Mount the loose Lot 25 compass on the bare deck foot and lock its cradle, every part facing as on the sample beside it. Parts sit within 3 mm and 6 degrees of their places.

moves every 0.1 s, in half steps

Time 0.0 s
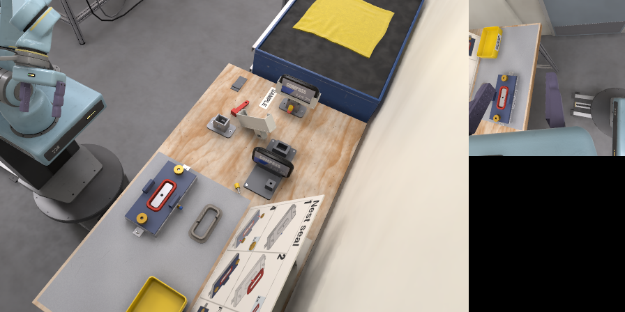C559 R390651361486558420404511525072e365618477

hold
B504500500
B516500500
B531500500
B544500500
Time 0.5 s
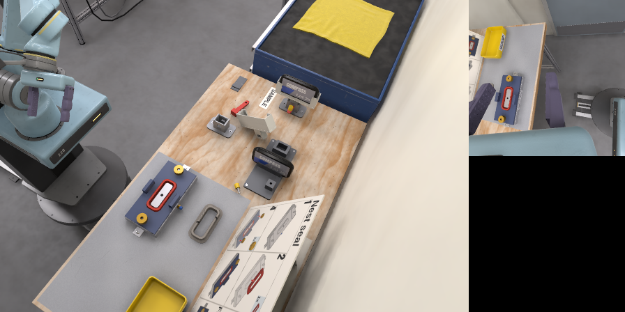C559 R398651357486558420404511525072e371618474

B552500501
B556500501
B554500500
B547500500
B536500500
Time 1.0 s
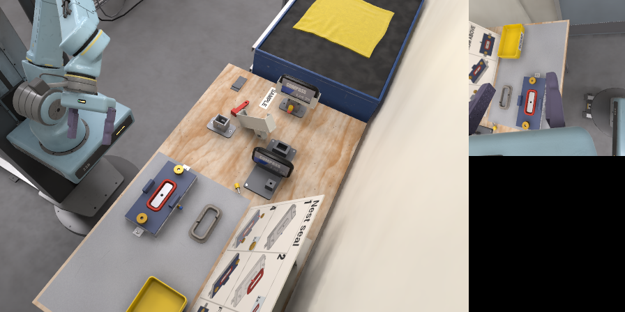C559 R423651343486558420404511525072e395618460

B522500500
hold
hold
hold
hold
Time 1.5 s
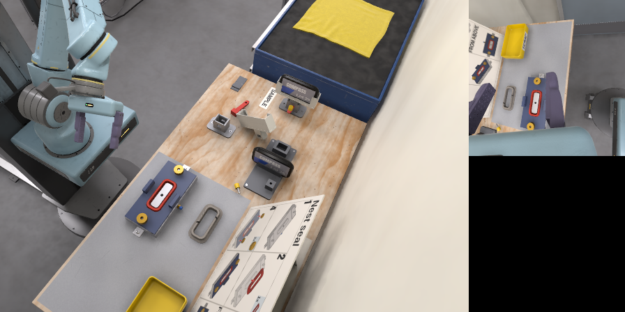C559 R425651342486558420404511525072e400618458

hold
hold
Re490494494
Re476484489
Re469478483
Re467478481
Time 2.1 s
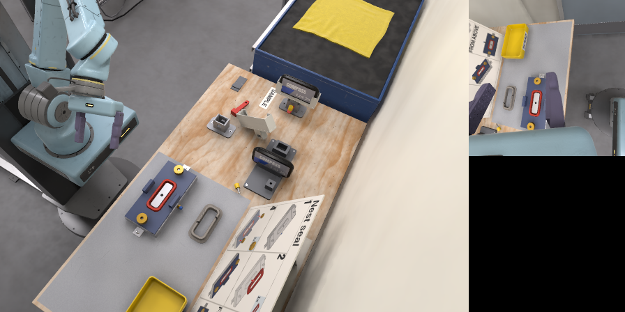C559 R425651341486558420404511525072e396615455

Re467480481
Re467480479
R500498500e467480477
Re465480475
Re467482475
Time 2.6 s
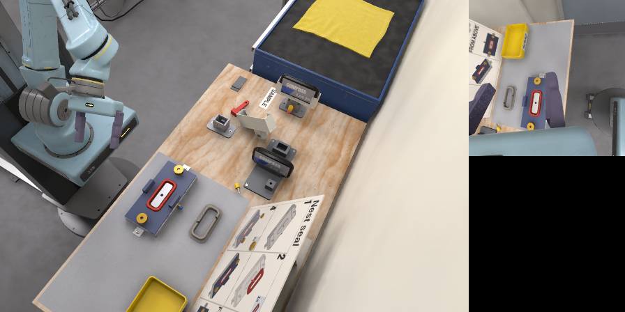C559 R425651341486558420404511525072e387610449

Re467482473
Re467482471
Re469482471
R500500502e469484471
Re469486469
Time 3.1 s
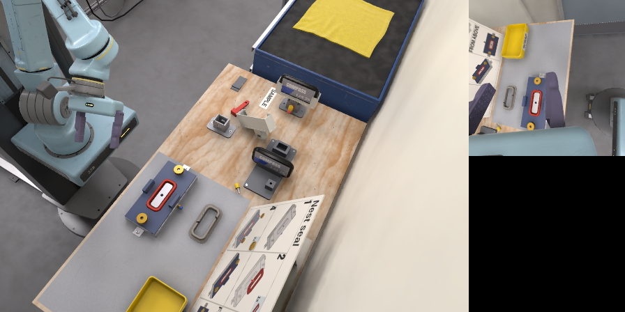C559 R425651342486558420404511525072e378605442

R500498500500500500484e471486469
R506488502500494494500e467488475
R514474503502488488500e461492483
R526458505507478480500
R540448501513468474500
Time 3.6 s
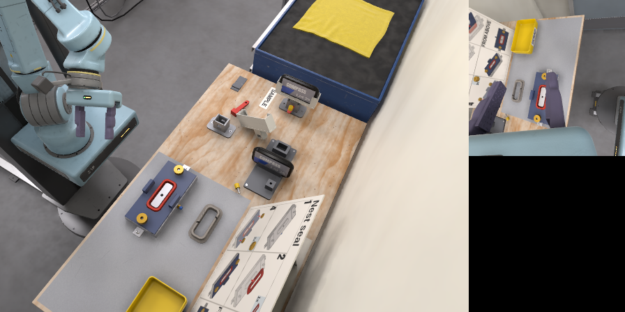C559 R429645342499561421403519516056e368603436

R556448492517460469500
R571460479523456471500
R595488473527456479500
R619518472530458487500
R633544483526464497500
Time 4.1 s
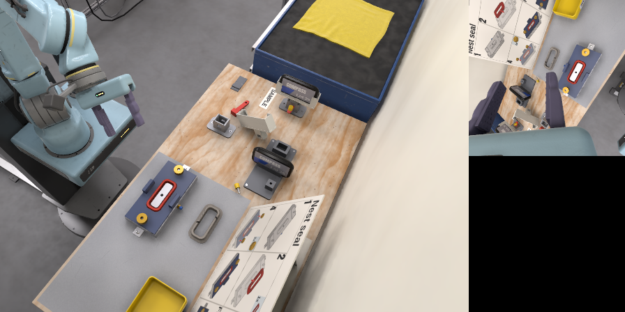C559 R451639337540572443409540487056e366599416

R632558497520468503500
R627568515514472507500
R623574530508474512500
R620576546502476514500
R612576558499478516500
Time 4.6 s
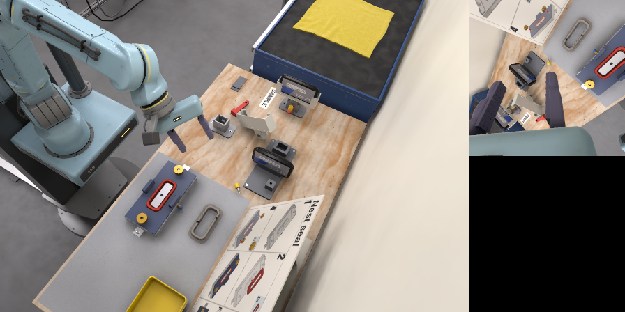C559 R485657342545581463412534468056e387601392

R607574568497478516500
R599570577493478514500
R591568587489478514500
R586566597487478514500
R578560603482478513500
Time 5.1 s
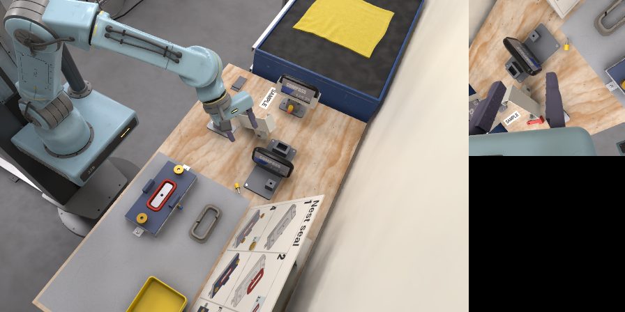C559 R511676363539585465416517449056e413610387

R570554608480476511500
R560546604482478509500
R547536592482480505500
R531524571486486502500
R518514549490490502500
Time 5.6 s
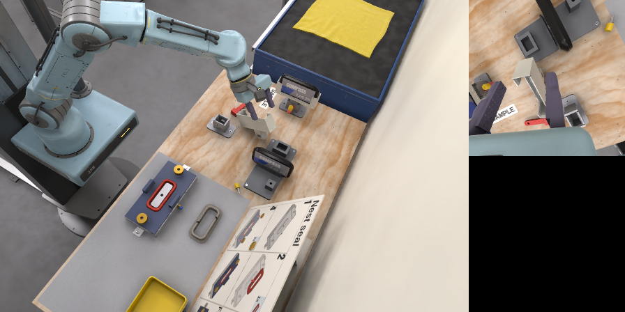C559 R526687389540582458426502432056e429619398

R509508526
hold
hold
hold
hold
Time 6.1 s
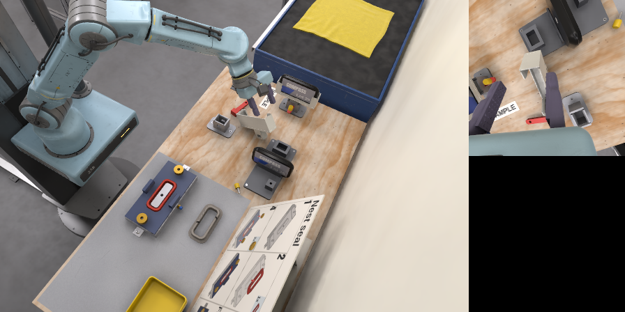C559 R527688392540581458428500431056e431620399

R510518496
R520536491
R521544485498500500500
R517540483498500500486
R515538485
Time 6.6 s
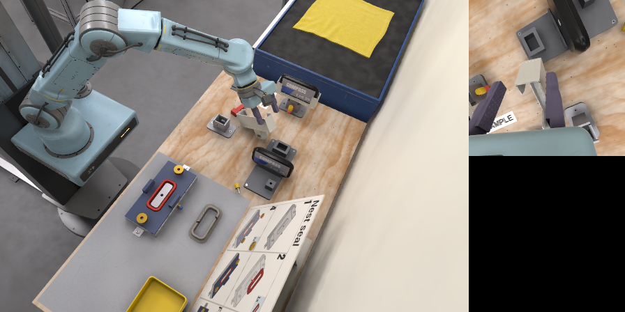C559 R531696389540581457428499431054e436624399

R516534487
R514526494
R512518498500498500480
R508510500
hold
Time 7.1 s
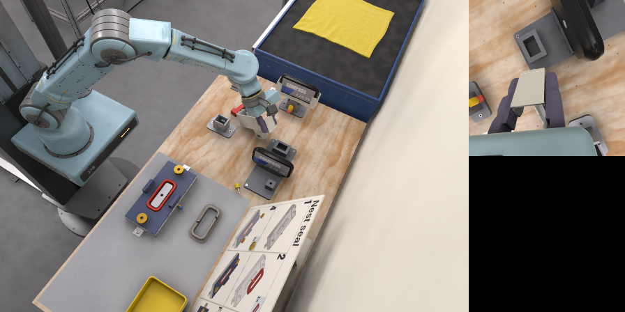C559 R534703387540581457428499430030e440628398

hold
hold
hold
R500482500500500500490
R498464502500504500500
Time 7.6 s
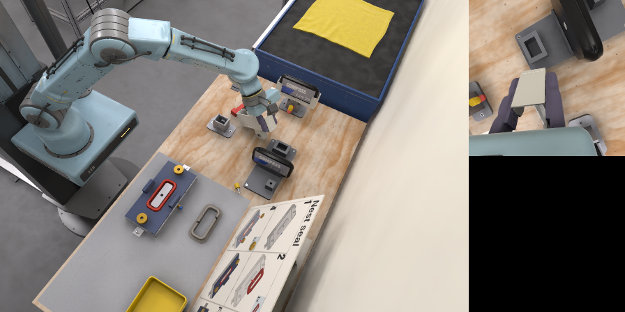C559 R535700387540581457428499430030e440628398

R492456504504514496500
R486464506508526494500
R478474511512542492500
R472482513514552492500
R471488515514556492500
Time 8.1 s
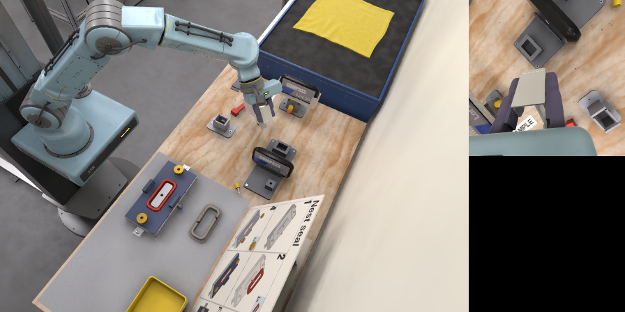C559 R529693390530582452409510459030e437625402

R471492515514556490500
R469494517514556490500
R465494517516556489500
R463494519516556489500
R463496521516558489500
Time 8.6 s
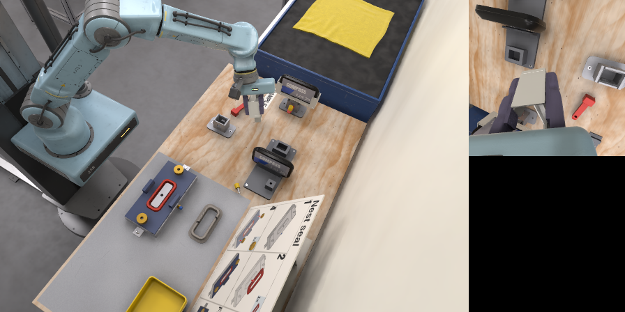C559 R520691395514587452403523513030e436624407

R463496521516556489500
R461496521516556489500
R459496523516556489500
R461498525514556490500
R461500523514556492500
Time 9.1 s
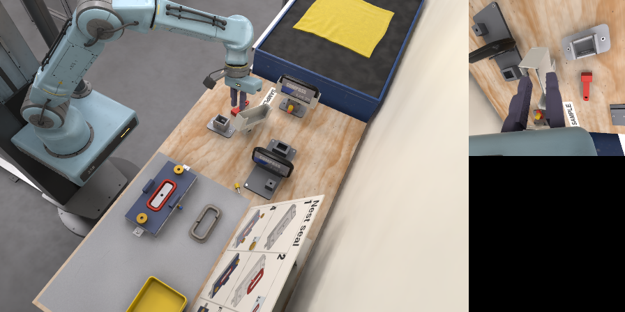C559 R510690401500592461427527563020e432621409

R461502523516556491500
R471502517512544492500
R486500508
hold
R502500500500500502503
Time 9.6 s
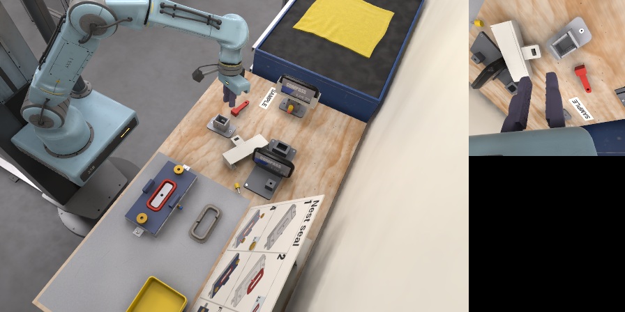C559 R504690404495594468446525581020e429618409

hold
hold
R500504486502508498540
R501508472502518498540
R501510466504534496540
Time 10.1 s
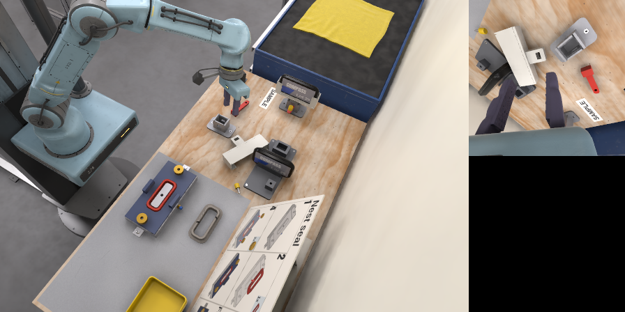C559 R505691400493595469455525586048e430619408

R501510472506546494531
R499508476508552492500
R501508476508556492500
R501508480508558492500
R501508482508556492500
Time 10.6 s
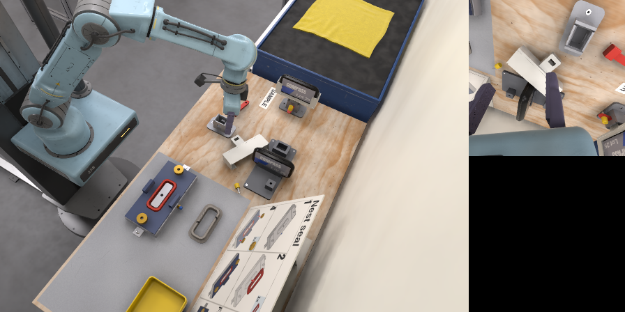C559 R505694394488597481505520598072e432621405

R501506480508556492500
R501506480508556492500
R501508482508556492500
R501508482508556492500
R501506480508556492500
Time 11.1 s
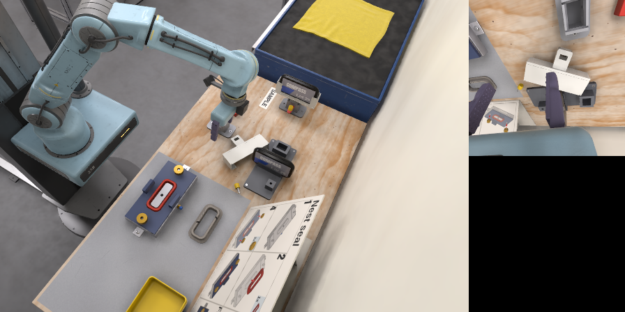C559 R505696389489599494556511582072e433621401

R501506480508556492500
R503506482508554492500
R503506482508556492500
R503506480508556492500
R503506480508556492500
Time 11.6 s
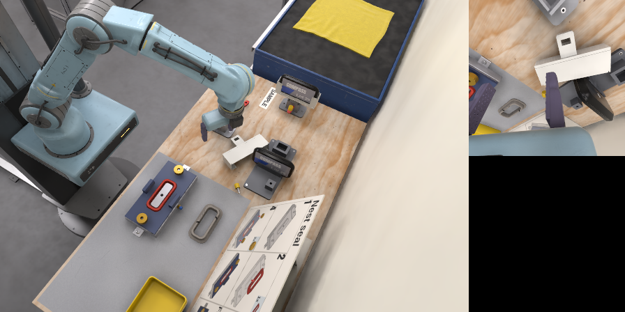C559 R506697384497600505591500542072e432621399

R503506480508556492500
R503506480508556492500
R503506480508556492500
R503506480508554492500
R503506480508554492500
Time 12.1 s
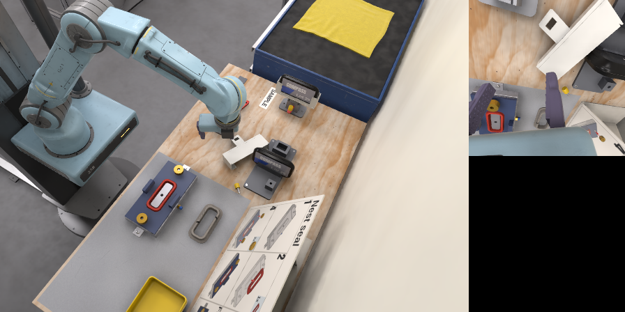C559 R507699378510599510599491491072e430619398

R505506478508556492500
R505506478508558492500
R503506478508556492500
R503506478508554492500
R503506476508556490500
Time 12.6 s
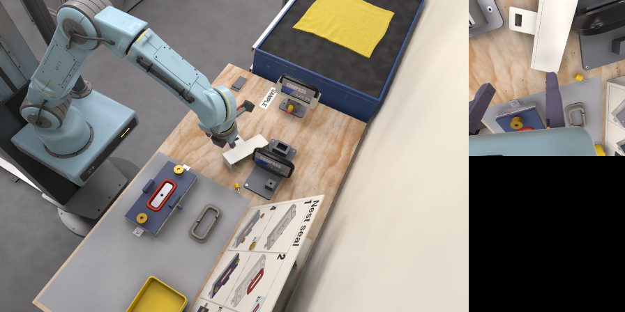C559 R508701372523597508580486441072e429618399

R503508472508554492500
R503508468506550492500
R503510466504536494500
R503508470504520498500
R501506480502510500500
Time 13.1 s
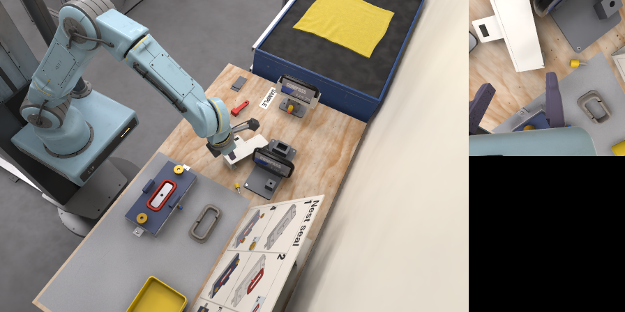C559 R508703364530595504554486417072e429619399

hold
hold
hold
R502520504
R504538506498498498500
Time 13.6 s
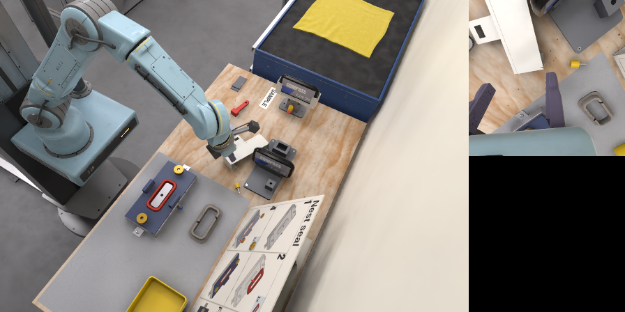C559 R509706364530595503554486417072e430619399

R506546502
R508544498498500500489
R508540500
R506538502
R502530504
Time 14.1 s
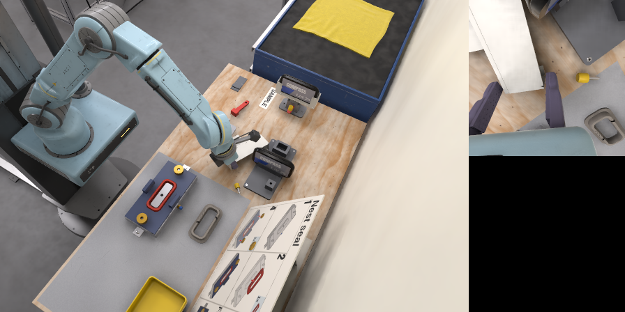C559 R510717364530595502554485417061e435624398

R500520504500500500480
R498510504
hold
hold
hold
hold
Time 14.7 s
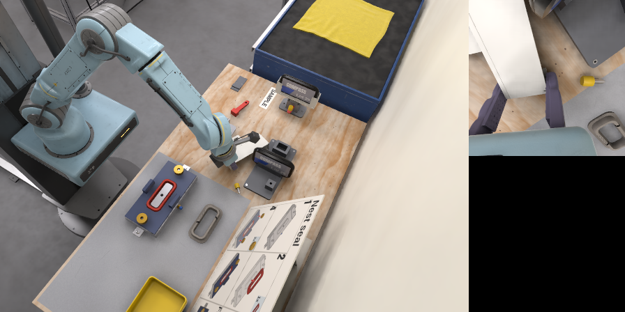C559 R510719365530595502554485417050e436624398

R494484504
R488466506
R484450509498502500500
R484444511494504502500
R485442515482514505500
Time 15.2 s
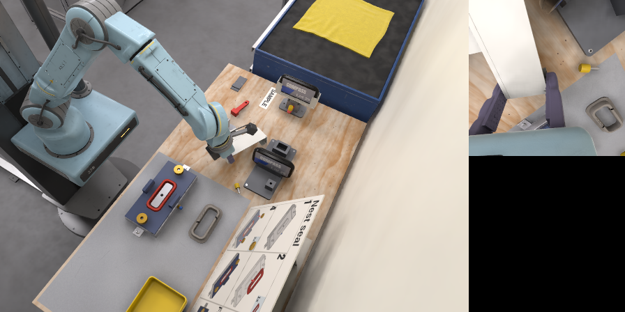C559 R507709367530595500553483417049e431620402

R485440517470522507500e475482575
R489446524466526509500
R489452526464526507500
R489458530462526507500
R487460538460526505500
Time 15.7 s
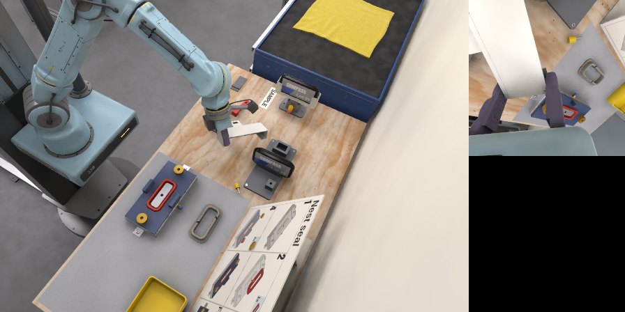C559 R504695373519592466536461415049e426618425

R488460546458528505500
R486460557454530504500
R484462565450530504500
R483466571448530502500
R483472573446530500500
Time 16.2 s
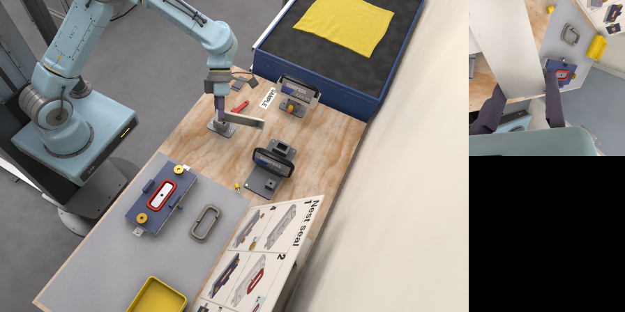C559 R499685388502569428517429432049e425632456

R484478569446528498500
R486484565446526498500
R486490557446524498500
R488496550446522498500
R489504538446520496500
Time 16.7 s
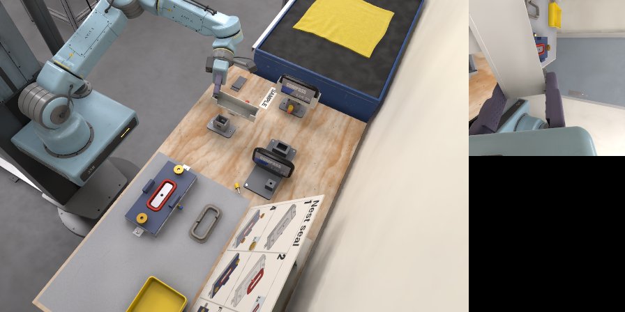C559 R496680405483527405504404472049e427660479

R493512530448518496500
R495522518462514497500
R496528508480508499500
R498520502492502498500
R500510500
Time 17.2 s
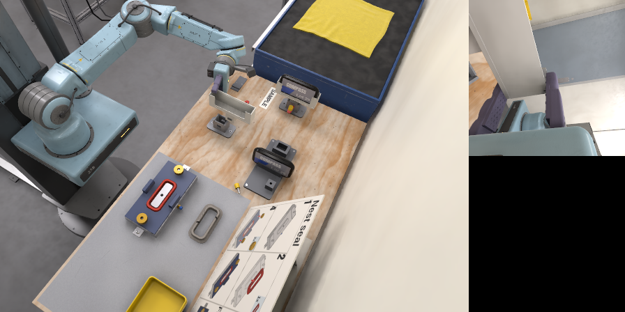C559 R494685410474499404500400501050e430680484

R500502500500500500500
hold
hold
R488498502
R474494507
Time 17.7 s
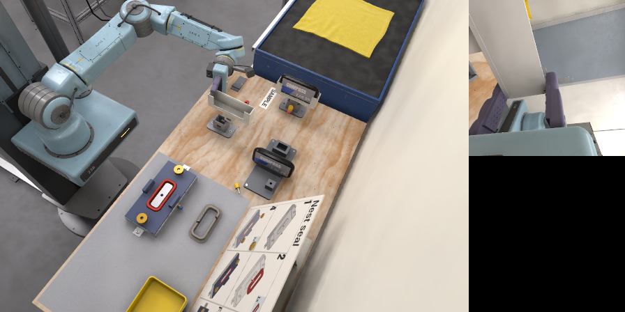C559 R493685410474499404500400501049e430680485

R466494511498500500500
R464500511496502502500
R474508509
R488514504
R498512500
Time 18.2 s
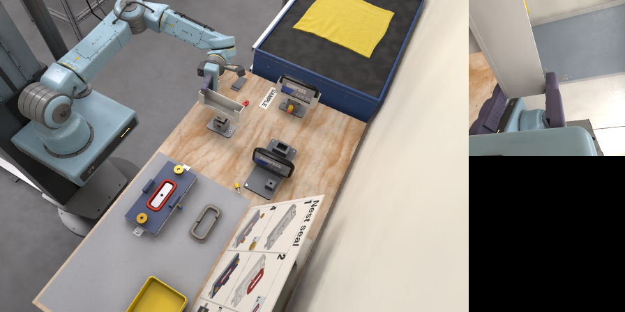C559 R486687412473498404501400502049e424681489

hold
hold
hold
R500504500
R500508500
R500510500
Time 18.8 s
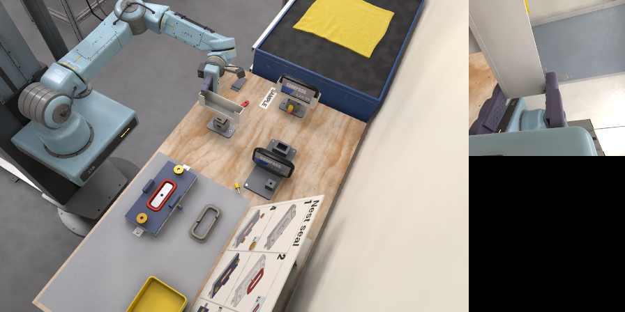C559 R486688412473498404501400502049e424682489

R500510500
R500512500
R500512500
R498512498
R498510498
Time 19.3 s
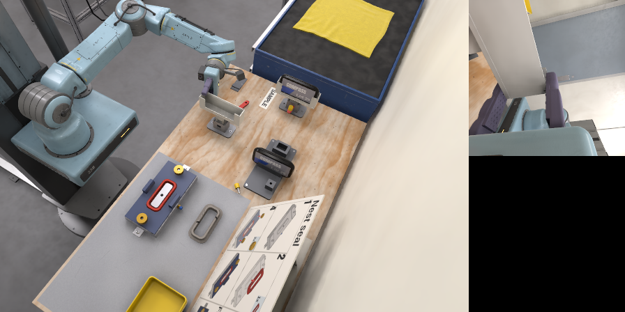C559 R487691412474498404501400502049e424683490

R498510498
R500512498
R500512498e502520502
R498510498e502530504
R498510498
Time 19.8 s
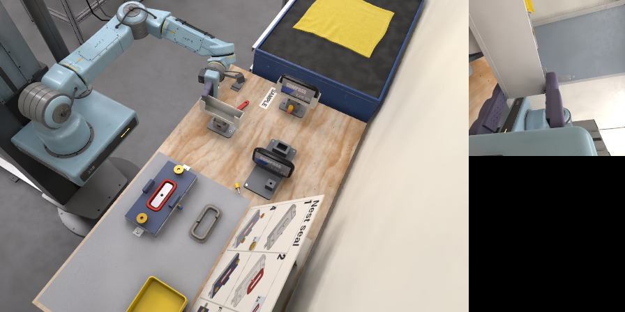C559 R487694412474498404501400502049e424687490

R498510498
R498510498
R498510498e500520502
Re500520502
hold
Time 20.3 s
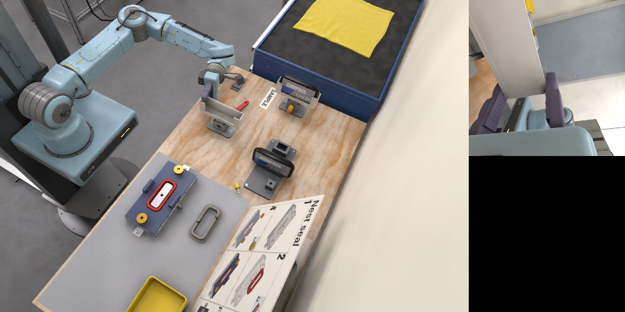C559 R487696412474498404500400502049e424691491

R500504498
hold
hold
R500502498500500500500
R500500500500500500510
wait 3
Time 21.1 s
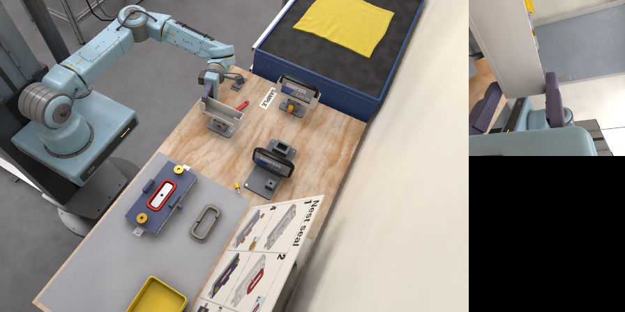C559 R487696412474498404500400502060e424691491

hold
R500498502
R502496506
R505496520
R509498534500500500488
R514500546
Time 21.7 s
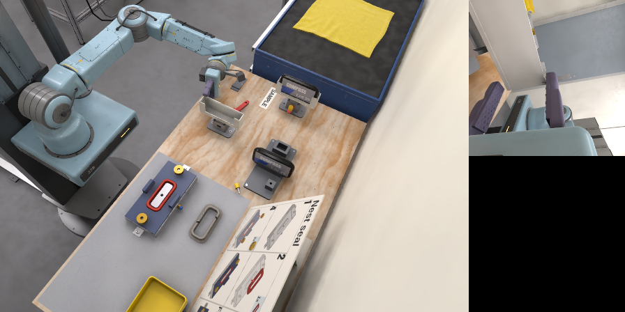C559 R488695416474498404500400502057e424691491

R514498550502498498500
R517494535515494485500
R521490517529490473500
R524486495537488465500e496446494
R529484479541486463500e496470496
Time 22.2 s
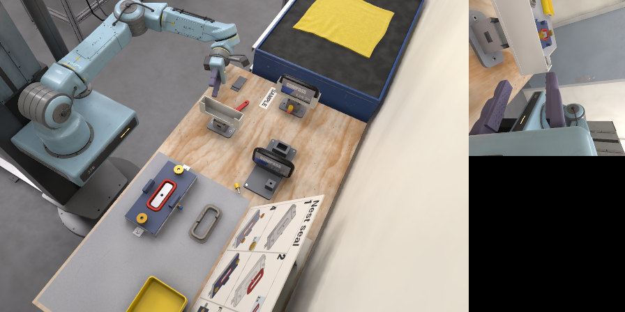C559 R493694423482519404484403484048e422683491

R537480461543484460500e508482492
R544476446543484460500e515484485
R552472432541484461500e527468473
R555472422541484461500e533454463
R561474410541484461500
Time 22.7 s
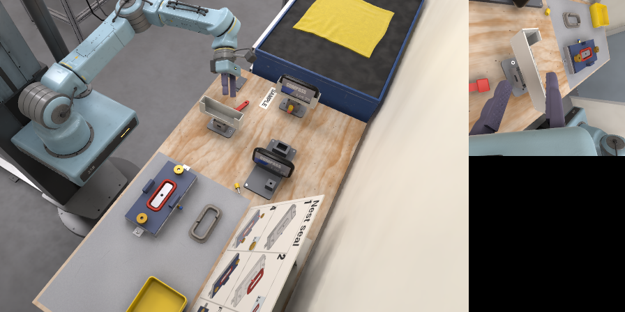C559 R505687408509556418456428446048e428676485

R567474402541484461500
R568480397541484463500
R566484398539482463500
R566492400539484463500
R566500400541484461500
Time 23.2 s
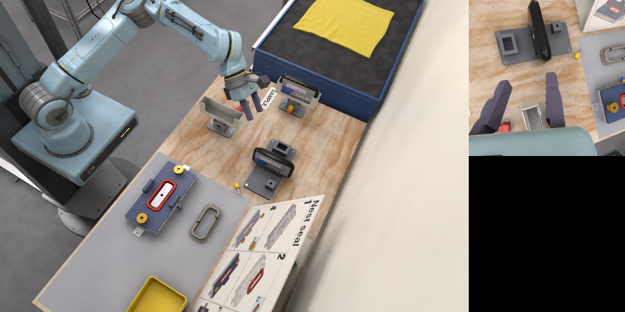C559 R523682381542573446448471420048e439652461

R559516410535484467500
R549530420527488471500e526450391
R536538447517492481500e519472421
R519538471508496492500
R508528492
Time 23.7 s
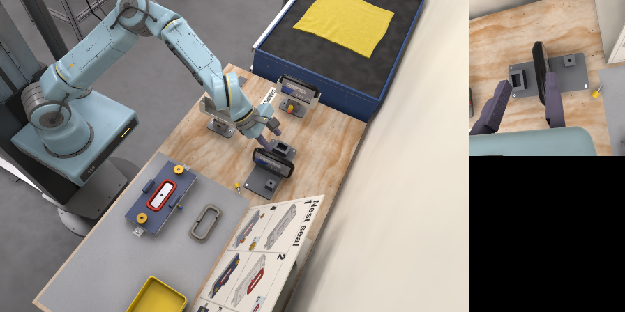C559 R534689363561571465451499413048e446642439

R502514496502498500500
hold
hold
hold
hold
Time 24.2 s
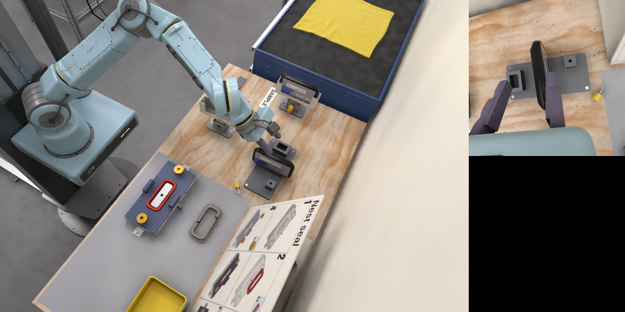C559 R534691363562571466452500412048e446642437

R502518504
R504538506
R506550504500502500500
R504550500500502498486
R502546500
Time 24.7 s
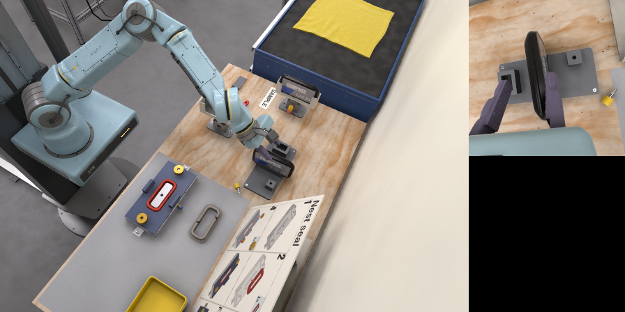C559 R536702364562571466451500413045e448646438

R502536502
R504526504
R504520506500500500480
R502510504
hold
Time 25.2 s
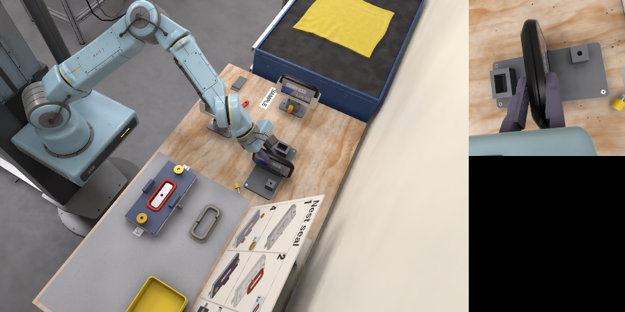C559 R536707364562571466451500413021e450648438

hold
hold
hold
R500482500500500500490
R500462500
R498444502
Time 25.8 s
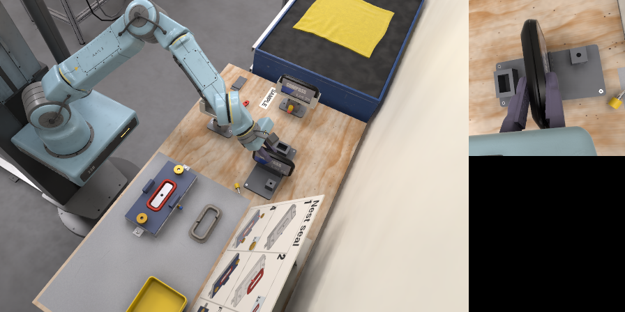C559 R536704364562571466451500413021e449647438

R492436508
R475422525e465468527
R456418546
R440424562
R428432569498502500500
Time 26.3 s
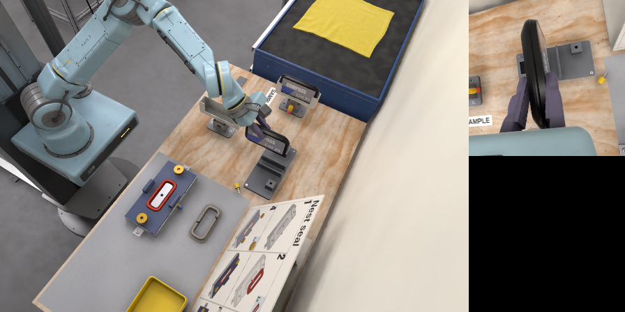C559 R528684373562570466452500413020e437637447

R423444575
R423454579
R421464581
R419476583500502502500
R425502577
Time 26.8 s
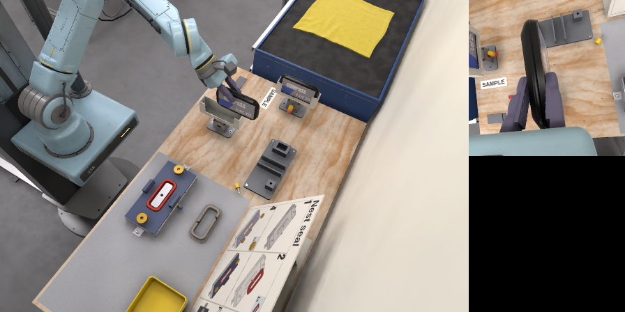C559 R507673395562570465451500413020e412629465

R436526562
R463538537
R485538515
R498526502
hold
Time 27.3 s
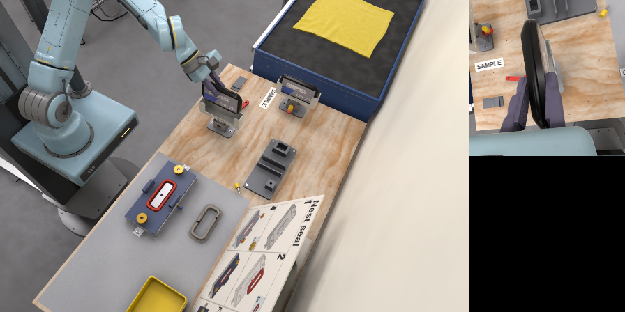C559 R498680403561571464450499413020e404632472

hold
hold
R500500500
R498504500498500500500
R498508498
R498510500498500500500
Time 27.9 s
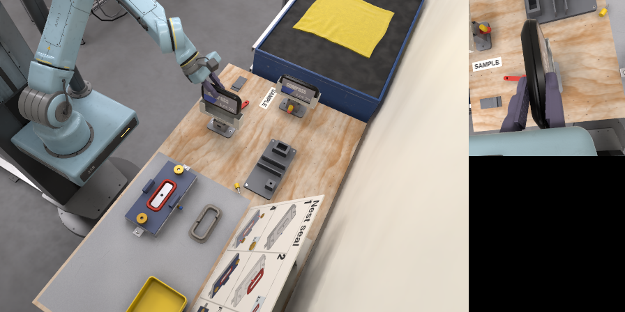C559 R497682403561571464450499413020e404632473

R498510498
R498510500
R498508500
R500508500
R500510500
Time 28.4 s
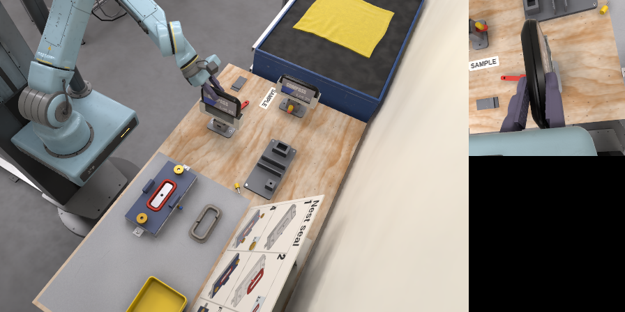C559 R497684403561570464450498413020e404632473

R500510500
R500510500
R500510500
R500510500
R498508500
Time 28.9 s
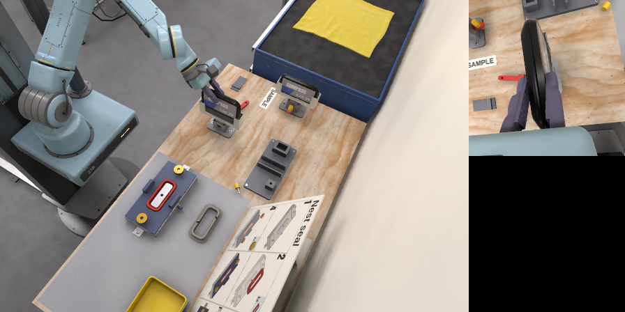C559 R497687403561570464450498413020e405633473

R498510500
R500510500
R500510500
R500510500
R500508500
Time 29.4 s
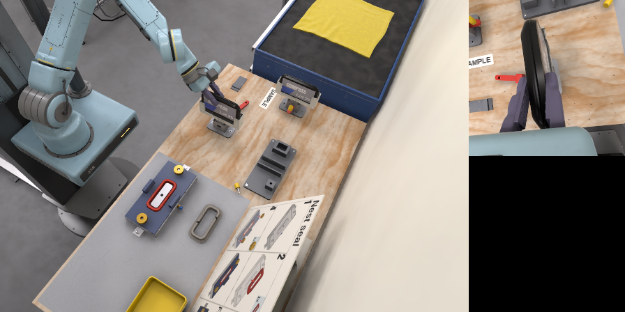C559 R497690403561570463450498413020e406633473

R500508500
R500510500
R500510502
R500510502
R498510500
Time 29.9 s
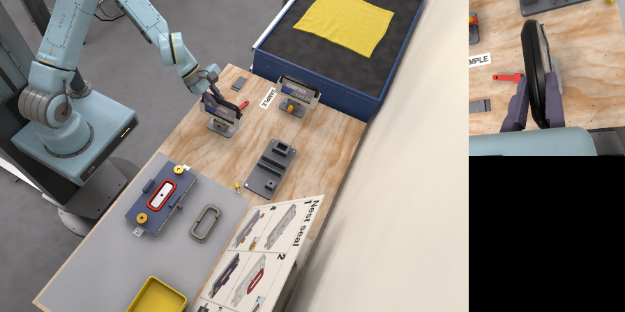C559 R497693403561570463450498413020e407634473

R498510498
R500510500
R500512500
R500500500500500500500
hold
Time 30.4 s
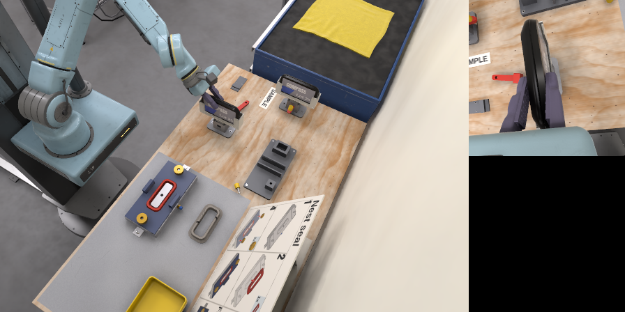C559 R497694403561570464450499413020e407633473

hold
hold
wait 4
R500502500498500500511
hold
hold
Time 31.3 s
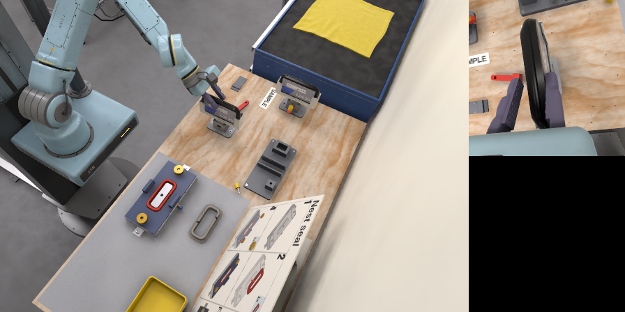C559 R497694403561570463450498413032e407634473

hold
R500498500
R498496500
R494494500
R484484505
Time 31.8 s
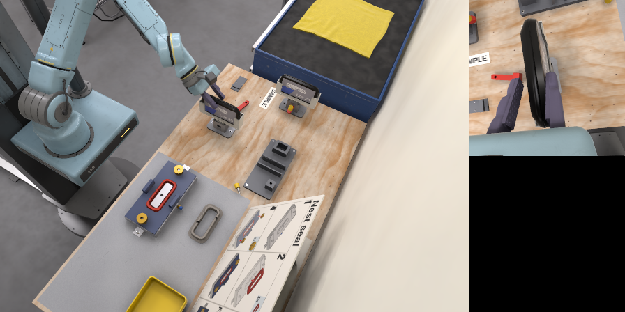C559 R496693403561570463450498413032e406633473

R474474511500500500507
R469466515
R469464517500496504500
R477470519498480510500
R489478518497462518500
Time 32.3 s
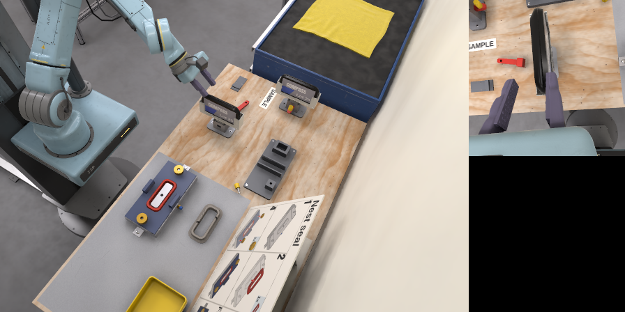C559 R489685408561573469460495409039e396628473

R503488518497452522500
R515496519497448524500
R527502521497448524500
R537506523497448524500
R545512524497446526500
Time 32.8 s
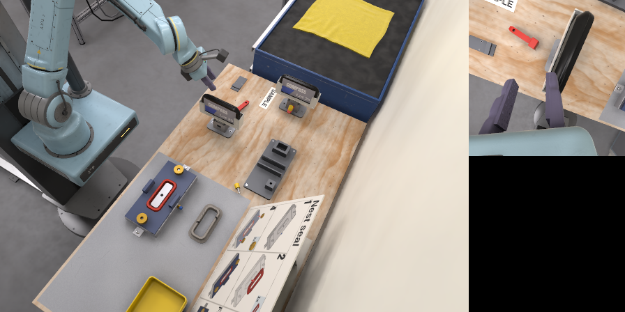C559 R495685414552585494509488401039e399616454

R553518524497446526500
R561524526499446524500
R563532526499446524500
R563542526497446524500
R563552524497448524500
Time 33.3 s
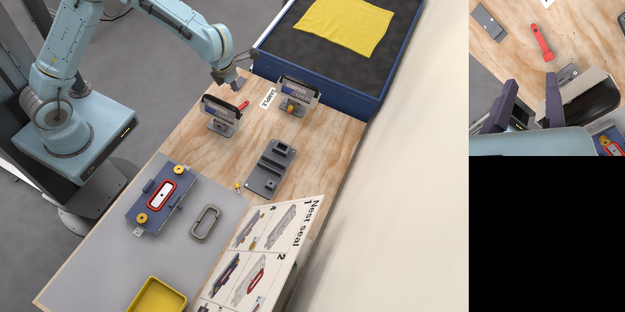C559 R512694420528595512559493419039e421621443

R555566520499456522500
R545572516499466516500
R528564511498480508500
R514548505500490504500
R504524502
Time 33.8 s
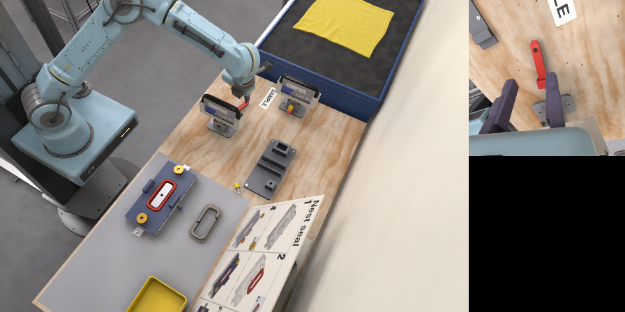C559 R520709423514598516576500434039e439635440

hold
hold
R500500498
hold
hold
R498520502
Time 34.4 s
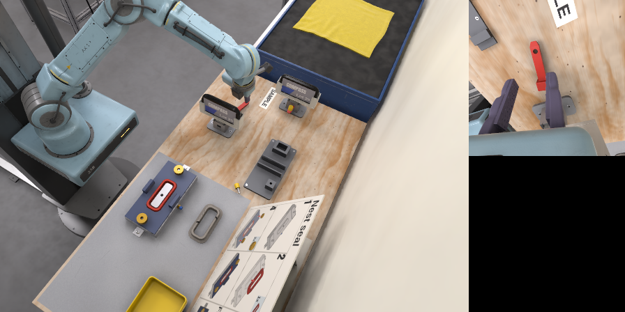C559 R520710423514598516575500434039e439635440

R496540502500500500488
R496550502
R496548500
R496538502
R494524504498500500482
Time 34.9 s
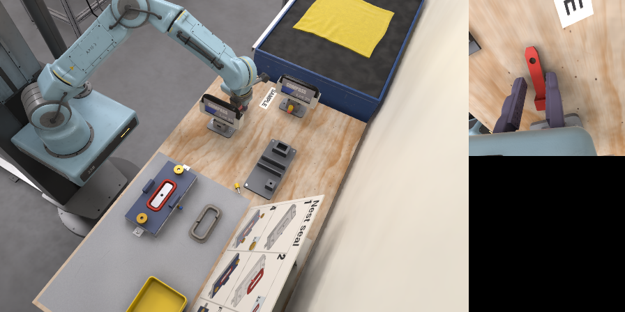C559 R519722424514598516575500434025e442639441

R494510504
hold
hold
hold
hold
R500482500500504500500
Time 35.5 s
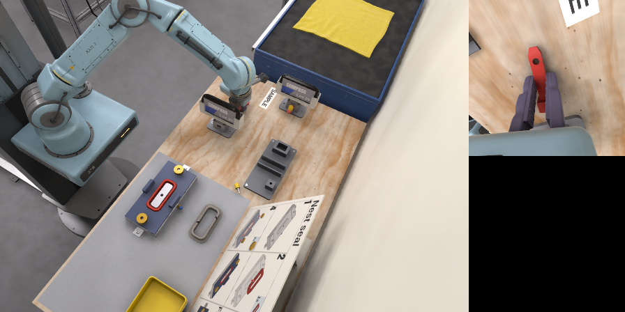C559 R519722424514598515575499434013e441639442

R498462500500510500500
R492452502500526500500
R484458505500544500500
R470470509500556500500e460488549
R458480513500560500500
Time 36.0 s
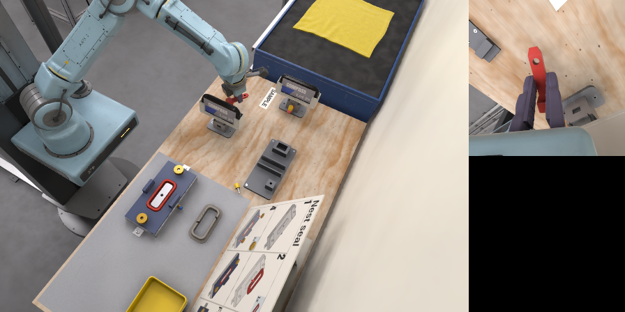C559 R514712426519598509547499412013e434635448

R451496518500560500500
R449508516498558502500
R449522518498552502500
R451534518498540500500
R468540509500522500500
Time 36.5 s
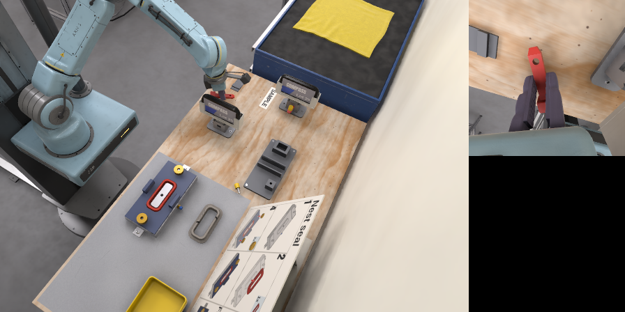C559 R501716430521598500503499400013e423636464

R486540502
R498526500
hold
R500500500500500500500
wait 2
R500502500
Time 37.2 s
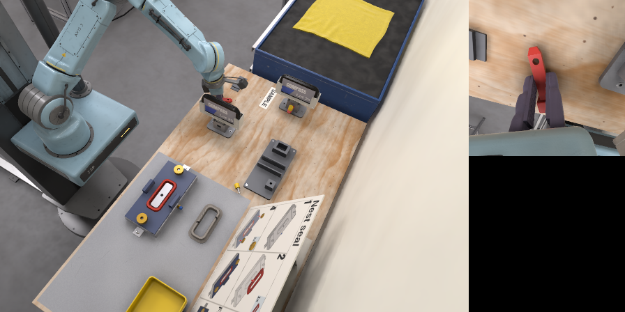C559 R500721430520598500502499400013e423638466

R500504500
R500506500
R500508500
R500508502
R500500500
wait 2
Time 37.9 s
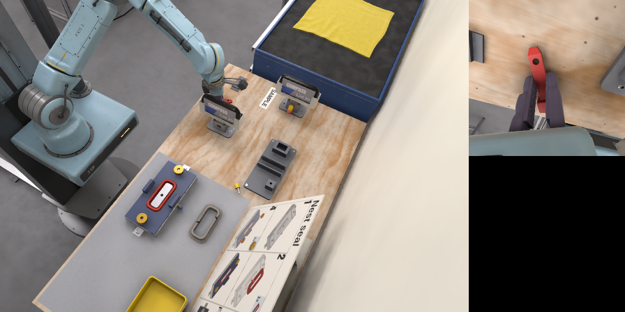C559 R500722430520598500502499400013e424639466

hold
hold
hold
R500500502
R500500502500500500511
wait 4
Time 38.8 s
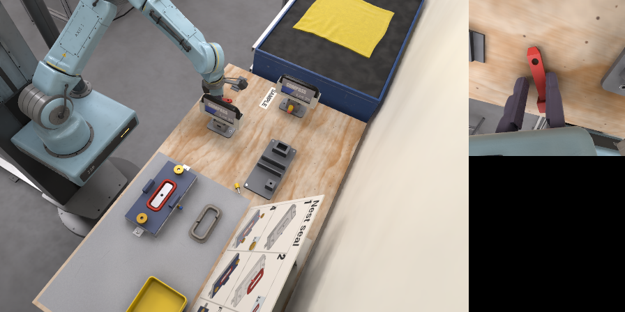C559 R500722431520598500502499400024e424639466

R500498496
R500492494
R496478496
R492462498500500498524
R490444498500500492500
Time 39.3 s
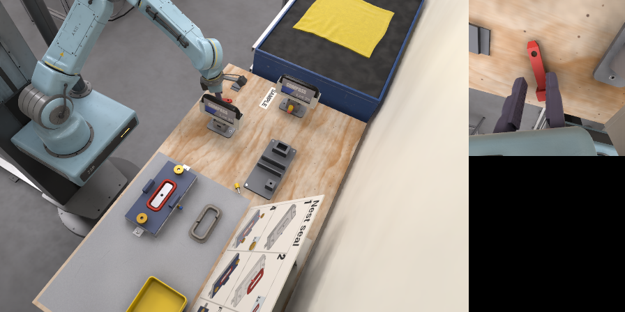C559 R499716430522598500502499400031e421636465

R488434496501500482500
R472436495501500466500
R458450494502500454500
R460480493503500462500
R470508493501502476500e461460465
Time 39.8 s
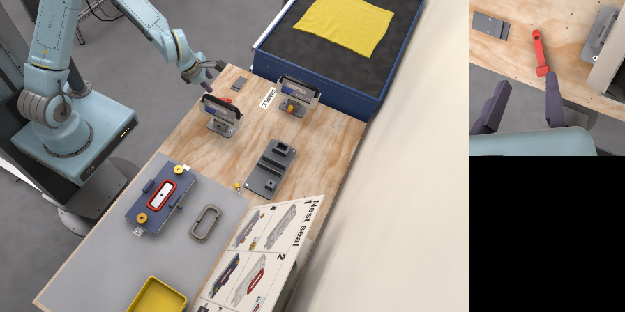C559 R491704428550586501502501400048e402621461

R476520495499502482500
R472520495499500482500e483482481
R474522495499500484500e488496502
R476526497500500488500
R484520497500500490500
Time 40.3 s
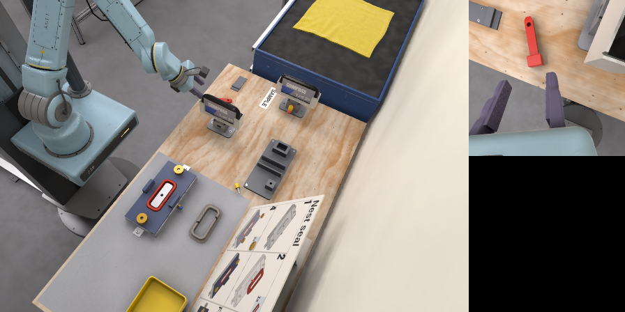C559 R484711427562579500501500400048e398618458

R494510498
hold
hold
hold
R512514504
R524530507502500498488
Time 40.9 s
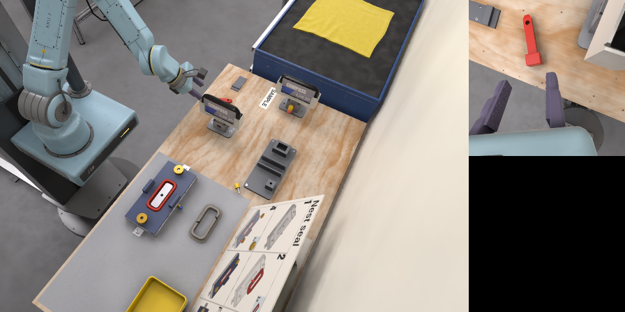C559 R484712427563578501501500400048e400621462

R530540507
R528536503500498500500
R522528505
R516518507500500500480
R506508506
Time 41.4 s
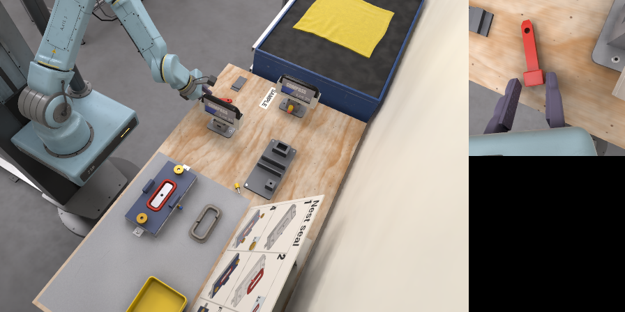C559 R491721429563577501502500400030e409630468

hold
hold
hold
hold
R500482500496496500490
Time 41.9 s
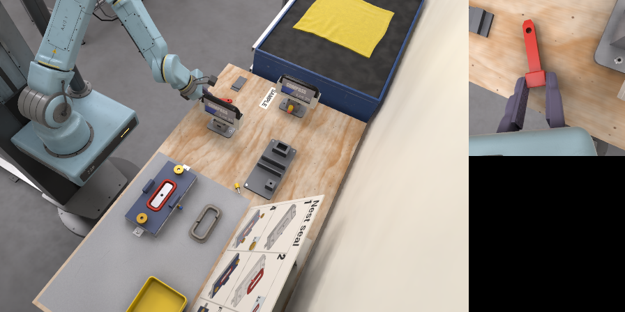C559 R491721429563577501502500400023e409630469

R500464500492492502500
R500462498478482507500
R502472498464470511500
R504480500458462513500
R504482498458460513500e492494496
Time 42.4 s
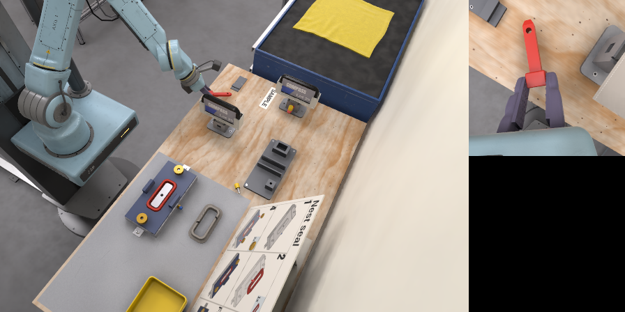C559 R492712429557582494528474407023e404622462

R506484498459458515500e494506512
R506484500459458517500e497514520
R506484498461458519500e499518522
R506484498463458521500
R506484498465458521500
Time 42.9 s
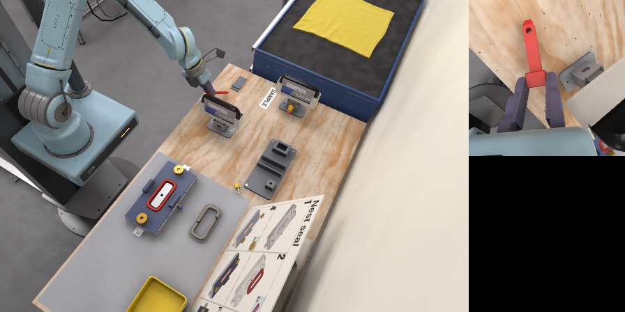C559 R493708428546587484566454440023e403626466

R508484498465456523500
R510482498465454523500
R510482498467454525500
R510482498469456527500
R512480498471456527500
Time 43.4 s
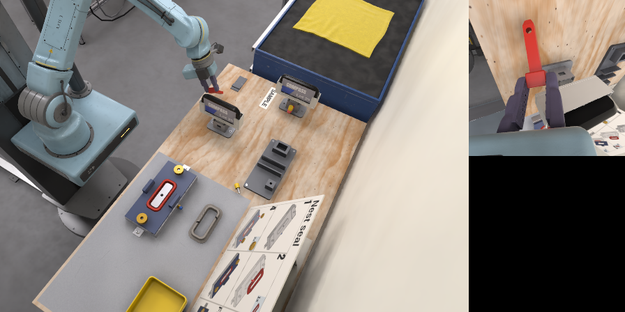C559 R496703428534590473592462488023e406627467

R512480500473454527500
R512480500473454529500
R512482500475454531500
R514482500477454531500
R514480498479456531500
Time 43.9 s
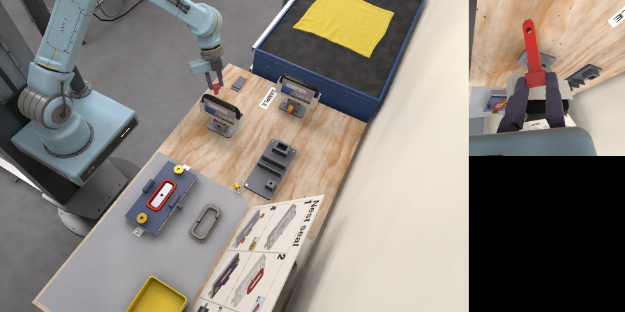C559 R499698428521591464593492535023e411627463

R514482500479456533500
R512484500481454535500
R512484500483454537500
R514484500485456537500
R514488500485456537500
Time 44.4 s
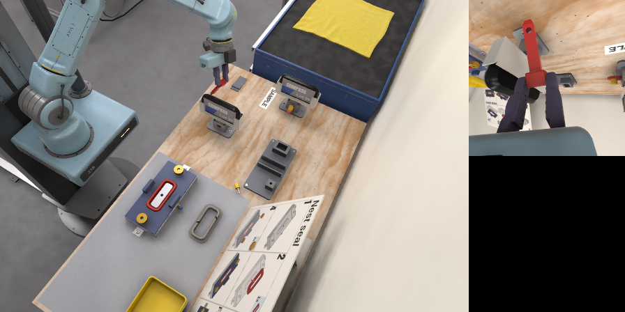C559 R503693427507589455567529568023e419628458

R512490500487454538500
R512490500489456538500e532516491
R512492500491456540500e532518493
R510494500491456540500
R510494498494458542500
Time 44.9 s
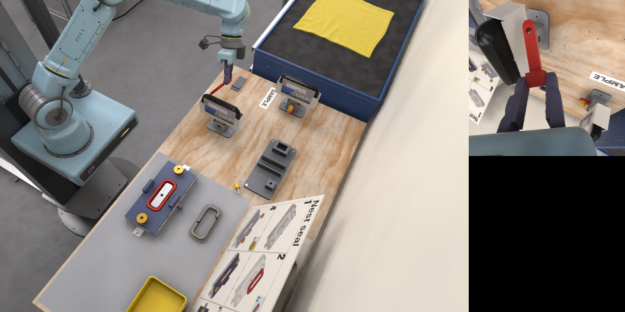C559 R506691427494585448518552583023e427632454

R510496500496458542500
R510500500498458544500
R508502500498458544500
R508504498500460544500
R506504498502460546500
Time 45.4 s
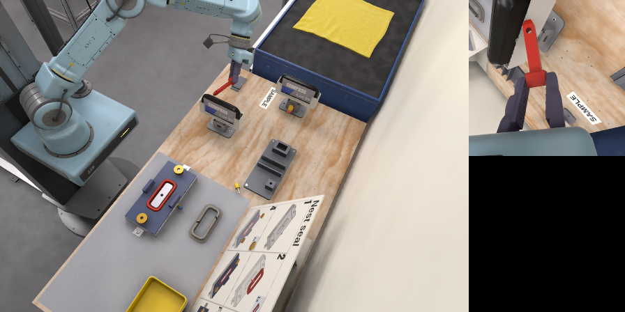C559 R508691427481579442464550579023e436638451

R506508498504460548500
R504510500506462548500
R504512500506464548500
R504516500508464548500
R504524498510466548500
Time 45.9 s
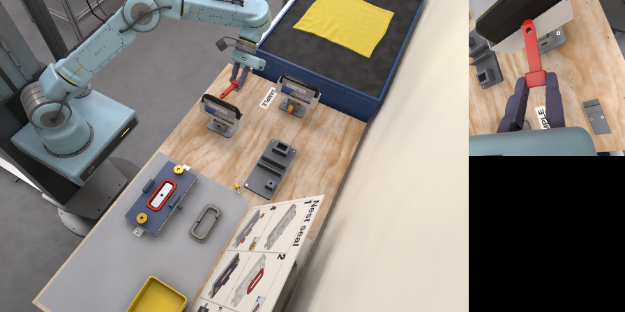C559 R509694427468571437423519561023e444647449

R502528498510470544500
R500534500507478530500
R500532500503488516500
R500520500
hold
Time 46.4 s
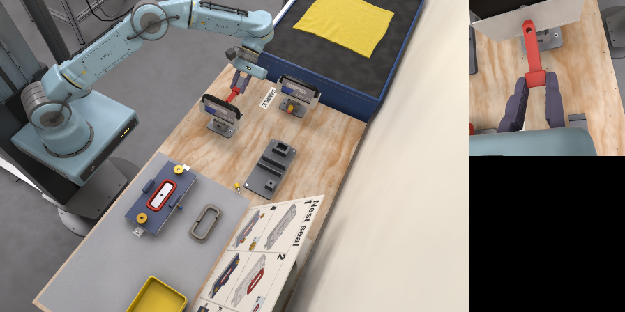C559 R510701427463567435414501551023e449654448

R500500500502500500500
hold
hold
R502514504
R504532508
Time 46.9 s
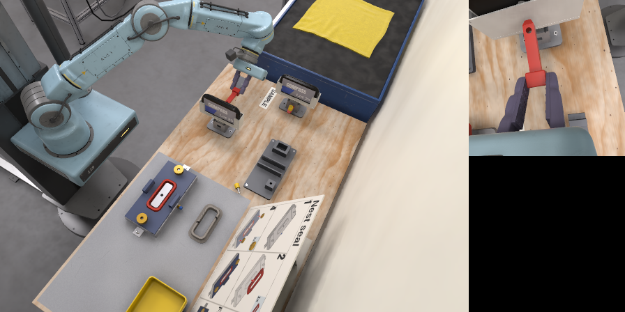C559 R510703427463567436414500550023e449654448

R506548512502500498500
R506552510506500496500
R504552504508498494500
R500544496508498494500
R494524490e494490500
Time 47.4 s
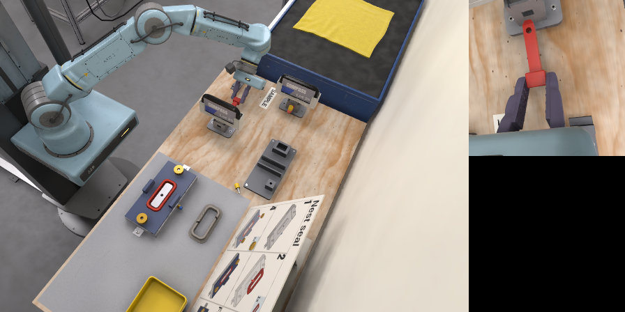C559 R511716428466572439413501550023e450657448

R492508486e492490502
R494500492
R498498496
hold
hold
R500500498
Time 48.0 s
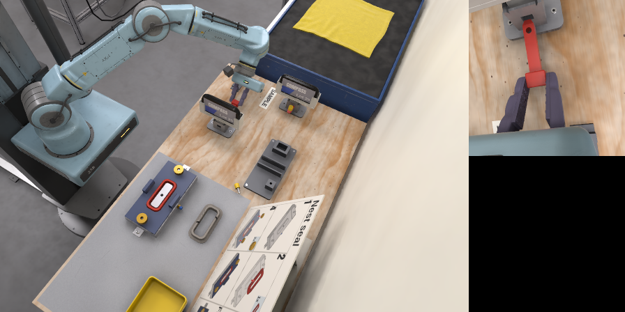C559 R510716426466572439413501550023e449655449

R498500494
R496500490
R494500490
R494500490
R496500490
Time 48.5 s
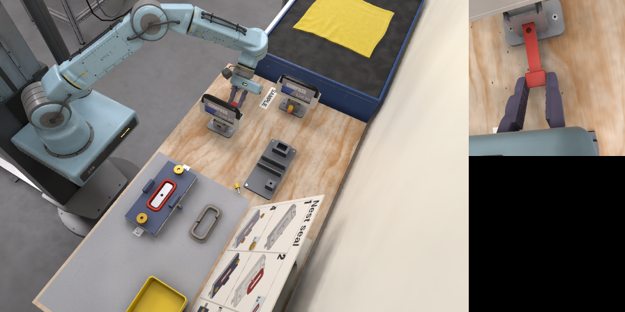C559 R508716424466572439413501550023e449653448

R496500490
R494500492
R494498490
R496498490
R496500490
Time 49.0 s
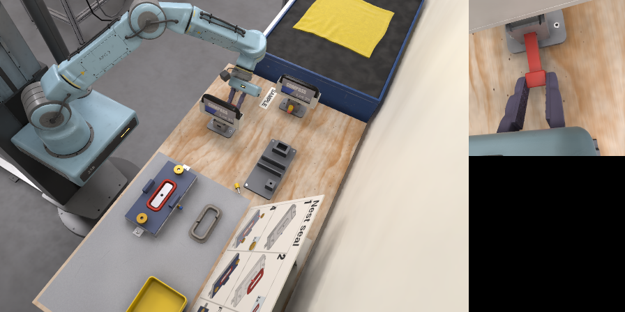C559 R507716421466572439413501550023e448651447

R496500492
R494500490
R494500490
R496500490
R496500492
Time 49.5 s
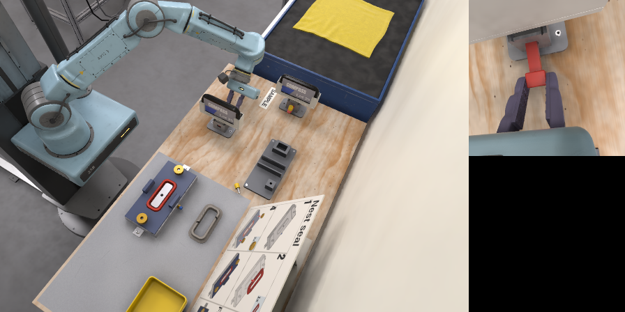C559 R505716419466572439413501550023e447649446

R494500490
R494500490
R496500492
R496500492
R494500490
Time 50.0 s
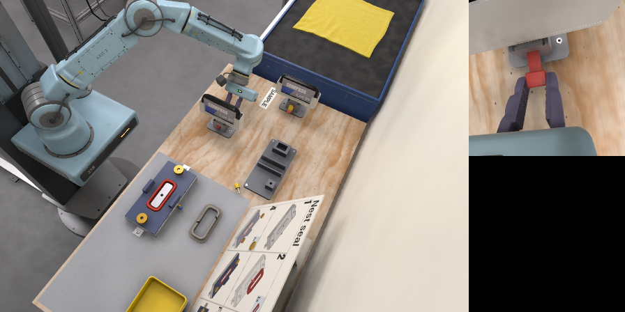C559 R504716416466572439413501550023e446647445

R494500490
R496500490
R496500490
R496500490
R494498490
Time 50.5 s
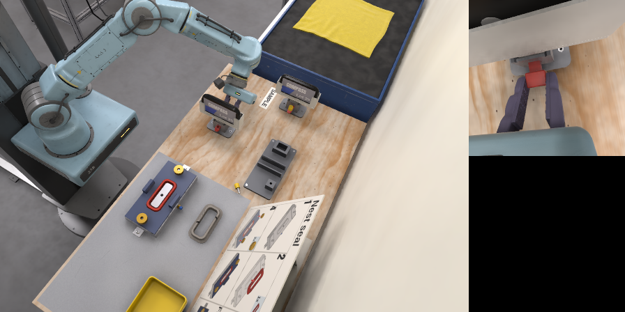C559 R502716414466572439413501550023e446646444

R494500490
R496500490
R496500492
R494498490
hold
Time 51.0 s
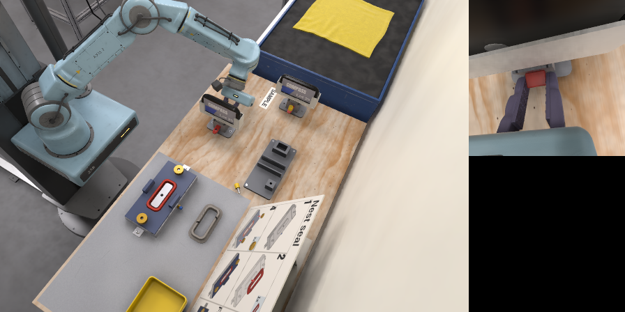C559 R501716411466572439413501549023e445644443

R500500496
hold
hold
R500500498
R500500500500500500511
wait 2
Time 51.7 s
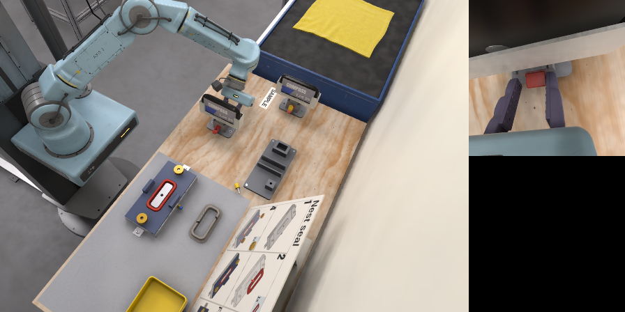C559 R501716411466572440413501550034e445644443

hold
R500500502
R498498504
R500496508
R507488520
R513482530500500500503
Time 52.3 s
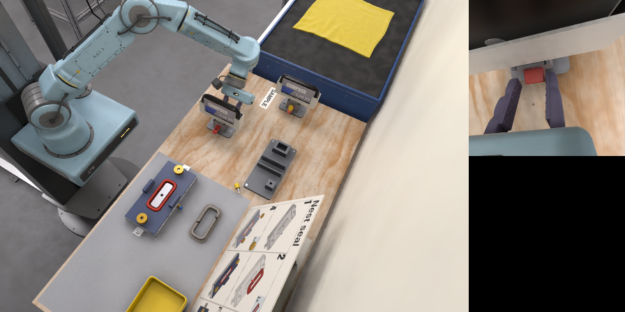C559 R501715414466572440413501550034e444644444

R515474535500504496500
R517466533500510492500
R515456521497524482500
R512452506497538470500
R508450494497544464500
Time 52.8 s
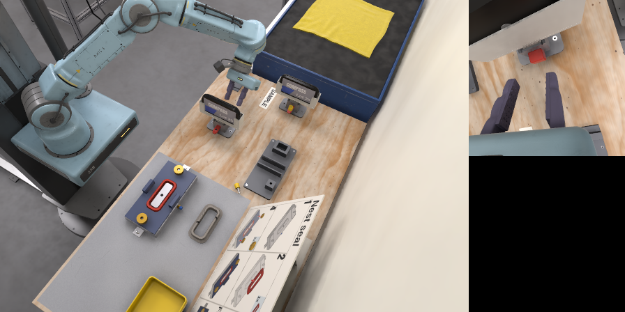C559 R506705420467576444424514563037e444644445

R506452488497546464500
R507454480495546464500
R509452474495546464500e488478490
R509452466497546464500
R509452462497544464500
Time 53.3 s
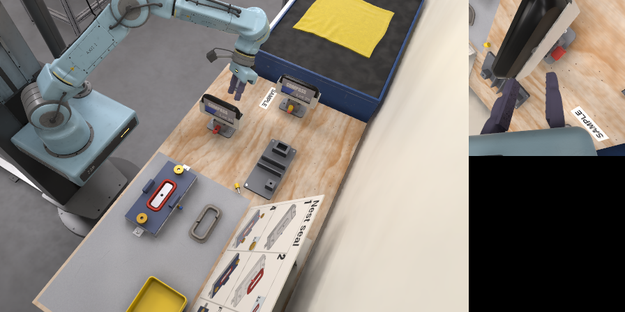C559 R508692414473585454466536587037e441637441

R508454450497546464500
R510456448497546464500
R510460438495546462500
R510464434495544462500
R511470430497544464500
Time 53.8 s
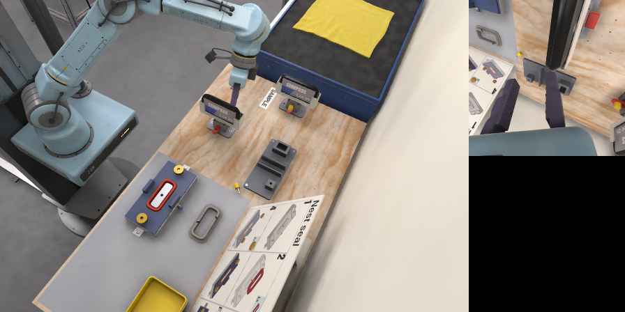C559 R510680399485590460519543588037e437630435

R511476426497546464500
R511486420497546464500
R511494422495546464500e503498486
R513502417495546462500e506502490
R511514420497544462500e508506490
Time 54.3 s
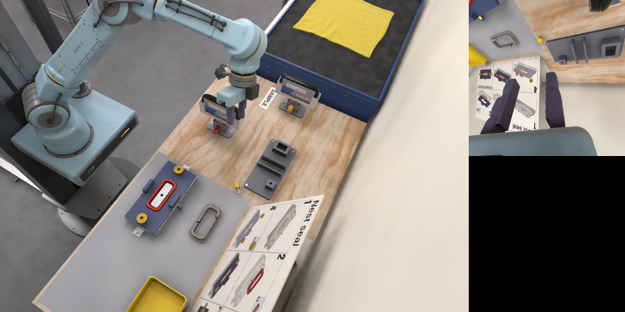C559 R513677378500591459567530568037e438629429

R511526422497546462500e512510492
R511542424495546464500
R509564428495542468500
R507586430497536470500
R506596448497524478500
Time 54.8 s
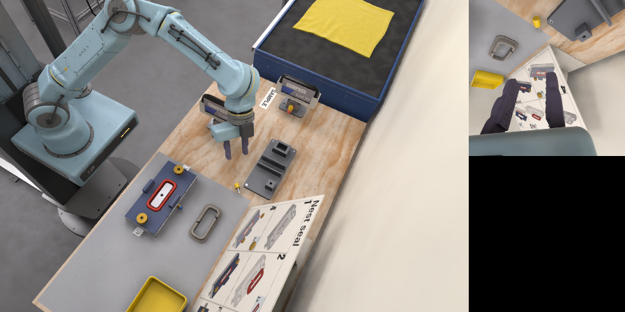C559 R515691357511588454594506534037e443634427

R503598466498516488500
R501580482500508494500
R502554494
R500526500
hold
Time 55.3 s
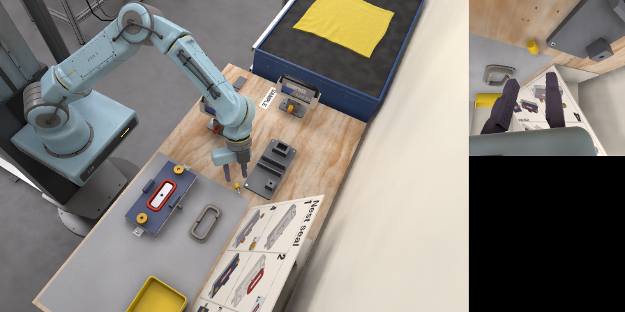C559 R516709352514587452596500527037e449641427

hold
hold
R496516506498500500500
R492534510498498500500
R494540508498498500500
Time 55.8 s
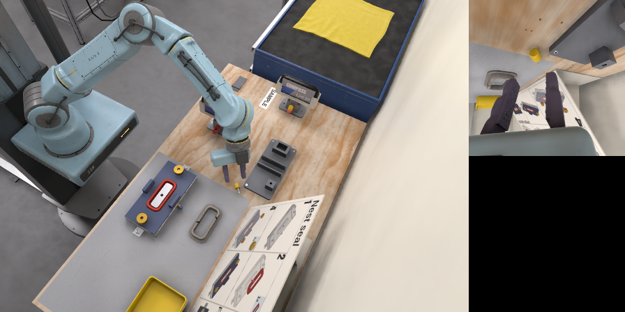C559 R515713353514586451596500528037e449642428

R494536500
R496530496
R498524494500500500490
R500516492
R500510492
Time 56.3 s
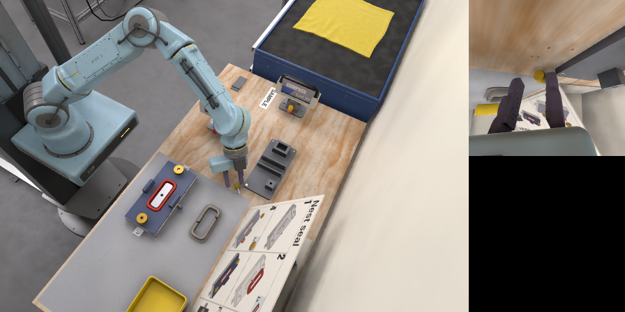C559 R514720352514586451596500528027e451645428

R498506492
R498506492500500500483
hold
hold
hold
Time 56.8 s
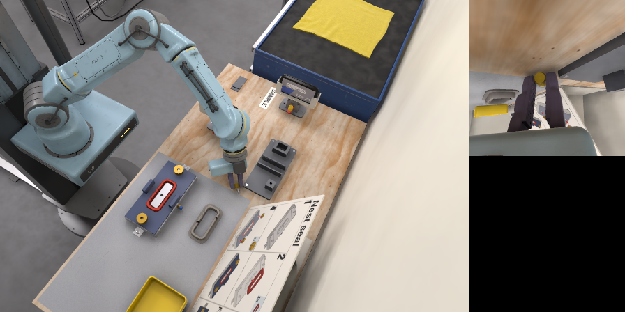C559 R514721350514586451596500528014e452645427

hold
R500500500500500500495
hold
hold
R506482496
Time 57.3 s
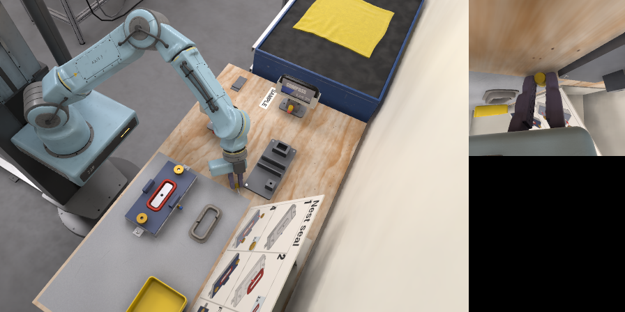C559 R514721350514586451596500528014e452645427

R512466494
R512456496504500498500
R508458502510504498500
R499466514526510497500e489476472
R489476528542516497500
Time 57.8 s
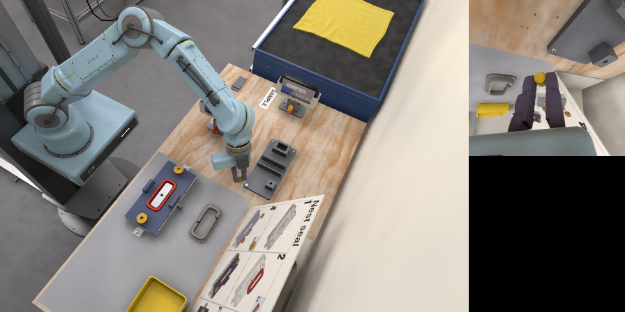C559 R516711352514592462597495522014e450641423

R481482539552520496500
R478484545554520494500
R476486551554520494500
R472486555554520494500
R470486557556520494500
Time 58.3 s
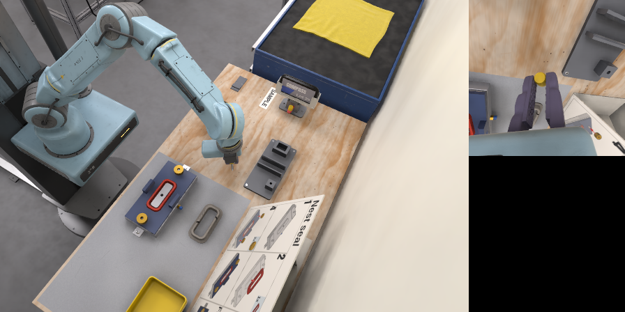C559 R509707365516598507599484498014e442630411

R470486559556520494500
R470486559554520496500
R470488559554520496500
R472490559556520494500
R474490557556520494500
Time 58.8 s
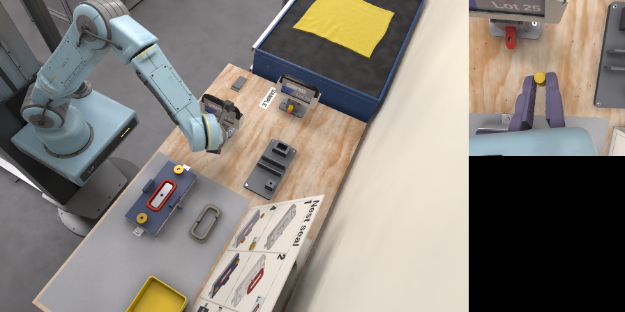C559 R502704381527583549595486471014e434622403

R476492555554520496500e487490480
R480494551554520496500
R484498549552520494500
R488500544548518494500
R497508538532512497500
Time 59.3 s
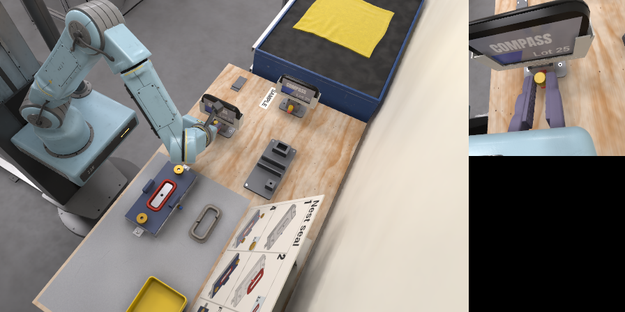C559 R498703394542552574587499451014e432621398

R505516530514506500500
R505514516504502500500
hold
R500502500
hold
hold
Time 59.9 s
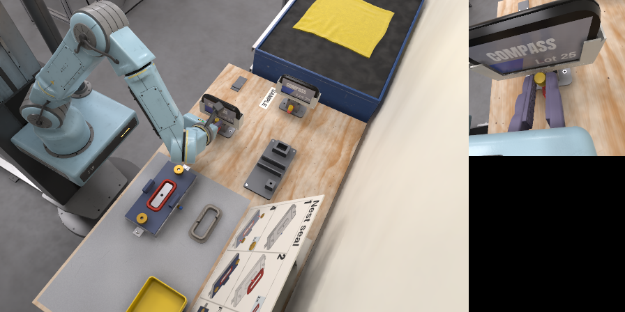C559 R498705397543550575587501450014e434622398

R498504500
R496508500
R496510498
R496510498
R498510498
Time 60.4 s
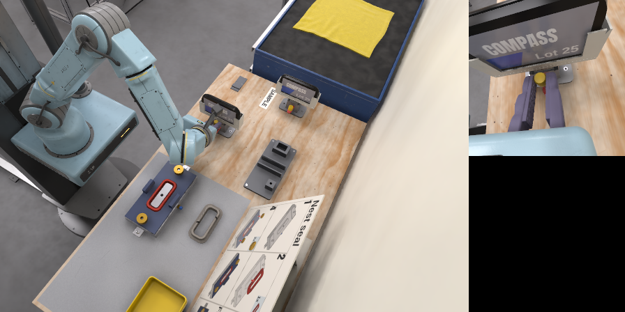C559 R498707397543550575587501450014e435623398

R498510500
R500510500
R500510500
R500510500500500498500
R500510500
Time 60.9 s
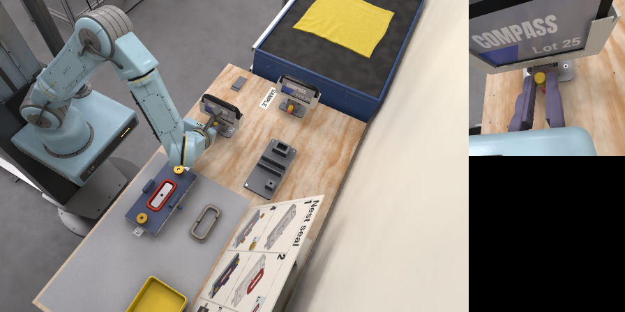C559 R497710397544549575587500450014e436624397

R500510500
R500510500
R500510500
R500510500
R500510500
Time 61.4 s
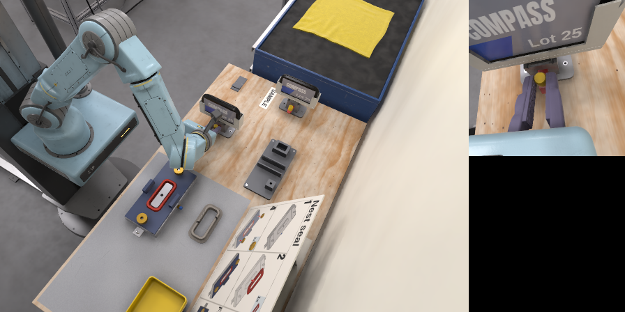C559 R497713396544549575587500450014e438626396

R500510500
R500510500
R500508500
R500506500
hold
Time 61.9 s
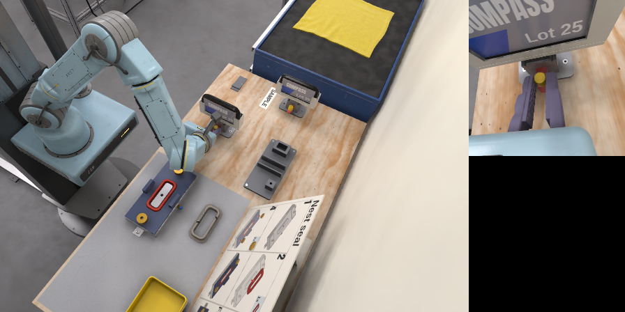C559 R497714396544549576587500450014e439627396

hold
R500502500
R500500500500500500511
hold
hold
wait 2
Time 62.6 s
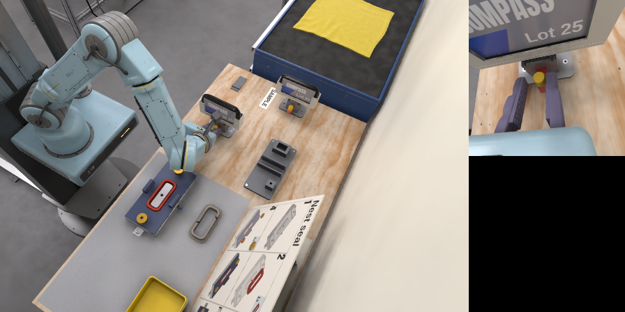C559 R497714396544549576587500450025e439627396

R500498496
R500496492500500500515
R495490482
R489482470
R478470457
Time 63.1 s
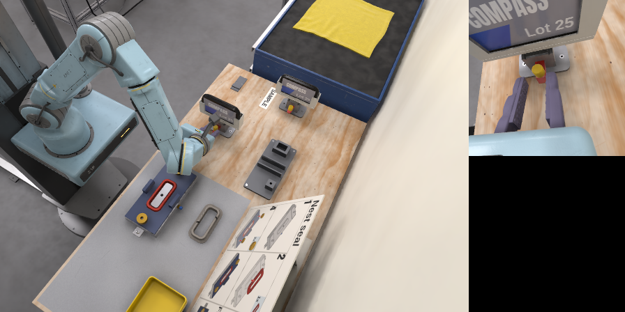C559 R496711392544549576587500450025e437626394

R472462447
R468454443
R468454443e469478479
R474462457
R483474473
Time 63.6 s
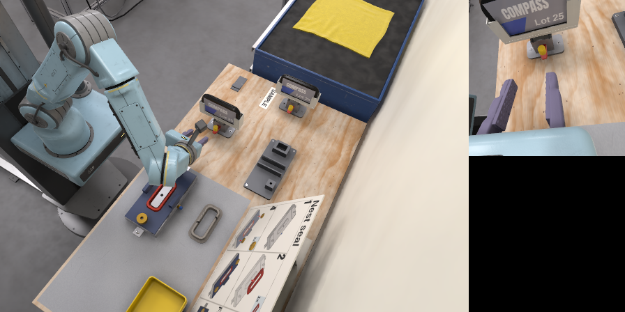C559 R488700378544549576586500450040e429620387

R491486484
hold
hold
hold
hold
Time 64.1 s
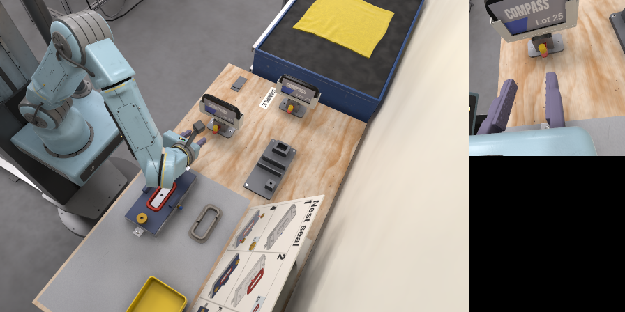C559 R487699377544549576587500450040e428620386

hold
hold
hold
hold
hold
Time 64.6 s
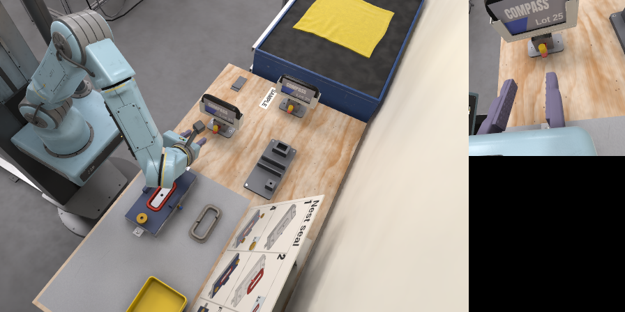C559 R487699377544549576587500450040e428620386

done
